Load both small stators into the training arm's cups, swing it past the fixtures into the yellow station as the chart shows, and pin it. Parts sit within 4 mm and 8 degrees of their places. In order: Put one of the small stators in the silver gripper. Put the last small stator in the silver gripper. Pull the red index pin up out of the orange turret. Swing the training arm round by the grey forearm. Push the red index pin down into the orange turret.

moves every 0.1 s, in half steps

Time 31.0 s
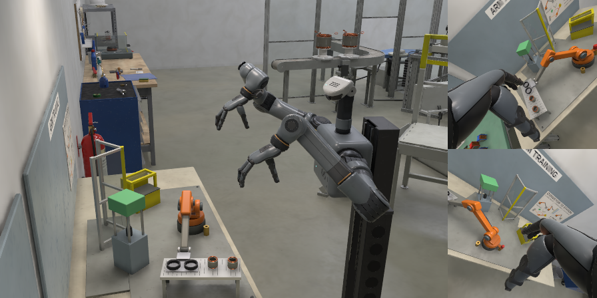C520 R510642711499600500400499496096t517487622i529606624m506607625r482607621e552637789 L528656603501600500600499503096t517513622i529394623m506393625r482393621e615666578

hold
R500496500 L500496500
R500486500e500486500 L500486500e500486500
R500472500e500470500 L500472500e500470500
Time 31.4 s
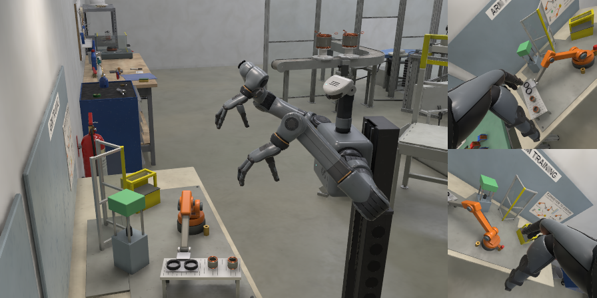C520 R510640711499600500400499496096t517487622i529606624m506607625r482607621e552636789 L527653603501600500600499503096t517513622i529394623m506393625r482393621e615665578

R502458501e500460500 L502458501e500458500
R502448501e500454497 L502448501e499450502
R502448501e500454497 L502448501e497452500
R500454500e501454498 L500452500e500454500
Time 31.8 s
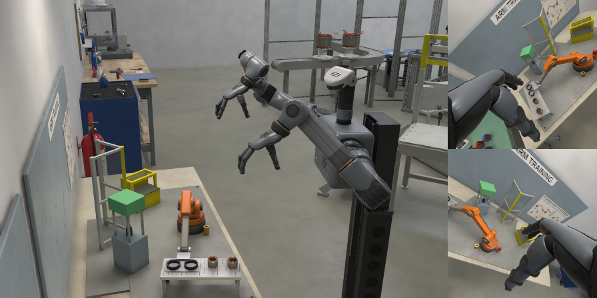C520 R510629711499600500400499496096t517487622i529606624m506607625r482607621e552626788 L528643603501600500600499503096t517513622i529394623m506393625r482393621e615655578

R500462500e500460500 L500462500e500460500
R500460500e500460500 L500460500e500460500
R500458500e500458500 L500458500e500460500
R500458500e500458500 L500456500e500458500
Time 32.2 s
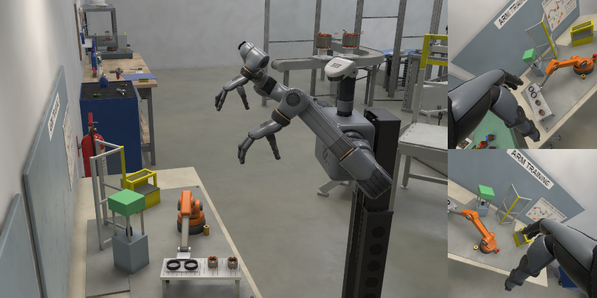C520 R510620711499600500400499496096t517487622i529606624m506607625r482607621e552617788 L528634603501600500600499503096t517513622i529394623m506393625r482393621e615646578

R502458501e500458500 L500460500e500460500
R502460501e500460500 L500460500e500460500
R500462500e500460500 L500462500e500462500
R500466500e499462502 L502466501e500466500
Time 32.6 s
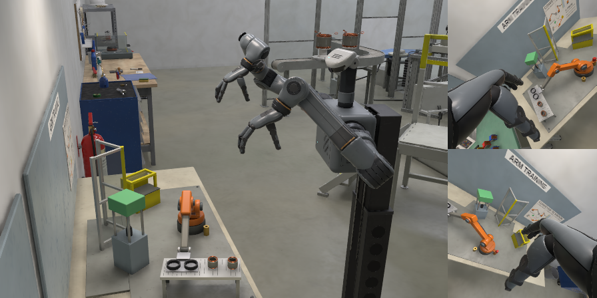C520 R510611711499600500400499496096t517487622i529606624m506607625r482607621e552608788 L528625603501600500600499503096t517513622i529394623m506393625r482393621e615637578

R500478500e499470504 L502478501e503476500
R500490500 L500490500
hold
hold
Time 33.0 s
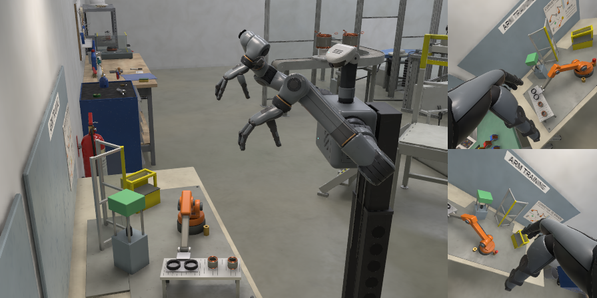C520 R510610711499600500400499496096t517487622i529606623m506607625r482607621e552604789 L528623603501600500600499503096t517513622i529394623m506393625r482393621e615634578

hold
hold
hold
Lr500502501
Lr502525501
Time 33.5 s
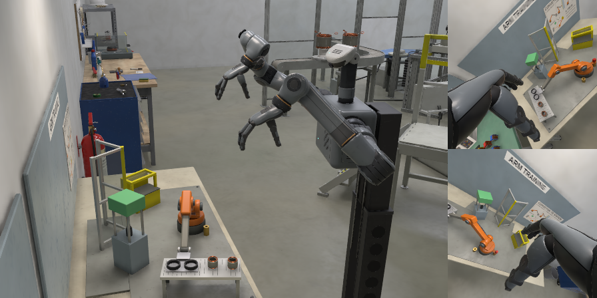C520 R510609711499600500400499496096t517487622i529606624m506607625r482607621e552604789 L528623603501600500600499503096t517513622i529394623m506393625r482393621e615634578

Lr505555485
R500500500 Lr505560459
Lr503541447
hold
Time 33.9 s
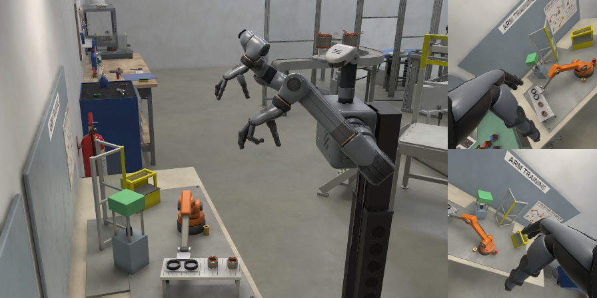C520 R510610711499600500400499496096t517487622i529606624m506607625r482607621e552604789 L528623603501600500600499503096t517513622i529394623m506393625r487458586e615634578

hold
Lr500500494
hold
Rr500498500
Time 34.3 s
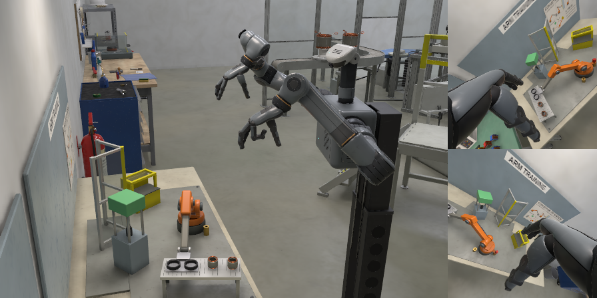C520 R510610711499600500400499496096t517487622i529606624m506607625r482607621e552604789 L528623603501600500600499503096t517513622i529394623m506393625r487460567e615634578

Rr502475501
Rr505445485
Rr505440460
Rr503459446
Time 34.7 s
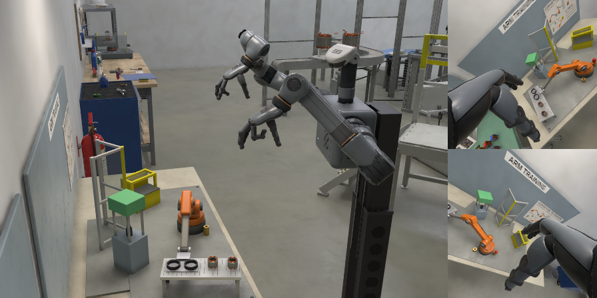C520 R510610711499600500400499496096t517487622i529606624m506607625r486555607e552604789 L528623603501600500600499503096t517513622i529394623m506393625r487460567e615634578

Rr501485463
hold
Rr500500495
B500500499
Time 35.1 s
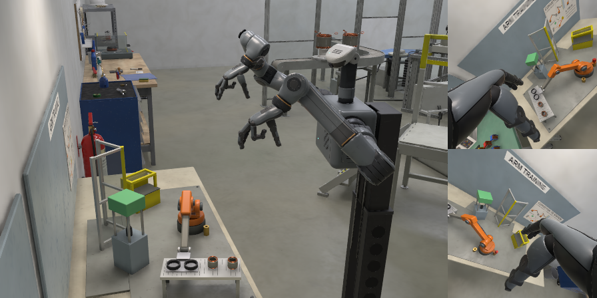C520 R510610711499600500400499496096t517487622i529606624m506607625r487540570e552604789 L528623603501600500600499503096t517513622i529394623m506393625r487460567e615634578

B501500491
Rr500500499 B502500478
Rr500500499 L498500503 B503500462
R497502508 B504500449
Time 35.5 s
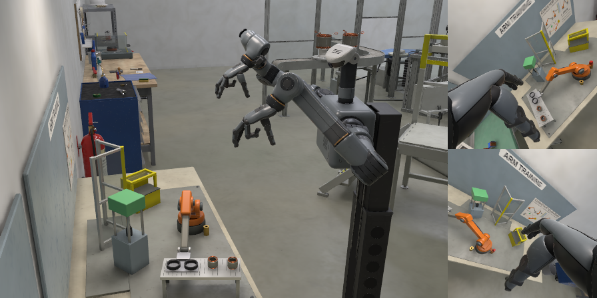C520 R510609718499600500400499502096t517487622i529606623m506607625r487540567e556604794 L521623609500600500600500497096t517513622i529394623m506393625r487460567e607634579

L496498509 B505500439
R500500507 B505500432
B506500427
B506500426
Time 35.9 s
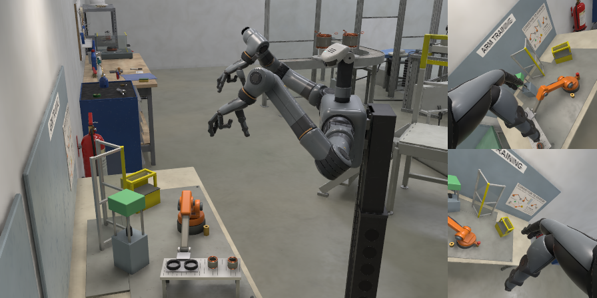C520 R512610744499600500402499522096t517487622i529606624m506607625r487540567e572604809 L502623635501600500597499478096t517513622i529394623m506393625r487460567e581633588

B506500428
L500500500 B505500434
B505500442
B504500454
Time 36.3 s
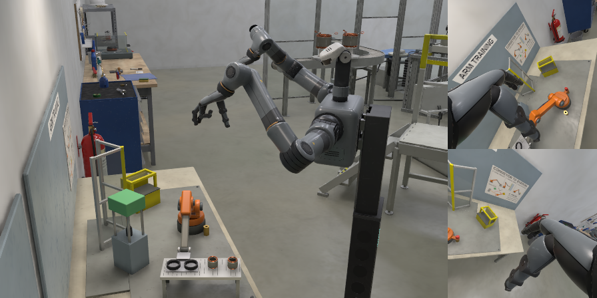C520 R520610768499600500409499541096t517487622i529606623m506607625r487540567e592604820 L488623663501600500591499459096t517513622i529394623m506393625r487460567e556633602

L502500497 B503500467
L502500494 B502500482
R500498493 B503500495
L500500493 B511500505
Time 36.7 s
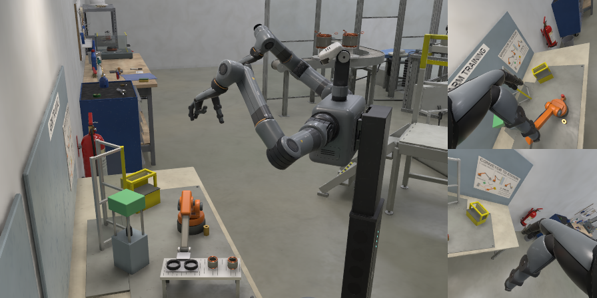C520 R523609776499600500412499547096t517487622i529606624m506607625r487540567e598604823 L484623674500600499588499453096t517513622i529394623m506393625r487460567e548633608

B524500510
B536500513
B546501515
R483508510 L486506510 B554501518
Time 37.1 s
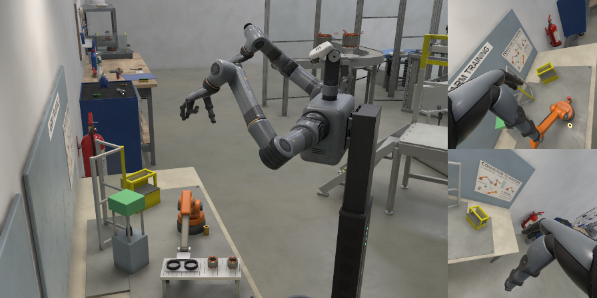C520 R509609777499600500410499543096t517487622i529606623m506607625r487540567e581604828 L474623673500600500590500456096t517513622i529394623m506393625r487460567e539634611

B559501519
B559501518
B557501519
B552501518
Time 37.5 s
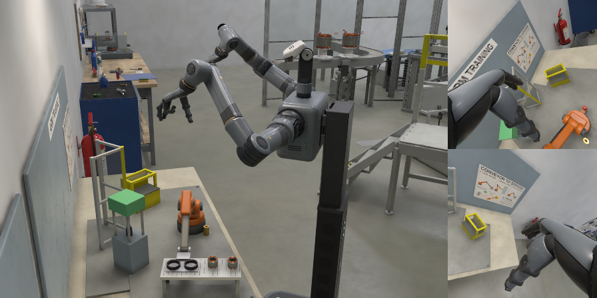C520 R481610782499600500408500538096t517487622i529606623m506607625r487540567e551604836 L452623676501600500592499461096t517513622i529394623m506393625r487460567e522634617

B544501515
B534500511
B521500506
hold
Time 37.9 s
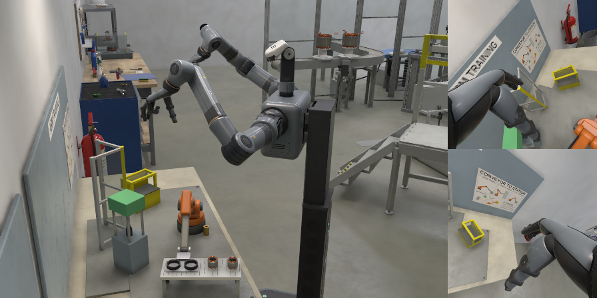C520 R463610784500600500406500535096t517487622i529606623m506607625r487540567e533604839 L438624677501600500594499465096t517513622i529394623m506393625r487460567e512634620

hold
hold
hold
hold
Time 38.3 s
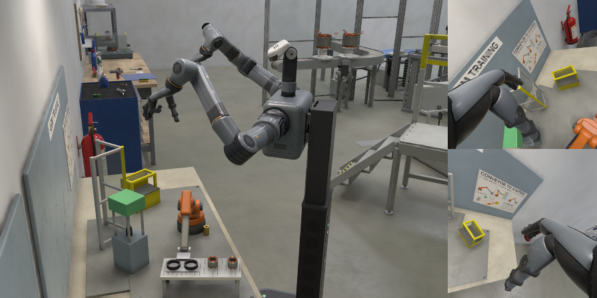C520 R466609783499600500406499535096t517487622i529606623m506607625r487540567e533604839 L441623676500600500594500465096t517513622i529394623m506393625r487460567e512634620

hold
hold
hold
hold
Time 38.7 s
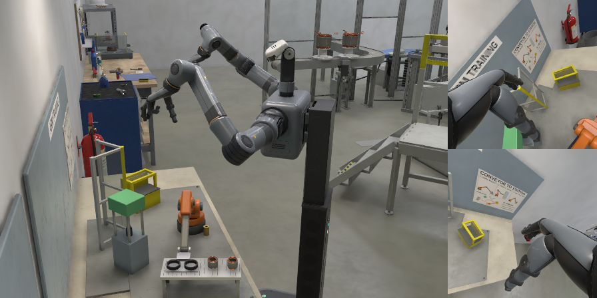C520 R464610783500600500406500535096t517487622i529606623m506607625r487540567e533604839 L439624676501600500594499465096t517513622i529394623m506393625r487460567e512634620

hold
R499526494500498500500t500501500m500499500e508498506 L501522488500496500500t500499500
R495554487500496500500t500502501i500498501m500498500e510502510 L500548476500490500500t500498501i500502501m500502500
R493572475500494500500t500505502i500497501m500497501 L504566456500482500500t500495502m500503501
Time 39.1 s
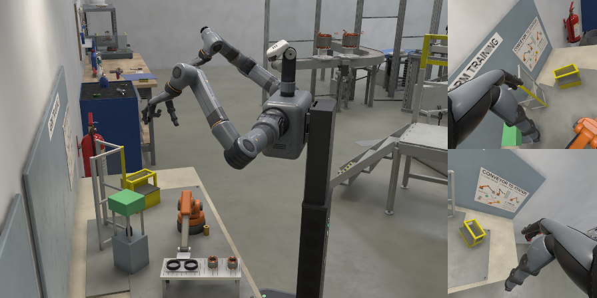C520 R465615782499600500406499533096t517487622i529606624m506606625r487540567e534605841 L440628674500600500595500468096t517513622i529394624m506393625r487460567e513640619

R495582462500490500500t500504501i500498500m500498500 L511572439500474500500t500497501m500502500
R498588452500488500500t500504501 L518574427498470499500t500496501m500502500
R498588447500486500500t500508502i500497501m500496500r500500499 L521572422498468499500i500504501
R497588446500486500500t500501501i500497501r500501500 L522568420498468499500t500497501i500503501
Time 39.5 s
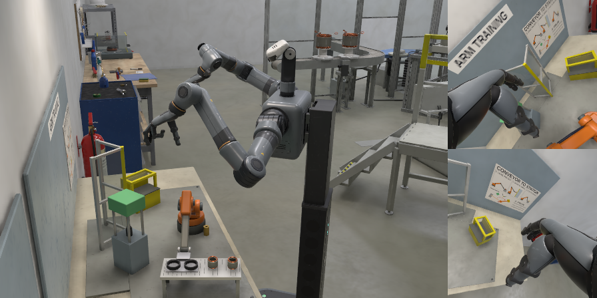C520 R463634772499600500403499525093t517493624i529603624m506604625r487540567e531612840 L443644659500600500599500489094t517507623i529397624m506396625r487460567e523657619

R496588443498484499500t500505501i500495501m500498500 L525568420498466499500t500492501i500505501m500502500r500500499
R496586440498484499500t500513501i499492501m500495500r500500498 L529566418498466499500t500498500i500503500m500505500r500500501
R497586439500484500500t500501500i500497500m500496500r500499500 L532562417498466499500t500496501i500502500m500502500r500500499
R501584437499484502500t500497499i500497500m500496500 L536562418498466499500t500487501i500506501m500507500r500500498
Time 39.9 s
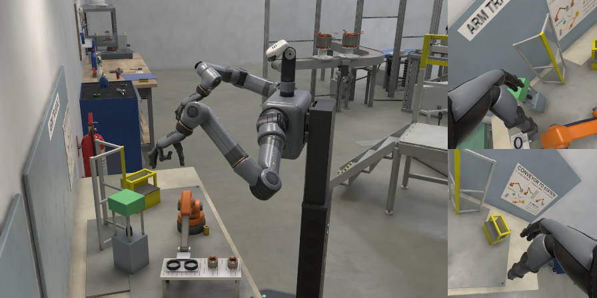C520 R462653759500600500401500513077t517504626i528595626m506598625r487540565e525619836 L449658641500600500599500514086t517503624i528402625m506400625r487460567e537669620

R502582435499484502500t500495498i500498499m500496500r500500501 L538560419498466499500t500498500i500502500m500504500r500500499e575532512
R502582435500484500500m500496500 L541560421498466499500t500501499i500503500m500505500r500500501
R504584436500484500500t500504499i500497499m500496499e471546465 L543560422498466499500t500504498i500500499m500505500
R504584436499482502500i500495500m500496500 L544560424500468500500i500502499
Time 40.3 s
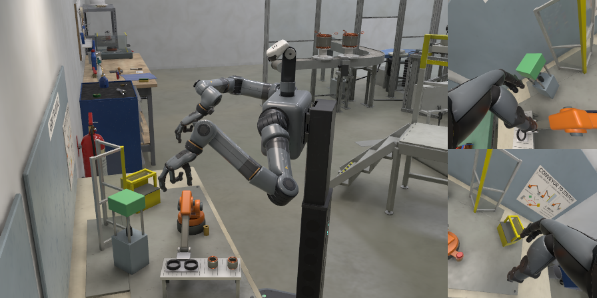C520 R463671745500600501400500501078t517499624i528593625m506594625r487540566e518628829 L458671624501600500592499539078t517500624i528405625m506405625r487460566e553676624

R504584436499482502500t500506500i499494500m500495500 L548560426500468500500t500498499i500502499m500505500
R505582437500484500500t500505500i499494500m500495500 L551560428498466499500t500496500i500504500m500504500
R507584439498484499500t500508500i499495500m500493500 L555562429498466499500t500494500i500505500m500505500
R507584441497486500500t500510500i499495500 L556562432497468500500i499506500m500504500
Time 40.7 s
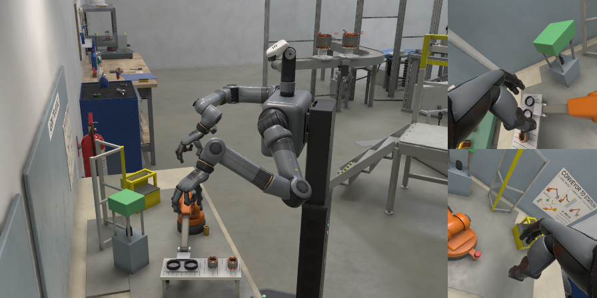C520 R463689731500600500401500488065t517506624i527586624m506588624r487540566e513636820 L469684608500600501580499560070t517496624i528409625m506411625r487460567e566681630

R509586443499486502500t500506500i499494500m500493500 L556564434497468500500t500495500m500505500
R509586445499486502500t500504500 L557566440500470500500t500495500i500505500m500505500e546512535
R509590450500486500500t500503500i500495500m500495500 L558570443500470500500i500502500m500502500e543510536
R507584459500488500500t500503500i500495500m500495500 L552566451498474499500t500486499i499508500m500506499r500500498
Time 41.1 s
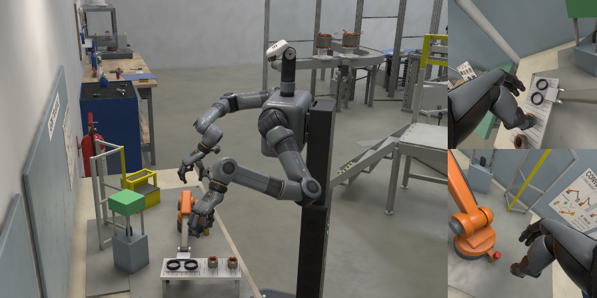C520 R465709719500600501403501478051t517512624i527580625m506581625r487540566e511645811 L481699594500600500563500577058t517490624i527415625m506416625r487460567e577684639

R506576467499492502500t500504500m500495500e502542470 L542560461498478499500t499500500i500501500m500501500r500501500
R504560481499496502500t500504500e504534481 L530550475500484500500t500491499i500506500m500506499r500500499
R503542492t500505500i500498500m500498500e504524491 L518538486500492500500t500505500i500499500m500499500r500500501
R501520498t499501500i500499500 L510524493500496500500
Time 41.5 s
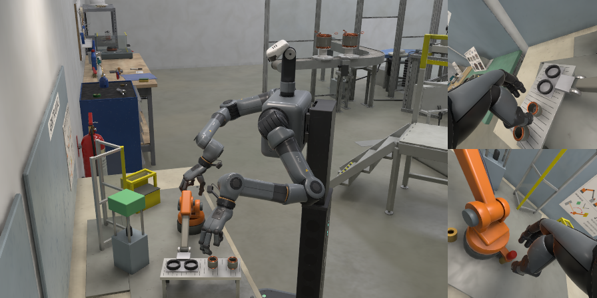C520 R466722714500600500404500474042t517517624i526576625m506576625r487540566e511653805 L488710588500600500554500584047t517483623i527420625m506420624r487460566e581687644

Rt500503500i500498500m500498500 L505516496
Rt500499500i500501500m500501500 L503508500
R500498500500498500500m500501500
Rt500499500m500501500
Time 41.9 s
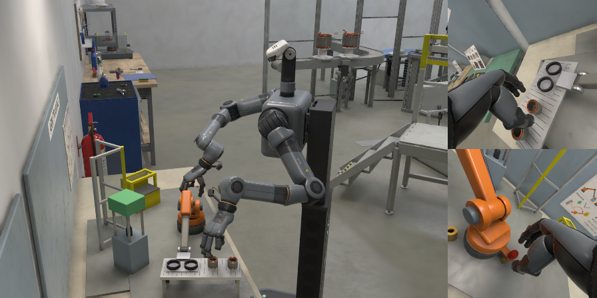C520 R466723714500600500404500473041t517518624i526576625m506576625r487540566e511653805 L489712587500600500553500585054t517488623i527418625m506418624r487460567e581687645

R499500502
hold
hold
hold
hold
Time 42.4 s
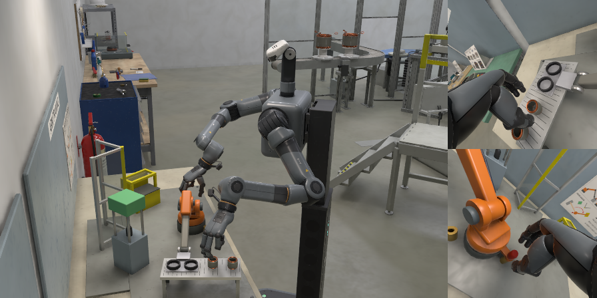C520 R466723714500600500404500473042t517517624i526576625m506576625r487540566e511653806 L489712587500600500553500585054t517488623i527418625m506418624r487460567e581687645

L499518502
L498536503t500498500i500502500m500502500
L499540502t500495500
L500534500t500497500
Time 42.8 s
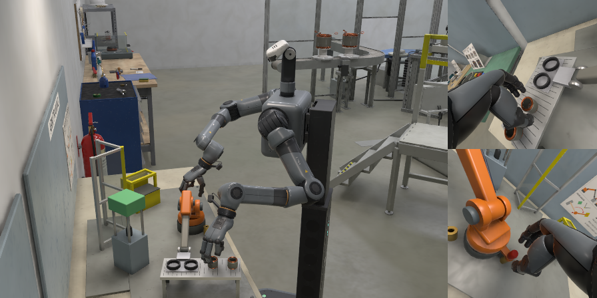C520 R466723714500600500404500473042t517517624i526576625m506576625r487540566e511653806 L488719587500600501553500585050t517486623i527419625m506420624r487460567e581688647

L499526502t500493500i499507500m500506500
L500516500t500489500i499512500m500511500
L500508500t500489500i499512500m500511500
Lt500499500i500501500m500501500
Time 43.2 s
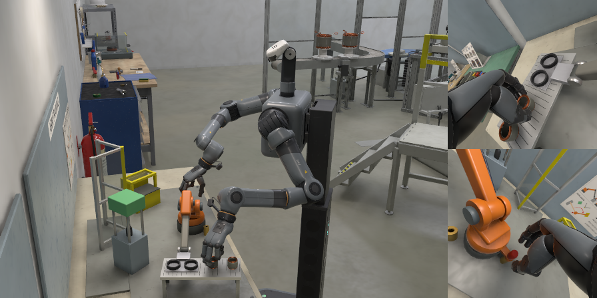C520 R466723714500600500404500473042t517517624i526576625m506576625r487540566e511653806 L488722587500600500553500585031t517477623i526429625m506430624r487460567e581689648

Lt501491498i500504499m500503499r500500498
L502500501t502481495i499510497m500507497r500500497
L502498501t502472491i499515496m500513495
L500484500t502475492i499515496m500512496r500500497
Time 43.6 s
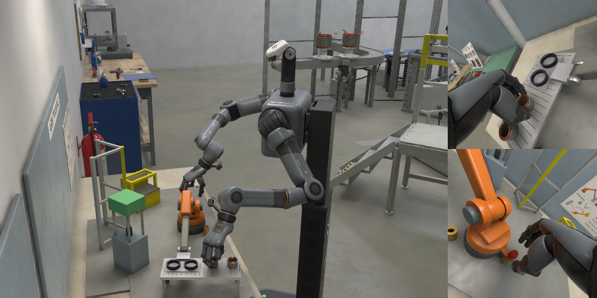C520 R466723714500600500404500473042t517517624i526576625m506576625r487540566e511653806 L488722588500600501553500585027t516473623i526429624m506431623r487460564e581689649

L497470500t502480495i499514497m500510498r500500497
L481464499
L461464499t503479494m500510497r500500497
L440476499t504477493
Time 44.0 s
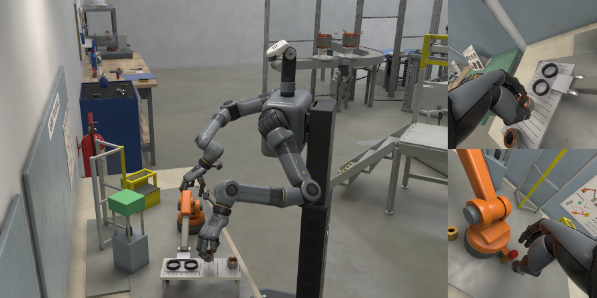C520 R466723714500600500404500473042t517517624i526576625m506576625r487540566e511653805 L483714587500600500553500585027t516474623i526431625m506431624r487460560e577689645

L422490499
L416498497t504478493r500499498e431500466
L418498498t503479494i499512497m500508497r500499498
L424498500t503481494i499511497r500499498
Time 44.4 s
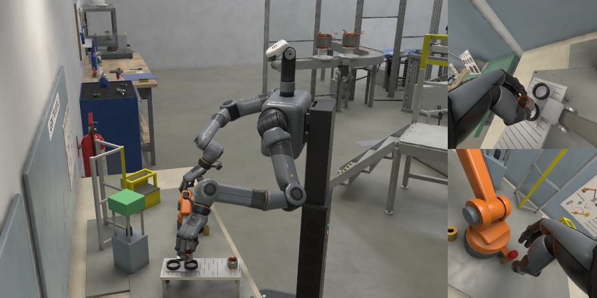C520 R466723714500600500404500473042t517517624i526576625m506576625r487540566e511653806 L465714587500600501553499585027t517474623i526430625m506431624r487459558e562689638

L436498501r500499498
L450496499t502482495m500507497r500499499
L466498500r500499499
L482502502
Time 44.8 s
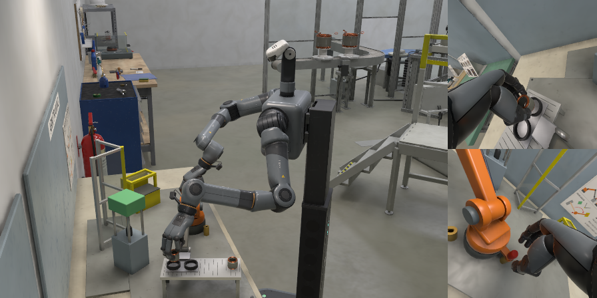C520 R466723714500600500404500473042t517517624i526576625m506576625r487540566e511653805 L455714587500600500553499585027t517474623i526430625m506431624r486458557e552689635

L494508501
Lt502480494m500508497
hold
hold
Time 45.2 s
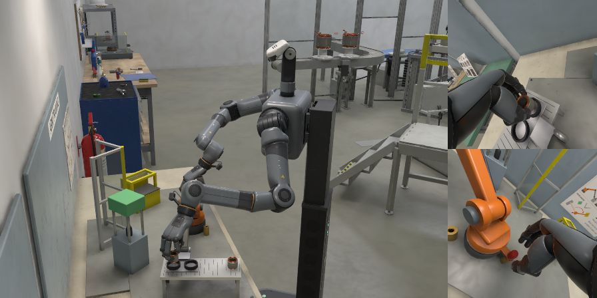C520 R466723714500600500404500473042t517517624i526576625m506576625r487540566e511653805 L455715587500600500553500585027t517474623i526430624m506431624r486458556e551689635

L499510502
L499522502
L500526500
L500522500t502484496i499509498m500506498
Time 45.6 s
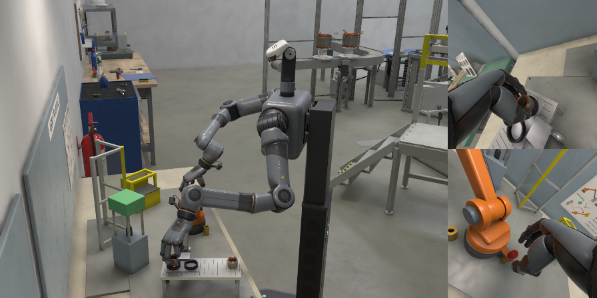C520 R466723714500600500404500473042t517517624i526576625m506576625r487540566e511653805 L454720587500600500553500585027t517474623i526430625m506431624r486458556e551690636

L499516502t501495499i500503499m500502499
L499510502t500501500i500499500m500499500
L502506501t500501500m500499500
Lt500502500i500498500m500498500
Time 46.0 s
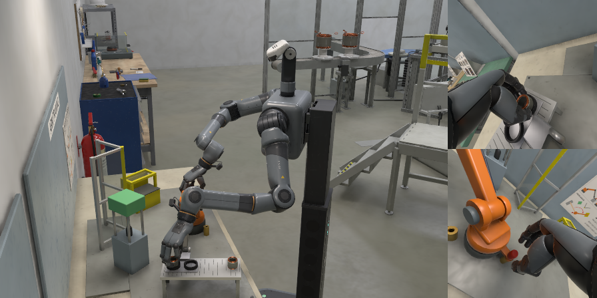C520 R466723714500600500404500473042t517517624i526576625m506576625r487540566e511653805 L454721587500600500553500585031t516476623i526429625m506430624r486458556e551691637

Lt500502500i500498500m500498500
Lt500506500i501494500m500494500r500501502
Lt500511500i501490500m500487501r500501505
Lt500509500i501492500m500485501r500501505
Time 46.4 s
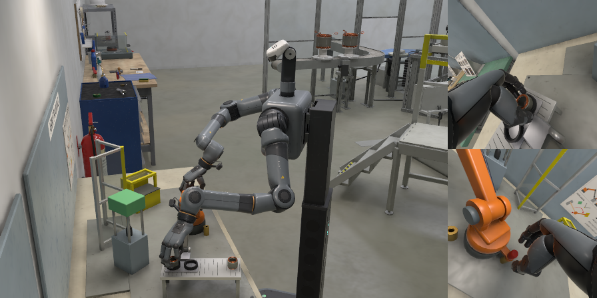C520 R466723714500600500404500473042t517517624i526576625m506576625r487540566e511653805 L454721587500600500553500585046t516484623i526421625m506422624r487459559e552691637

Li500496500m500488501r500501505
Lm500499500r500501505
L500492500m500504500r500501505
L500476500
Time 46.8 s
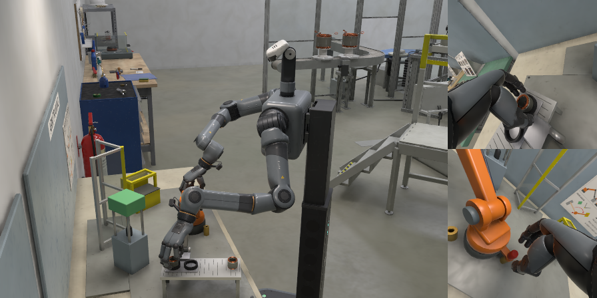C520 R466723714500600500404500473042t517517624i526576625m506576625r487540566e511653805 L454720587500600500553500585052t516487623i527419625m506418624r487460566e552691637

L509462501t501501500m500502500
L526452501e520488489
L553460498e545490495
L583478497
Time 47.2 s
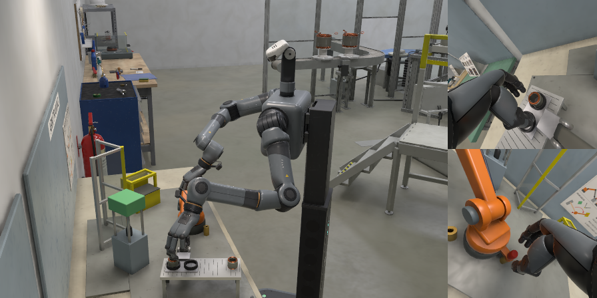C520 R466723714500600500404500473042t517517624i526576625m506576625r487540566e511653805 L462712587500600500553500585053t517488623i527419625m506419624r487460566e556689636

L602492499i500499500
L606496499
L603498500
L604498498e585484539
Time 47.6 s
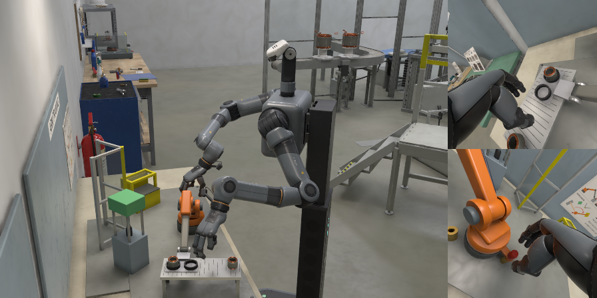C520 R466723714500600500404500473042t517517624i526576625m506576625r487540566e511653805 L485711586499600500553500585053t517488623i527418625m506419624r487460566e575689643

L597498498e578480538
L584498499e565482539
L567498499
L547498499
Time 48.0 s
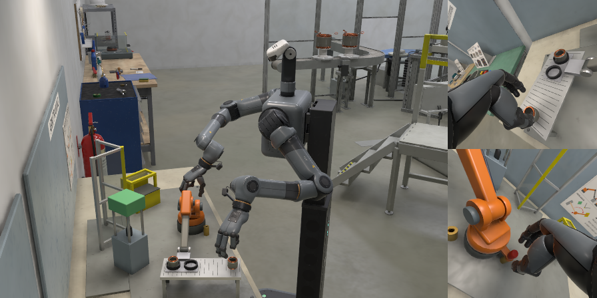C520 R466723714500600500404500473042t517517624i526576625m506576625r487540566e511653805 L502711586499600500553500585053t517488623i527418625m506419624r487460566e590685651

L530502499
L516506499
L507506500
hold
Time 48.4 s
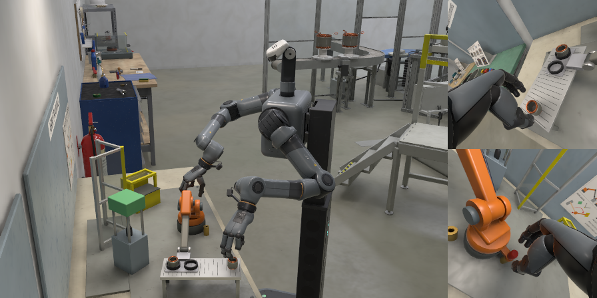C520 R466723714500600500404500473042t517517624i526576625m506576625r487540566e511653805 L505712586500600500553500585053t517488623i527418625m506419624r487460566e593684654

hold
hold
L502518501
L502538501t500499500
L503544500i500501500m500501500
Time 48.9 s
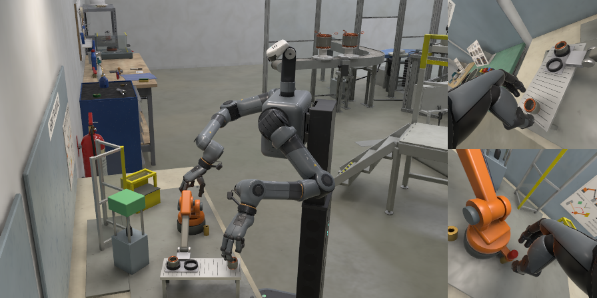C520 R466723714500600500404500473042t517517624i526576625m506576625r487540566e511653805 L505716586500600501553500585053t517488623i527418625m506419624r487460566e593685655

L502538501t500497500i500503500m500503500
L500528500t500491500i499508500m500508500
L500518500498500499500t500488500i499512500m500512500
L500510500t500489500i499512500m500512500
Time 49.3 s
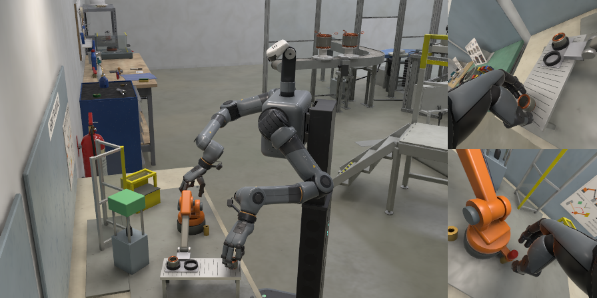C520 R466723714500600500404500473042t517517624i526576625m506576625r487540566e511653805 L505722586500600500553500585039t517481623i526425625m506426624r487460566e592687658

Lt500501500i500501500m500499500
L502500501t500495499i500501499m500500499r500500499
Lt501484496i500506498m500504497r500500497
Lt502470491i499515496m500515495
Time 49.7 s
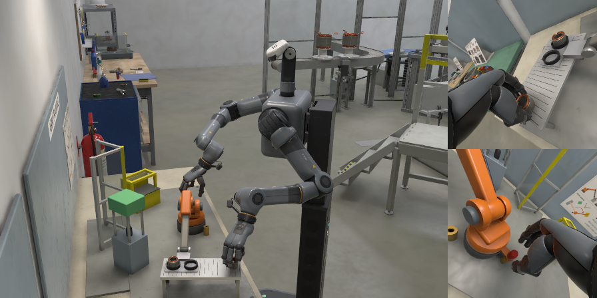C520 R466723714500600500404500473042t517517624i526576625m506576625r487540566e511653805 L505722586500600500553500585030t517475623i526428624m506430623r487460565e592687658

Lt503472491i499516496r500500497
L500490500t503473491i499518496m500514496r500500497
L500476500t503479494i499515497m500510497
L488466499t503481494i499513497m500509497r500500497
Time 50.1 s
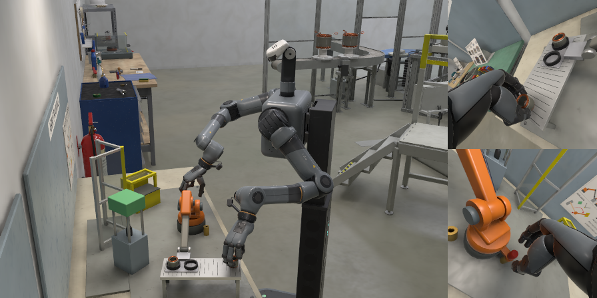C520 R466723714500600500404500473042t517517624i526576625m506576625r487540566e511653805 L506720586500600500553500585027t516474623i526430625m506432623r487460562e592686657

L467462501t503482495i499512497m500507498r500500497
L443472501t503481495m500508498
L424486500t503480494r500499498
L414496500t503478494i499513497m500509497r500499498e439512454
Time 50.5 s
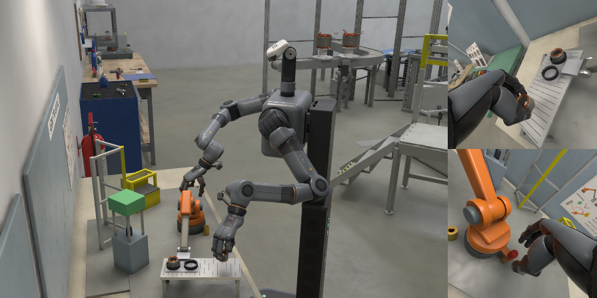C520 R466723714500600500404500473042t517517624i526576625m506576625r487540566e511653805 L495715586500600500553500585027t517475623i526430625m506432624r487460559e584688650

L414498500t502480494i499512497m500508497e437510458
L418498501e435510464
L426496501t502481495r500499499e436508472
L437498502e446506479
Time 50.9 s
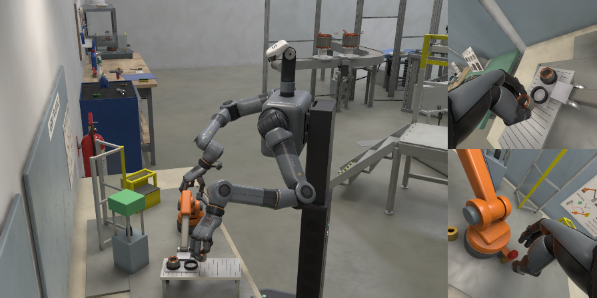C520 R466723714500600500404500473042t517517624i526576625m506576625r487540566e511653806 L477715586501600500553500585027t517475623i526430625m506432624r487459557e570690641

L453498501t502482495i499511497m500507497r500498499e462502485
L470502501
L487504501
L496506502
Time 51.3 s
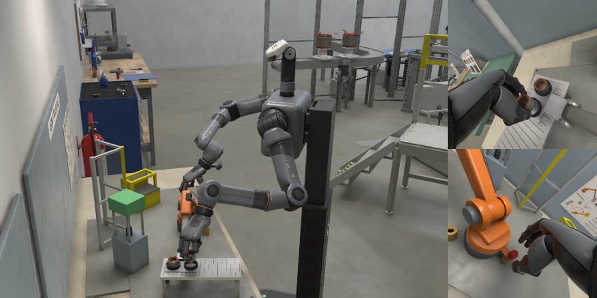C520 R466723714500600500404500473042t517517624i526576625m506576625r487540566e511653805 L469715586501600500553500585027t517475623i526430624m506433623r486457556e564690639

Lt503480494i499512497
L502500501
Lm500508497
Lt502479494
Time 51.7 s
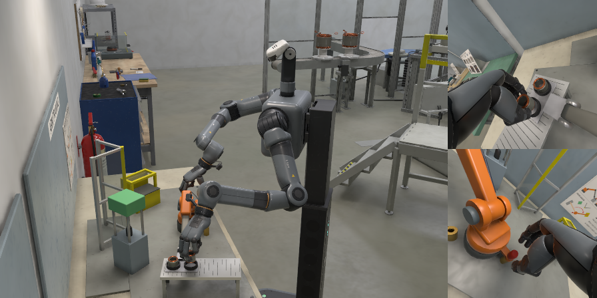C520 R466723714500600500404500473042t517517624i526576625m506576625r487540566e511653805 L469716586501600500553500585027t517475623i526430624m506433623r486457556e564690639

R500506500t500501500i500499500 L502504501
R500518500 L502514501
R500532500t500502500m500499500 L503522500
R498540499t500507499i500498500m500497499r500500499 L502522501
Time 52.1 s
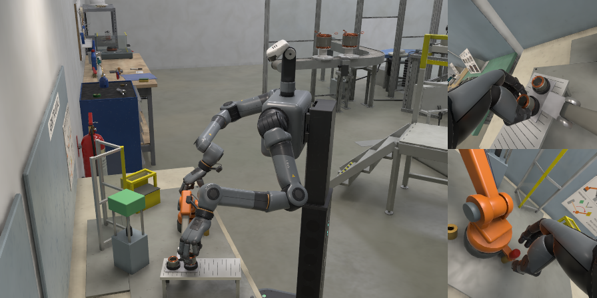C520 R466727714500600500404500473041t517518624i526575625m506576625r487540566e512654805 L470719586501600500553500585027t517475623i526430624m506433623r486457556e564691640

R500540500t500505500i500496500m500495500r500500501 L500518500t501489498i499506499m500504499
R500532500t500509500i499490500m500490500 L500512500t501500500i500501500m500501500
R499518502t500510500i499489500m500489500r500500501 Lt500501500i500499500m500499500
R502508501t500510500i499488500m500488500 L502504501t500501500i500498500m500498500
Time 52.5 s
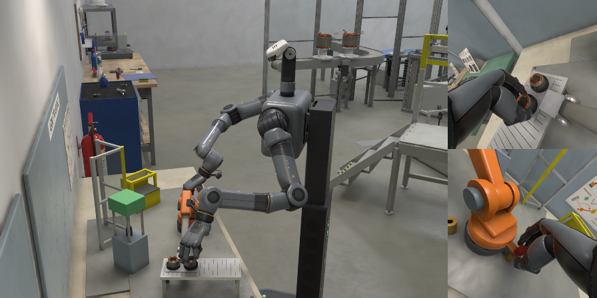C520 R466734714500600500404500473023t517527624i525567625m506567624r487540567e512657803 L470721586500600500553500585030t517477623i526429625m506432624r486457556e565692641

Rt500505499i500497499m500497499r500500499 Lt500501500i500498500m500498500
Rt501514495i500494497m500495497r500500497 Lt500502500i500497500m500497500
Rt503525489i499488495m500490494 Lt500510500i501491500m500490501r500502504
Rt503526488i499486495m500488494r500500497 Lt500511500i501488500m500486501r500501505
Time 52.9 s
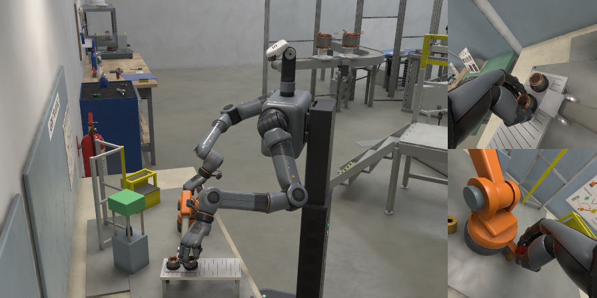C520 R466734714500600500404500473013t517534622i525565624m506563623r487540565e512658803 L470721586500600500553500585036t517479623i526425625m506429623r486457557e565692641

Rt503526489i499484495m500486494r500500497 Lt500508500i501491500m500485501r500501505
Ri499483495m500485494r500500497 Li500498500r500501506
R500496500r500500497 L500496500i500502500m500499500
R500488500r500500497 L500482500m500503500r500501504
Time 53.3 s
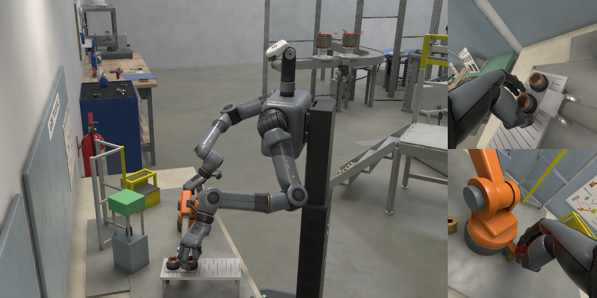C520 R466734714500600500404500473012t517534622i525564624m506563624r487540561e512657803 L470722586501600500553500585055t517487623i527418625m506415624r487459564e565692641

R500478500 L500466503m500504500r500501503
R502472501t503525489r500501497 L499454512500508500500
R502468501 L497450522497518500500i500501500m500502500
R500462500t503524490i499485495m500487494 L494464533497528498500m500501500
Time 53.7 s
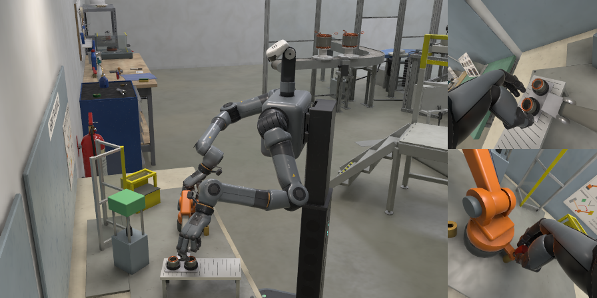C520 R466728714500600500404500473012t517534622i525564624m506563624r487541558e512655804 L469713589500600499558501581052t517487623i527419625m506419624r487460567e565690639

R502458501r500501499e497486510 L494482540495536497500
R507456510500494500500e501484523 L493490541495538497500t500499500e526484491
R513456519500486500500 L492492543495536497500e524482490
R520470527500478500500t503523491i499486495r500501499 L492492543494536498500m500501500
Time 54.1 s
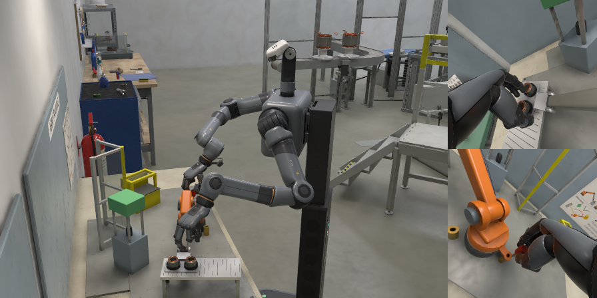C520 R467719716500600500405500468012t517534622i525564624m506563624r487542557e511650809 L468710597502600495578502563051t517487623i527419625m506419624r487460567e570686637

R522486531500476500500 L493492544495538497500m500501500
R518496527498480499500 L492492546497538498500i500501500
R513498519498486499500 L492492543497538498500
L491492540495538497500
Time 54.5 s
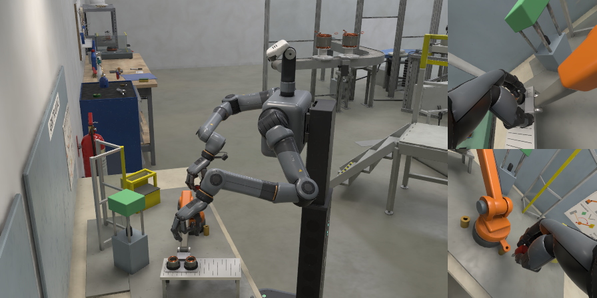C520 R471717721499600500411499454013t517534622i525564624m506563624r486543556e514648818 L466708607502599490593502538050t517487623i527420625m506420624r487460567e573683636

R502500501501498498500 L491492540495536497500
R500500500 L492492543497536498500
L493496541497536498500t500498500i500502500m500502500
L493514537497534498500t500496500r500500499
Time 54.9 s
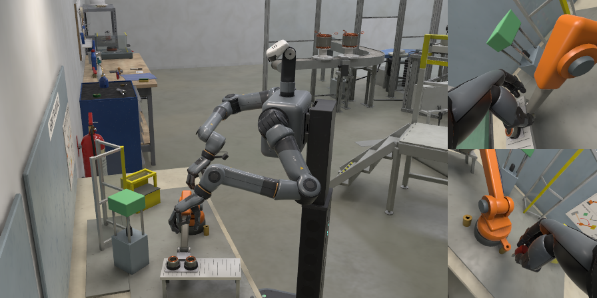C520 R472717722500600500411500454013t517534622i525564624m506563624r486543556e514647818 L464707616501599486599501511049t517486623i527421625m506420624r487460567e575679633

L496536527497528498500t500498500i500502500r500499500
L497556508498516499500t500495500i500505500m500505500
L499566494
L504556491t500496500i500505500m500505500
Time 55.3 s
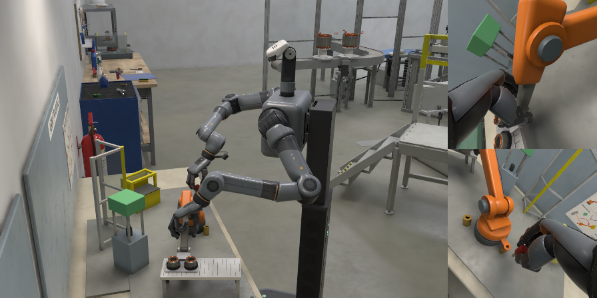C520 R471717722500600500411500454013t517534622i525564624m506563624r486543556e514647818 L463718619500599484600500497040t517482623i526425625m506425624r487459567e576680634

L507540493t500496500i500505500m500505500r500501500
L505520496i500505500m500505500
L503506500t500496500i500505500m500505500
Lt500496500i500505500m500499500
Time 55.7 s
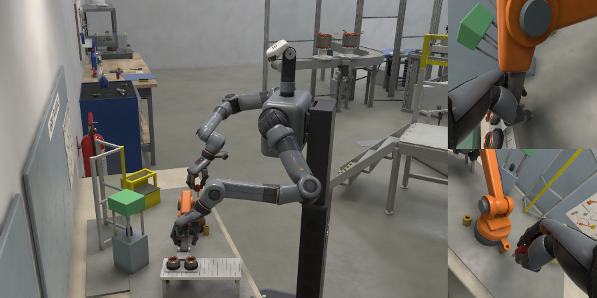C520 R471717722500600500411500454013t517534622i525564624m506563624r486543556e514647818 L464723618500599484600500497031t517478623i526431625m506430625r487460567e577681635

Lt500496500i500505500m500499500
Lt500496500i500505500
Lt500496500i499505500
Lt500496500i499505500
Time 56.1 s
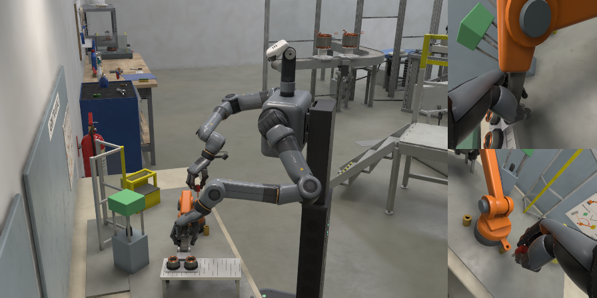C520 R471717722500600500411500454013t517534622i525564624m506563624r486543556e514647818 L464723618500599484600500498024t517474624i525437625m506429625r487460567e577681635

Lt500496500i499506500
Lt500496500i499506500
Lt500496500i500500499
Lt500496500i500500499
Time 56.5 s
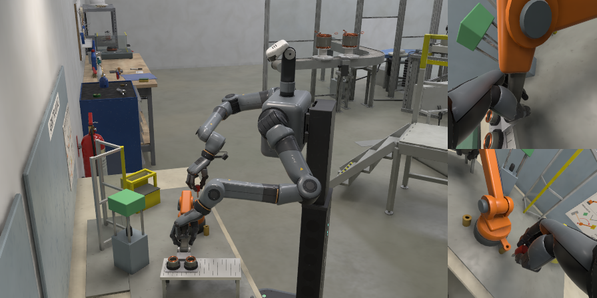C520 R471717722500600500411500454013t517534622i525564624m506563624r486543556e514647818 L464723618500599484600500498018t517469624i525441625m506429625r487460567e576681635

Lt500496500
Rt504522491 Lt500496500
Lt500496500
R500500500 L499498504t500496500
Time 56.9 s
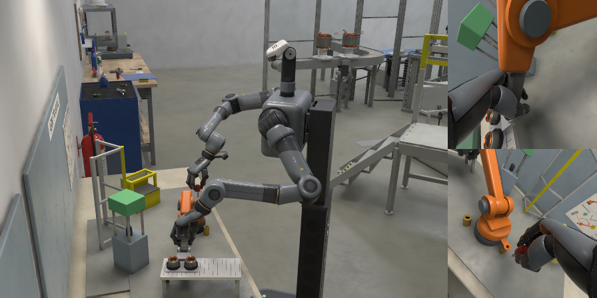C520 R471717722500600500411500454013t517534622i525564624m506562624r486543556e514647818 L464723618500599484600500498014t517464624i525440625m506429625r487460567e577681635

L501492513503502500500t500496500
L501488523507502500500t500496500
L502486528509500501500t500496500
L501486533512500501500t500495498i500503499m500503499
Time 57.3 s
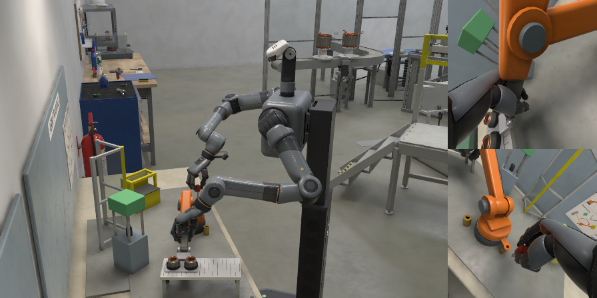C520 R472717722500600500411500454013t518534622i525564624m506562624r486543556e514647818 L465721622500599488600500497009t517460624i525440624m506429625r487460567e577681636

L499488539514500500500t502484493i499509497m500509497r500500498
L499484550517502500500t503474487i499514495m500515495r500500497
R502498511 L500484566517504500500t504473485i499515494m500514495
R501498516 L499486578519506501500t504476487r500500497
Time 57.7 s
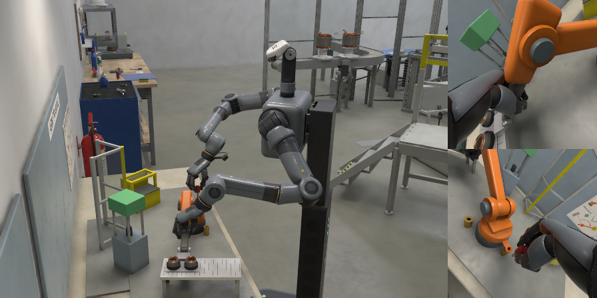C520 R471717719500600501412501453013t518534622i525564624m506562624r486543556e513647818 L465720624501600501600499500000t517454621i525442624m506438622r487459566e577682636

R502498518497502500500 L500484590522508501500m500507497r500500497
L498484599520508499500r500500497
R503500524 L496482603516510499500r500500497
L494478601510512500500
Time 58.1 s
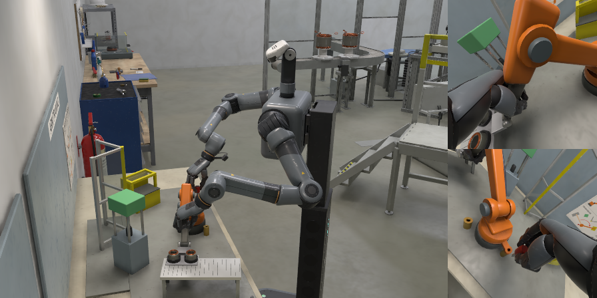C520 R471717719500600501411500454013t518534622i525564624m506562624r486543556e514647820 L464717633500599517600500500000t516454621i524443623m506439622r487457564e577683637

L494472601503514500500
L492468605496516499500r500500497
L491468606489518502500
L490468608483522503500
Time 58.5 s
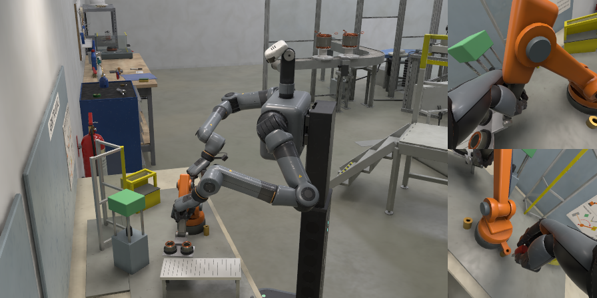C520 R471717719500600501411501454013t518534622i525564624m506562624r486543556e515647822 L462712645502596527600500495000t517454620i524443623m506439622r487456563e575685637

R504500525 L490470608479526502500
L488476610475530504500r500500497
L488482610474536506500
R502500521 L486488603473540508500
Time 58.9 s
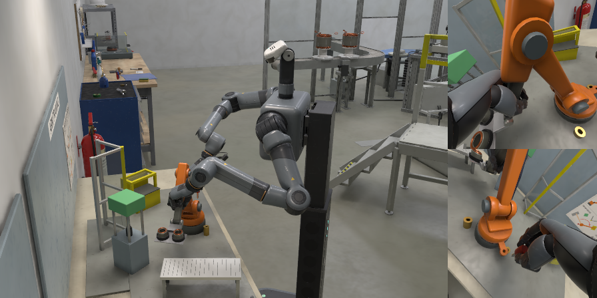C520 R471717720500600501411500454013t518534622i525564624m506562624r486543556e517647824 L458708659506596526598500479000t518453620i524443623m506439622r486456561e566685634

L487490591474544509500
L492492577477544508500
L494496564480544511500
R501498498 L492500549483544510500
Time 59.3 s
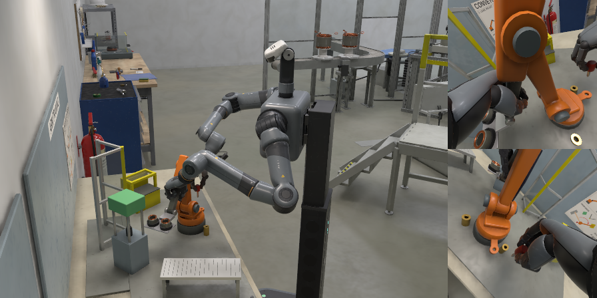C520 R471717723500600500411500454013t518534622i525564624m506562624r486543556e516647822 L455706672510598519588500453000t518453620i524444623m506439622r486455561e555683630

L492504539486544510500
R499500487502498501500 L489506526487542508500
L488506521489542509500
L488508524489542509500
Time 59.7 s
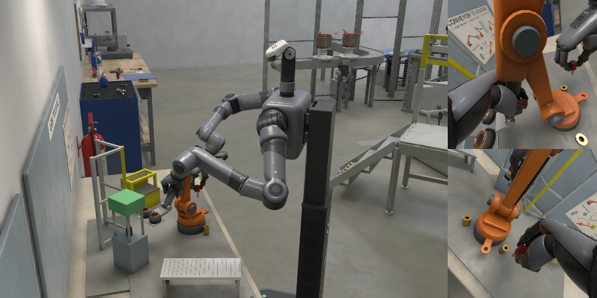C520 R471717721500600500411500454013t518534622i525564624m506562624r486543556e514647818 L452706678513598515571501430000t519453620i524444623m506439622r486456560e544681627

R503498507 L488508528490542507500
L488508528493540507500
L488510528494540505500
L489510526494540505500
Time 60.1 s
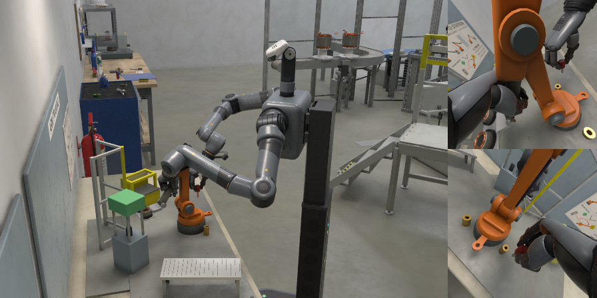C520 R471717722500600500411500454013t518534622i525564624m506562624r486543556e514647818 L448706682516598510549501413000t519453620i524444623m506439622r486456560e532679627

L489512526495540504500
R499500502 L490512527495540504500
L492514529496540502500
L491514530496540502500
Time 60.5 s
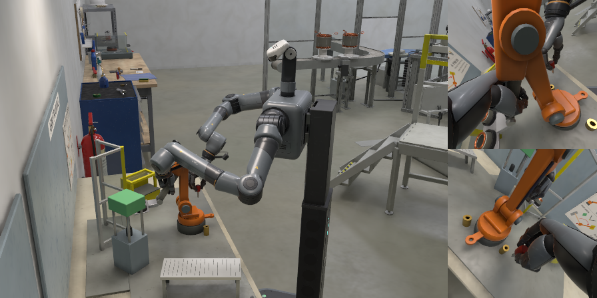C520 R472717721499600500411500454013t518534622i525564624m506562624r486543556e514647818 L446706687518598505523501403000t519453620i524444623m506439622r486456560e521676629

Rt502522491i499485495 L494516530497540500500
L494516530497540500500
L495516528497538500500
L495518528497538500500
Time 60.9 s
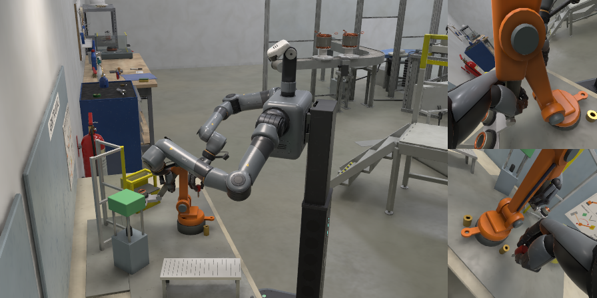C520 R472717721499600500411499454013t517534622i525563624m506562624r486543556e514647818 L445706692519598500495501400000t519453620i524444623m506439622r486456560e511675634

L495518531497538500500
L497520532497538500500r500500498
L496524534497538500500
L492528539497538500500e459486527
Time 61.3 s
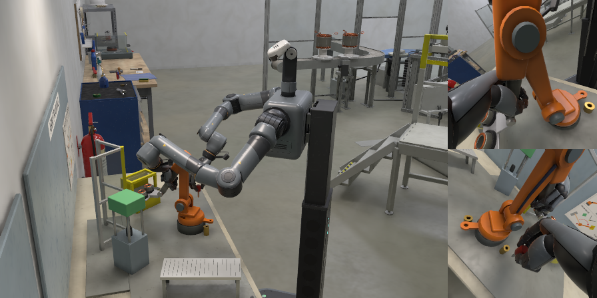C520 R472717721499600500411499454013t517534622i525563624m506562624r486543556e514647818 L446707697518598495467501406000t519454620i524444623m506439622r486456559e502674640

L485532546497538500500e452478530
L474532550496534499500e448478539
R491504506 L468530556496530499500r500501498e444478548
L466522559496526499500e449476547
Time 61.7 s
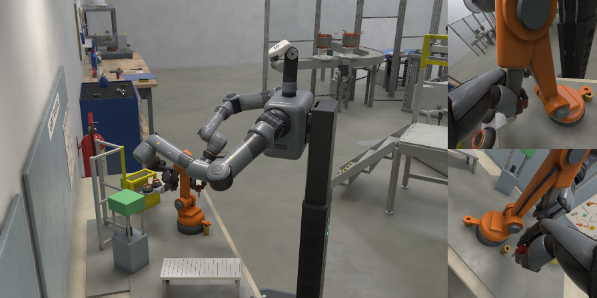C520 R473717720499600501411499454013t517534622i525563624m506562624r486543556e514647818 L444711705516598490444501417000t519454620i524444623m506439622r486456558e493669646

L469516554497518498500e456480545
R493502510 L475512546497510498500
L479512537498506499500
L482512529498504499500
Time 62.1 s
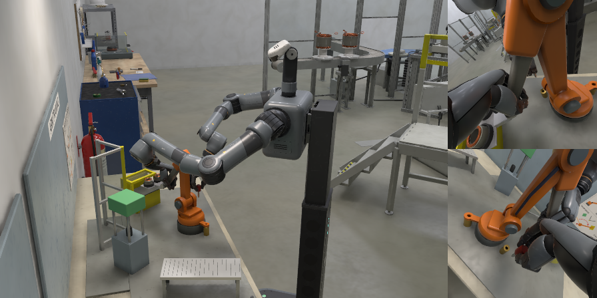C520 R472717721499600501411499454013t517534622i525563624m506562624r486543556e514647818 L441712711515598487435500424000t519453620i524443623m506439622r486457556e487667652

hold
hold
L486508517
hold
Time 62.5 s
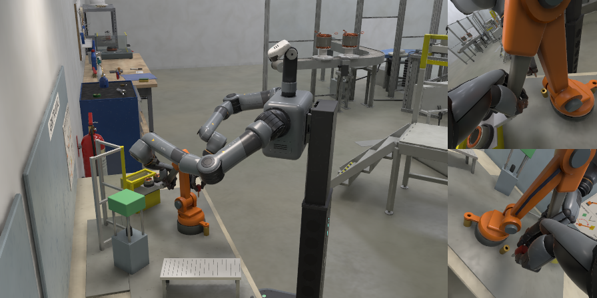C520 R472717721499600501411499454013t517534622i525563624m506562624r486543556e514647818 L441713711515598487434500425000t519453620i524443623m506439622r486457556e486667653

Le491490506
Le485468497
R493504503 Le480450493
Le479446495
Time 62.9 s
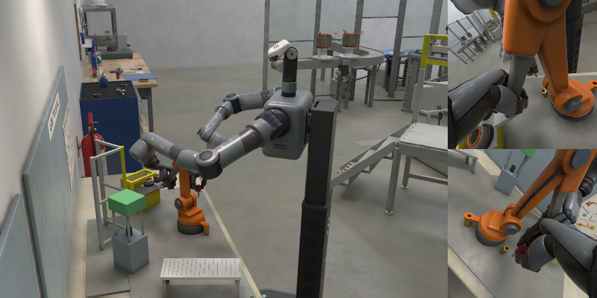C520 R472717721499600500411499454013t517534622i525563624m506562624r486543556e514647818 L441713711515598487434500425000t519453620i524443623m506439622r486457556e484661651

Le480444498
Le479444502
L486506517e480448508
Le483452510
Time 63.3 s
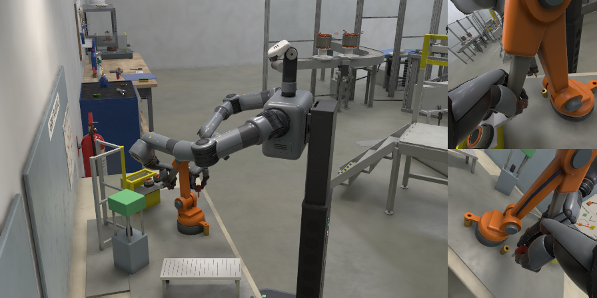C520 R472717721499600501411500454013t517534622i525563624m506562624r486543556e514648818 L441713711516598487434500425000t519453620i524443623m506439622r486457556e481649650

R493502507 Le484452513
Le483456517
Le484468518
hold
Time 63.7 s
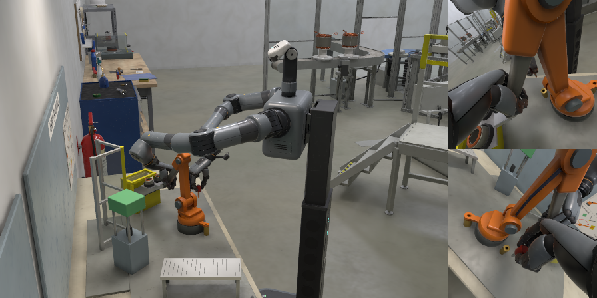C520 R472717721499600500411500454013t517534622i525563624m506562624r486543556e514647818 L441713711516598487434500425000t519453620i524443623m506439622r486457556e478639651

hold
hold
hold
R500502497498494499500 L479516519495498497500
R508500486498488499500 L473528525491498491500
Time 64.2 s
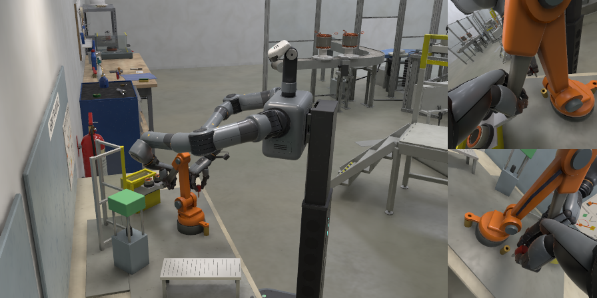C520 R473717720499600500412499452013t517534622i525563624m506562624r486543556e514648818 L441713711516598486434500425000t519453620i524443623m506439622r486457556e478639652

R516500474498480499500 L464538531490500490500
R520500465500474497500 L457544533491500491500
R524498453500470497500 L456546535495498497500
R527498445498468499500 L456542535499498502500
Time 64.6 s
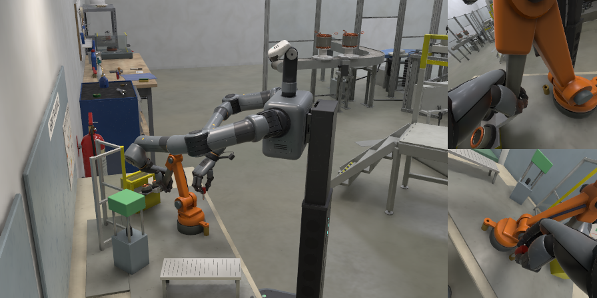C520 R479716712500600500422500437013t517534622i525563624m506562624r486543556e512647813 L436719716522596481433500426000t519452620i524443623m506439622r486457556e473645664

R526502432498468499500 L456538535502498504500
R520506421500468500500 L457534533
R505514413500474500500e489516426 L458534534504496505500
R491520413498484499500e495524418 L461536531504496505500
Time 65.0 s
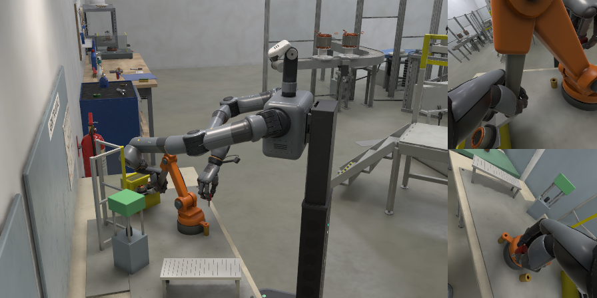C520 R484717695499600501438500421013t517534622i525563624m506562624r486543556e509648800 L429723722520596482432501426000t519452620i524443623m506439622r486457556e471649676

R483522420498490499500e500522421 L463536528504496505500
R480520432498494499500e504520429 L467532526503496507500
R481516450498496499500 L473526520
R484512467 L478522517500498503500
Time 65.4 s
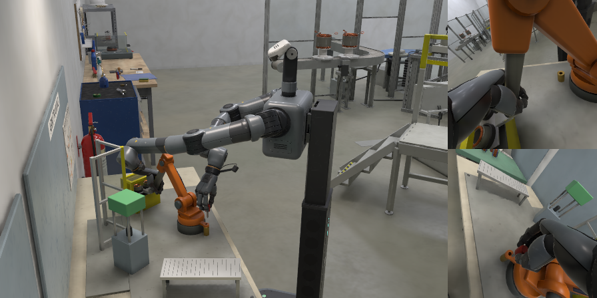C520 R483721679500600501443501418013t517534622i525563624m506562624r486543556e509652785 L425725725517597484433500426000t519452620i524443623m506442620r486457556e471650684

R488506486 L485520511502498501500
R491504499497500500500 L489518509
hold
Rt503521492
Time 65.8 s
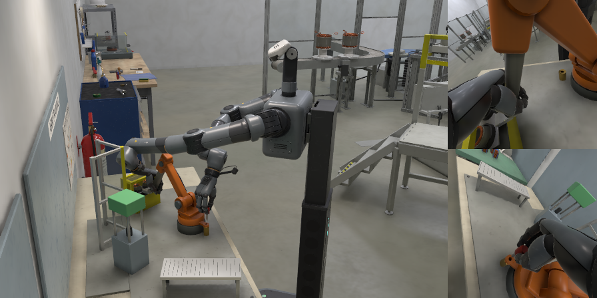C520 R482721677500600500444500417013t517534622i525563624m506562624r486543556e510653782 L424726726517597485433500426000t519452620i524443623m506442620r486457556e471651685

hold
hold
R489502505
R485504507
R485504507
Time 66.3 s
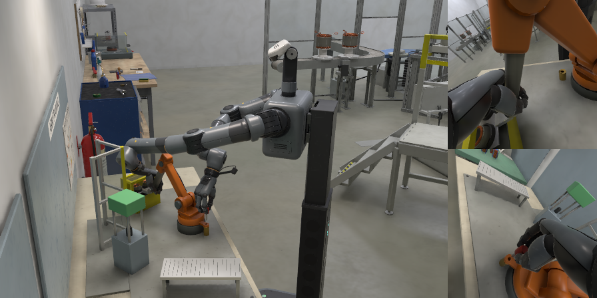C520 R481721677500600500443500418013t517533622i525563624m506562624r486543556e510653783 L424726726517597485433500426000t519452620i524443623m506442620r486457556e471651686

hold
hold
L490518507
L489520509
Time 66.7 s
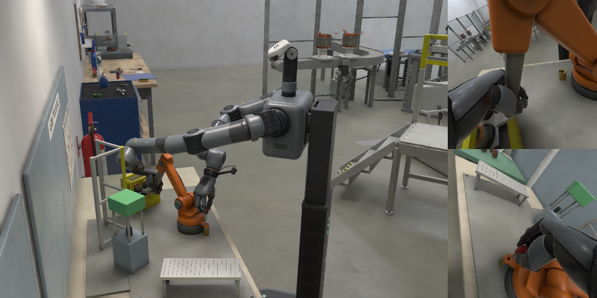C520 R481721677499600500443500418013t517533622i525563624m506562624r486543556e510653783 L424726726517598485433500426000t519452620i524443623m506442620r486457556e471651686

hold
hold
hold
L491518506
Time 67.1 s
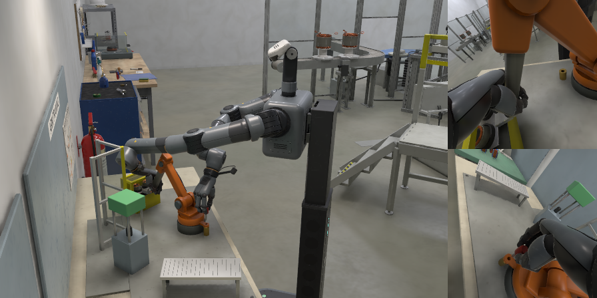C520 R481721677499600500443500418013t517533622i525563624m506562624r486543556e510653783 L423726726517597485433500426000t519452620i524443623m506442620r486457556e471651687

R494502501 L494518505 B501500500
R500502500 L499518502 B504500500
R507502497 L504518501 B507500500
R511504495 L510518500 B510500500
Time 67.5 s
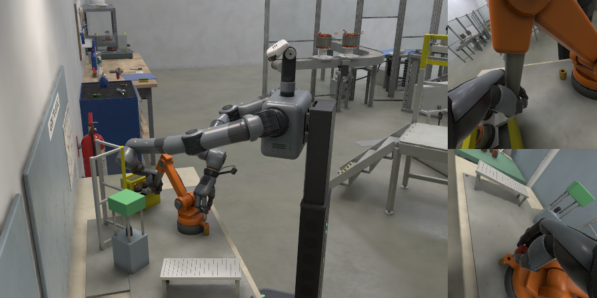C520 R481721677499600500443500418013t517533622i525563624m506562624r486543556e508653783 L424726726517597485433500426000t519452620i524443623m506442620r486457556e470651684

R516504494 L514518498 B512500501
R518502496 L517516497 B514500501
R519500494 L518516496 B514500501
R520500492 L517516497e503494468 B514500501
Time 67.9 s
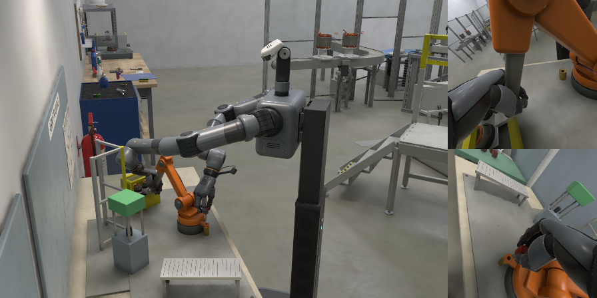C520 R481721677499600500443499418013t517533622i525563624m506562624r486543556e503652784 L424726726517597485433500426000t519452620i524443623m506442620r486457556e465650676

R517502493 L514516498 B512500501
R512502496 L510516500 B510500500
R508502499 L506516499 B508500500
R503502500 L500516503 B505500500
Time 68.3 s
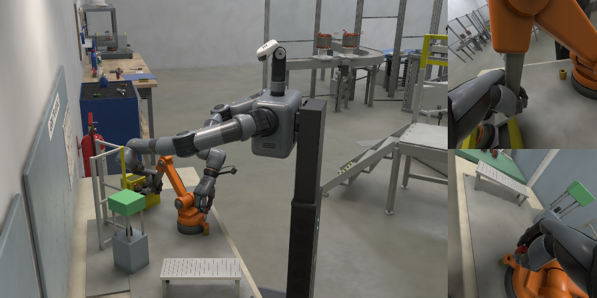C520 R481722677500600500443500418013t517533622i525563624m506562624r486543556e499652784 L424726726517597485433500426000t519452620i524443623m506442620r486457556e462648671

hold
hold
hold
R492502504 L491516506
hold
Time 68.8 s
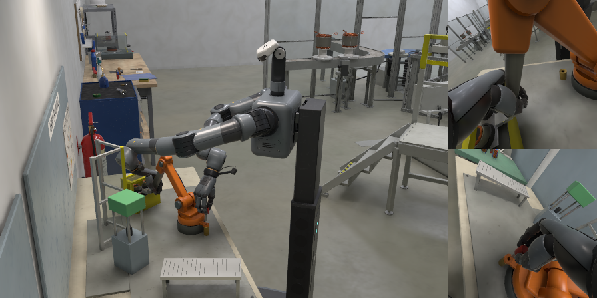C520 R481722677500600500444500417013t517533622i525563624m506562624r486543556e498652784 L424726726517597485433500425000t519452620i524443623m506442620r486457556e462648671

hold
L490508503500500500500
L487512505
L484516506
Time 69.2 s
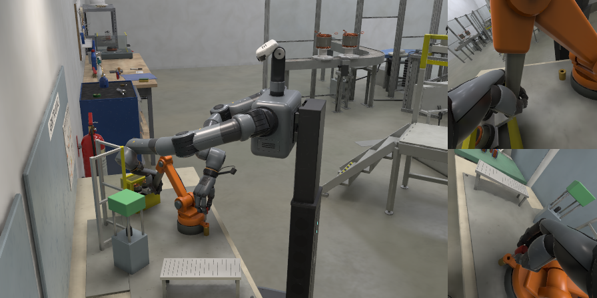C520 R481722677500600500443500418013t517533622i525563624m506562624r486543556e498652785 L424726726517597484432500426000t519452620i524443623m506441621r486457556e461648672

L483518507
L483518507
L484518506
L490514500
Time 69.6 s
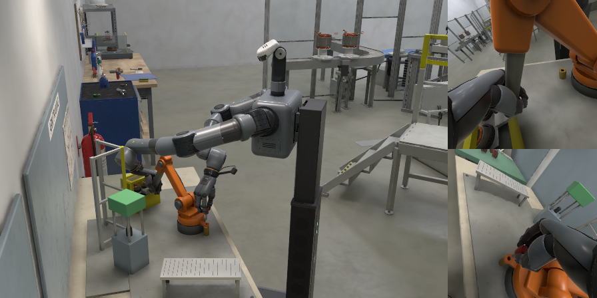C520 R481722677499600500443500418013t517533622i525563624m506562624r486543556e498652785 L423727726517597485432500426000t519452620i524443623m506442621r486457556e461649673

L496508495
hold
L496508495
R500500497 L496508495
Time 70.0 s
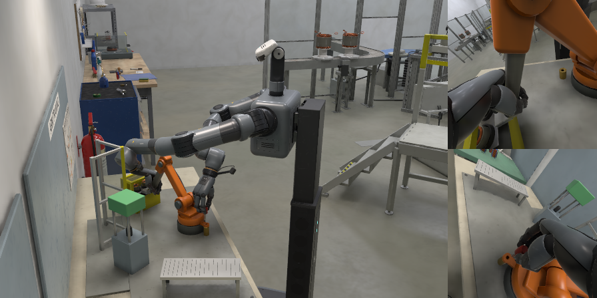C520 R480722678500600500443500418013t517533622i525563624m506562624r486543556e498652785 L423726726517597485433500426000t519452620i524443623m506441621r486457556e461648671

L496508495
hold
L496512495
L496518495
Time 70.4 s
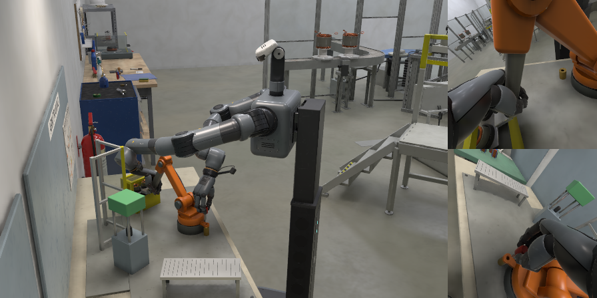C520 R480722678500600500443500418013t517533622i525563624m506562624r486543556e498652784 L423726726517597484433500426000t519452620i524443623m506441621r486457556e461648671

L496522495
L496526495
hold
hold
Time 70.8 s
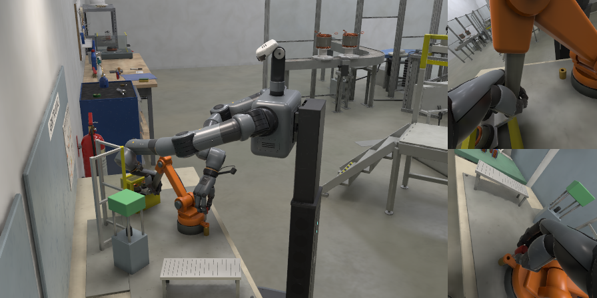C520 R481722678500600500443500418013t517533622i525563624m506562624r486543556e498652784 L423727726518597484433500426000t519452620i524443623m506440622r486457556e461649672

L496520495
L496518495
L496518495502498501500
R494502501
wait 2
R497500500 L496520495
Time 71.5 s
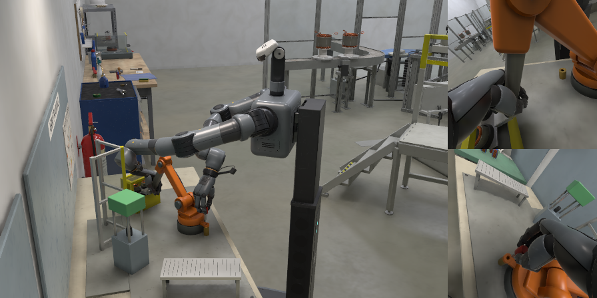C520 R481722678500600500443500418013t517533622i525563624m506562624r486543556e498652784 L423727726518597484433500426000t519452620i524443623m506440622r486457556e461649672

L496522495
L496524495
hold
hold
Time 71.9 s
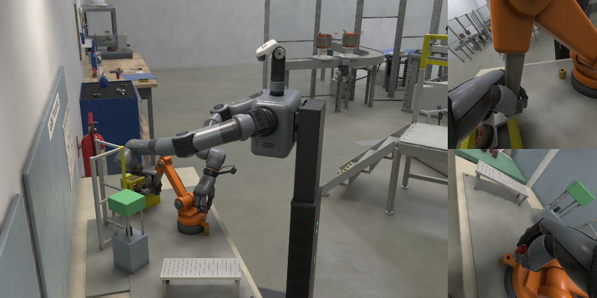C520 R481721678500600500443500418013t517533622i525563624m506562624r486543556e498652785 L423727726518597484433500426000t519452620i524443623m506441622r486457556e461649673

hold
hold
L493524500
R497502498 L489526502
L484526506
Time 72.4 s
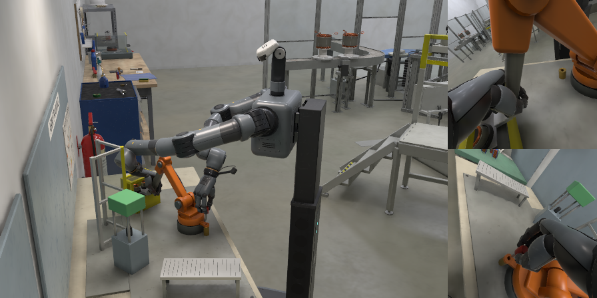C520 R481721677500600500444500417013t517533622i525563624m506562624r486543556e498652784 L423728726518597484433500426000t519452620i524443623m506441622r486457556e461650674

R492502501 L481526509
hold
hold
L490516500
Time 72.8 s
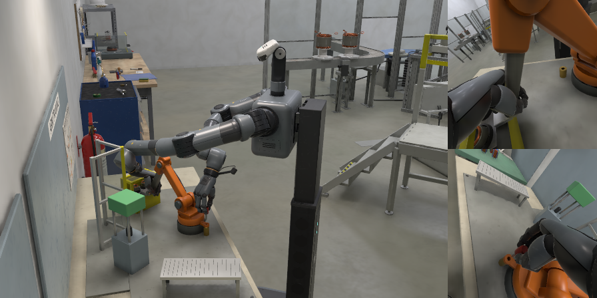C520 R481721677500600500444500417013t517533622i525563624m506562624r486543556e498652784 L422728727518597484432500426000t519452620i524443623m506441621r486457556e461650676

L497510498
L497508498
Rt504521492i499485494m500487493
hold
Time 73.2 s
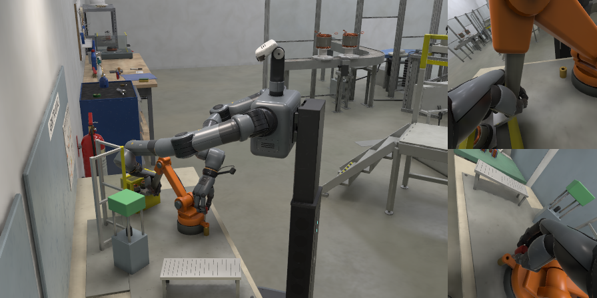C520 R480722678500600500443500418013t517533622i525563624m506562623r486543556e498652785 L422728727518597483433500426000t519452620i524443623m506441621r486457556e461650674

R500500500 L497508498
hold
Rt503524491i499485494
R500504500
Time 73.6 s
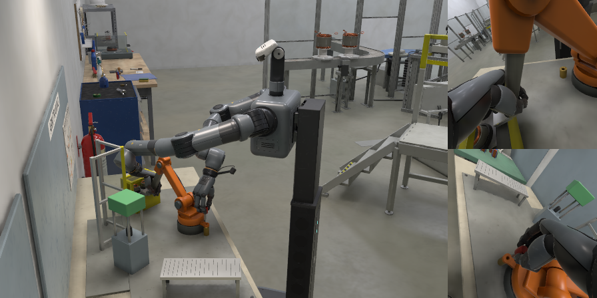C520 R480722678500600500443500418013t518533623i525563624m506562623r486543556e498652785 L422728727518597483433500426000t519452620i524443623m506441621r486457556e461650674

R503510500501500498500
R504520498
R503528500501500498500
R502532501
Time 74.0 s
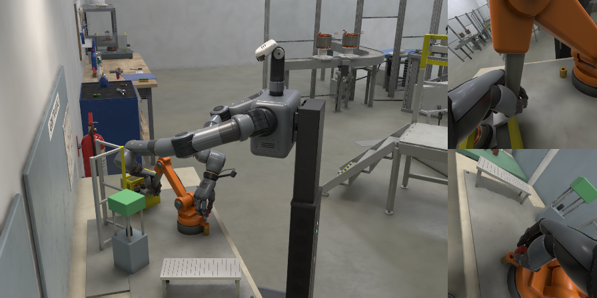C520 R481726678501600500443501418013t518533623i525563624m506562623r486543556e499654784 L422728727518597483433500426000t519452620i524443623m506441621r486457556e461650674

R500532500
R498532499 Lt502483492i499511497m500504499
R498528499e508522499 Lt501494498i500504499m500501500
R500526500e510528503 L497508498t500501500i500499500m500499500
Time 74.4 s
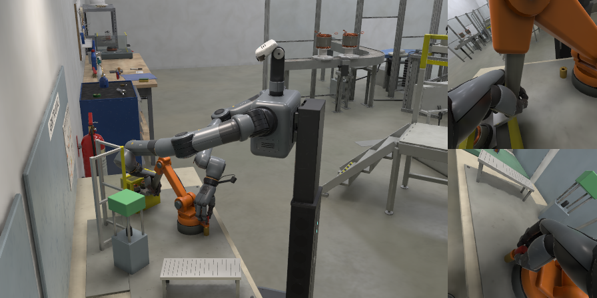C520 R481733678501600501443501418013t518533623i525562624m506562623r486543556e500657782 L422728727518597483433500426000t519453621i525442624m506441621r486457556e461650674

R500520500e510526503 Lt500501500
R498514499e509520501 Lt500501500i500499500m500498500
R500508500e504512501 Lt500502500i500498500m500497501
Lt499509501i501494500m500492501r500501502
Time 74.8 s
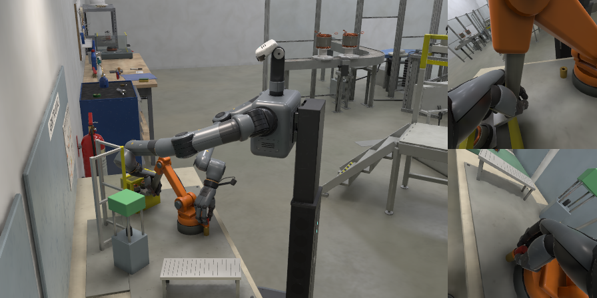C520 R481735678501600500443501418013t518533623i525563624m506562623r486543556e502661783 L422728727518597484433500426000t519456621i525439624m506438622r486457556e461650674

Lt498522502i501486500m500483502r500501504
Rt503525490m500487494 Lt498528502i502480500m500474502r500502509
Li502478500m500472502r500500508
Li502482499m500479500r500501507
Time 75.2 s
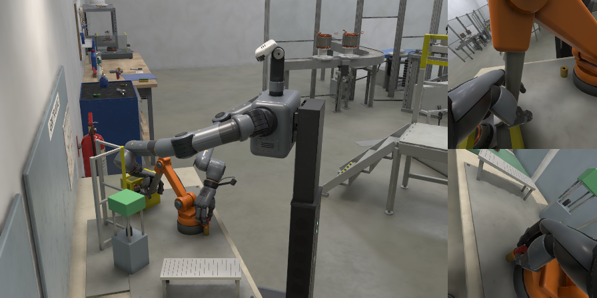C520 R481735678501600500443501418013t518533623i525563624m506562623r486543556e502662783 L422729727518597484433500425052t517482623i527417624m506411624r487459564e461650674

Li501488499m500497500r500500507
R500500500 Lt500502501m500508501r500501506
Li500499500m500513501r500500501
Li500503501m500510501
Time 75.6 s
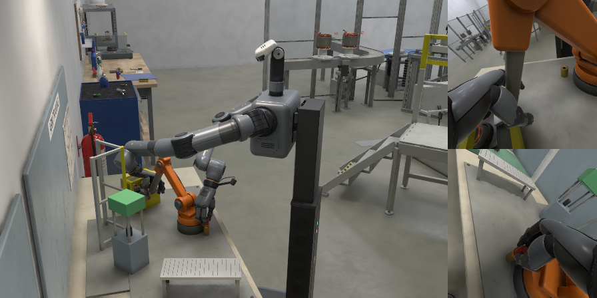C520 R481734678501600501443501418013t518533623i525563624m506562623r486543556e502661783 L422729727518597485433501425056t517486624i528409623m506417625r487460569e461650674

Li499506501m500506500r500500498
Li499507501r500500498
Li499507501
Li499506501
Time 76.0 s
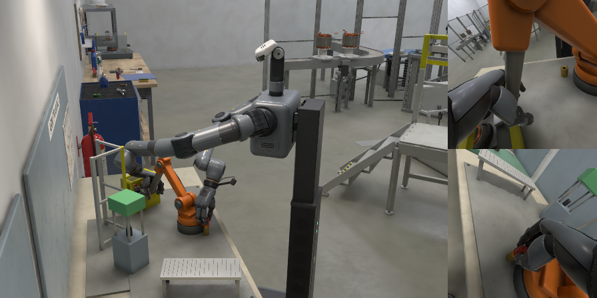C520 R481734678501600500443501418013t517533623i525563624m506562623r486543556e502661783 L422729727518597485433500425050t517486624i527417625m506421625r487460567e461650673

hold
Rt502521492i499487495m500489495 Li500503500
Rt501508498i500495499m500496499
Rt500499500i500501500m500501500
Rt500499500i500501500
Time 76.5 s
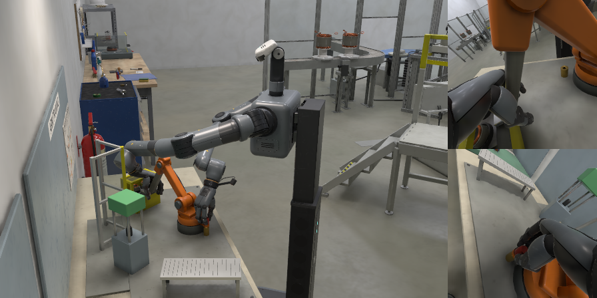C520 R481734678501600500443501418014t517532623i525564624m506562624r486543556e502661783 L422729727518597485433500425048t517485624i526421625m506421625r487460567e461650674

Rt500498500i500502500m500502500
Rt500498500i500502500m500502500
Rt500494500i500505500m500505500r500500501 Li500499500
Rt500490500i501510500m500510500r500499505
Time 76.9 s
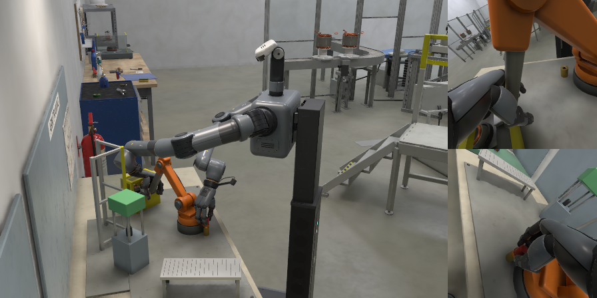C520 R481735678501600501443501418020t517529623i525567624m506565624r486543556e502661783 L422729727518597485433500425048t517485624i526421625m506421625r487460566e461650674

Ri501508501m500508501
Rt500494501i500504501r500499505
Rm500502501r500499505
Rr500499505
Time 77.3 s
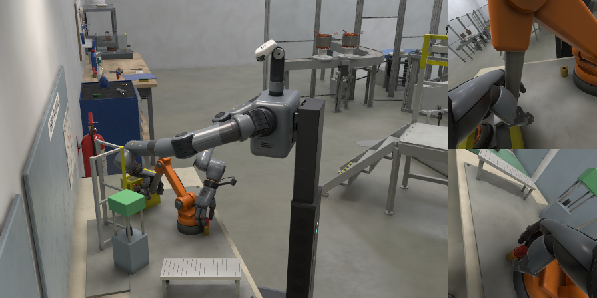C520 R481735678501600500443501418037t517520624i526574625m506573625r487541562e502661783 L422729727518597485433500425048t517485624i527420625m506421625r487460566e461650674

Rr500499504 Li500499500
hold
R501498498
R500490500
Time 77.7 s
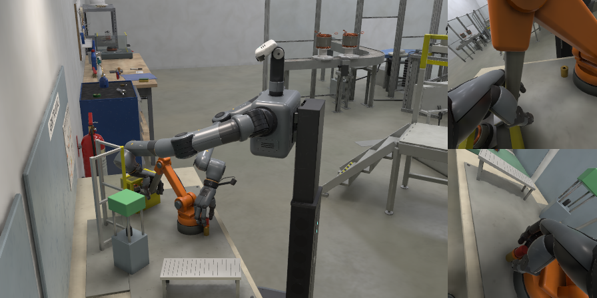C520 R481734678501600500443501418037t517520624i526574625m506574625r487540566e502661783 L422729727518597485433500425049t517485624i527419625m506421625r487460566e461650674

R498478499
R499464502 L496494499
R501454506 L492482504
R503450527500502500500 L489468512503500502500
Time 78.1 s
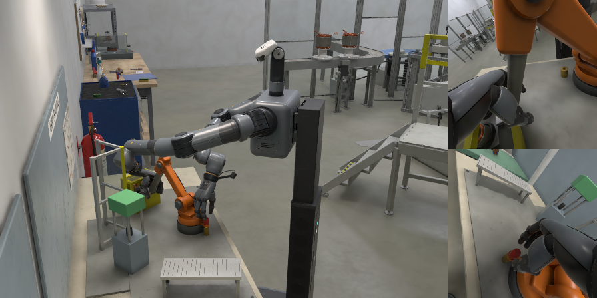C520 R481726678501600500443501418037t517520624i526574625m506574625r487540566e500658785 L421727727518597484433500426050t517485624i527419625m506418625r487460566e461650674

R506450553500504500500 L484454518505498506500i500501500
R507452576500506500500e490476576 L475442524507498507500i500502500m500504499
R508456589500508500500e497480586 L477440525507500507500m500505499
R502462594500512500500e504480591 L479430522509500509500m500501500
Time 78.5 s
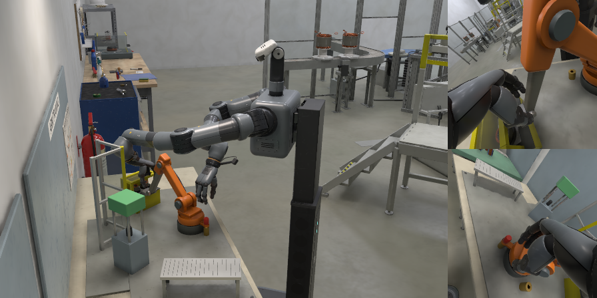C520 R483716695500600499439499421037t517520624i526574625m506574625r487540566e498653800 L417715732513599489433501426048t517485624i526421625m506421625r487460566e460645673

R496464593501514498500e509478587 L482420514509498511500
R488468590501518498500 L490410503509498511500
R480472591501522498500 L496406492509500511500
R472474591501526498500 L498410489510500510500e511456461
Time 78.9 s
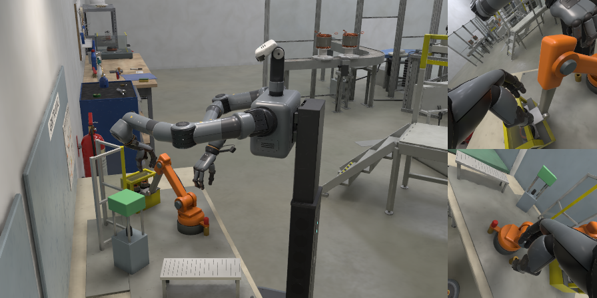C520 R479709715500600499428499431037t517520624i526574625m506574625r487540566e501648819 L414695733504600496434500425048t517485624i526421625m506421625r487460566e461637667

R466478589501526498500 L499424492509500509500
R467480582501524498500 L499444494507500507500
R471482572503522500500 L501460496
R479486554502518501500 L501480496502500501500
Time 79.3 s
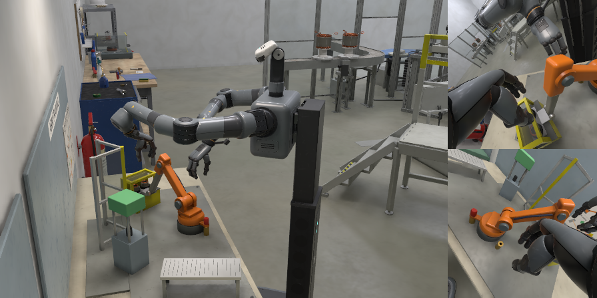C520 R473704732500600500417500444037t517520624i526574625m506574625r487540566e507644832 L414684732499600501434500425048t517485624i526421625m506421625r487460566e463631661

R483490537500512500500
R492496519
hold
R500500500
R500500500 L500500500
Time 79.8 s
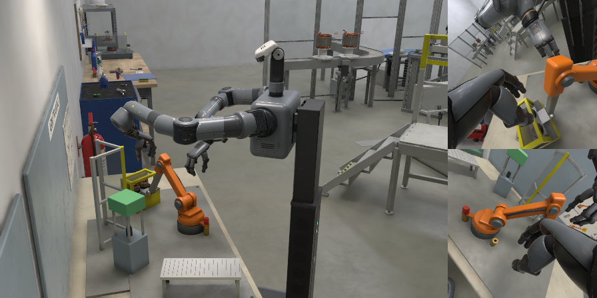C520 R471703735500600499415500447037t517520624i526574625m506574625r487540566e509642836 L414684732499600501434500425048t517485624i526421625m506421625r487460566e464631661

hold
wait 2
R504498498
R507498497
R507498497
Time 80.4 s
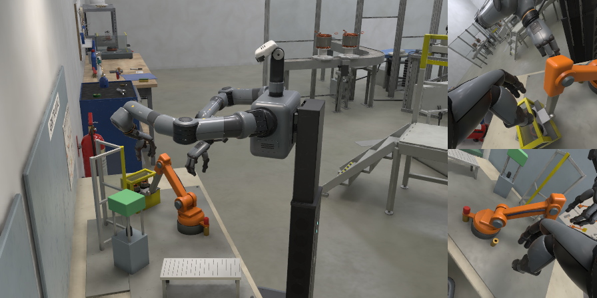C520 R472703735500600499415500447037t517520624i526574625m506574625r487540566e509642836 L414684732499600501434500425048t517485624i526421625m506421625r487460566e464631661

hold
hold
hold
hold
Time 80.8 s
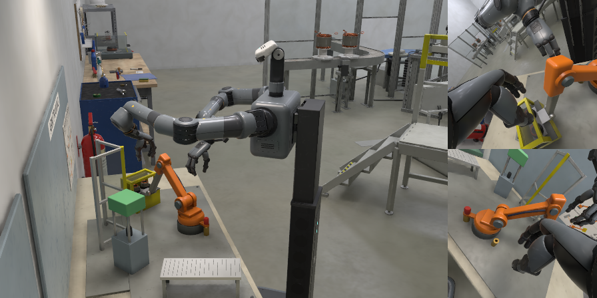C520 R472703735500600499415500447037t517520624i526574625m506574625r487540566e509642836 L414684732499600501434500425048t517485624i526421625m506421625r487460566e464631661

hold
hold
hold
hold
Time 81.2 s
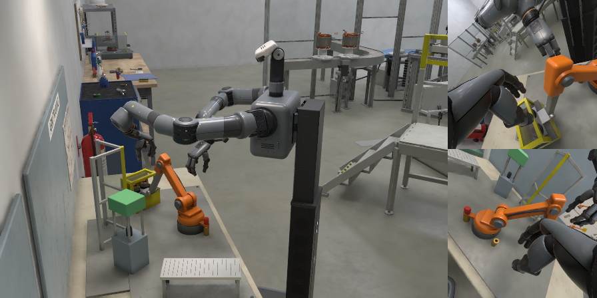C520 R472703735500600499415500447037t517520624i526574625m506574625r487540566e509642836 L414684732499600501434500425048t517485624i526421625m506421625r487460566e464631661

done
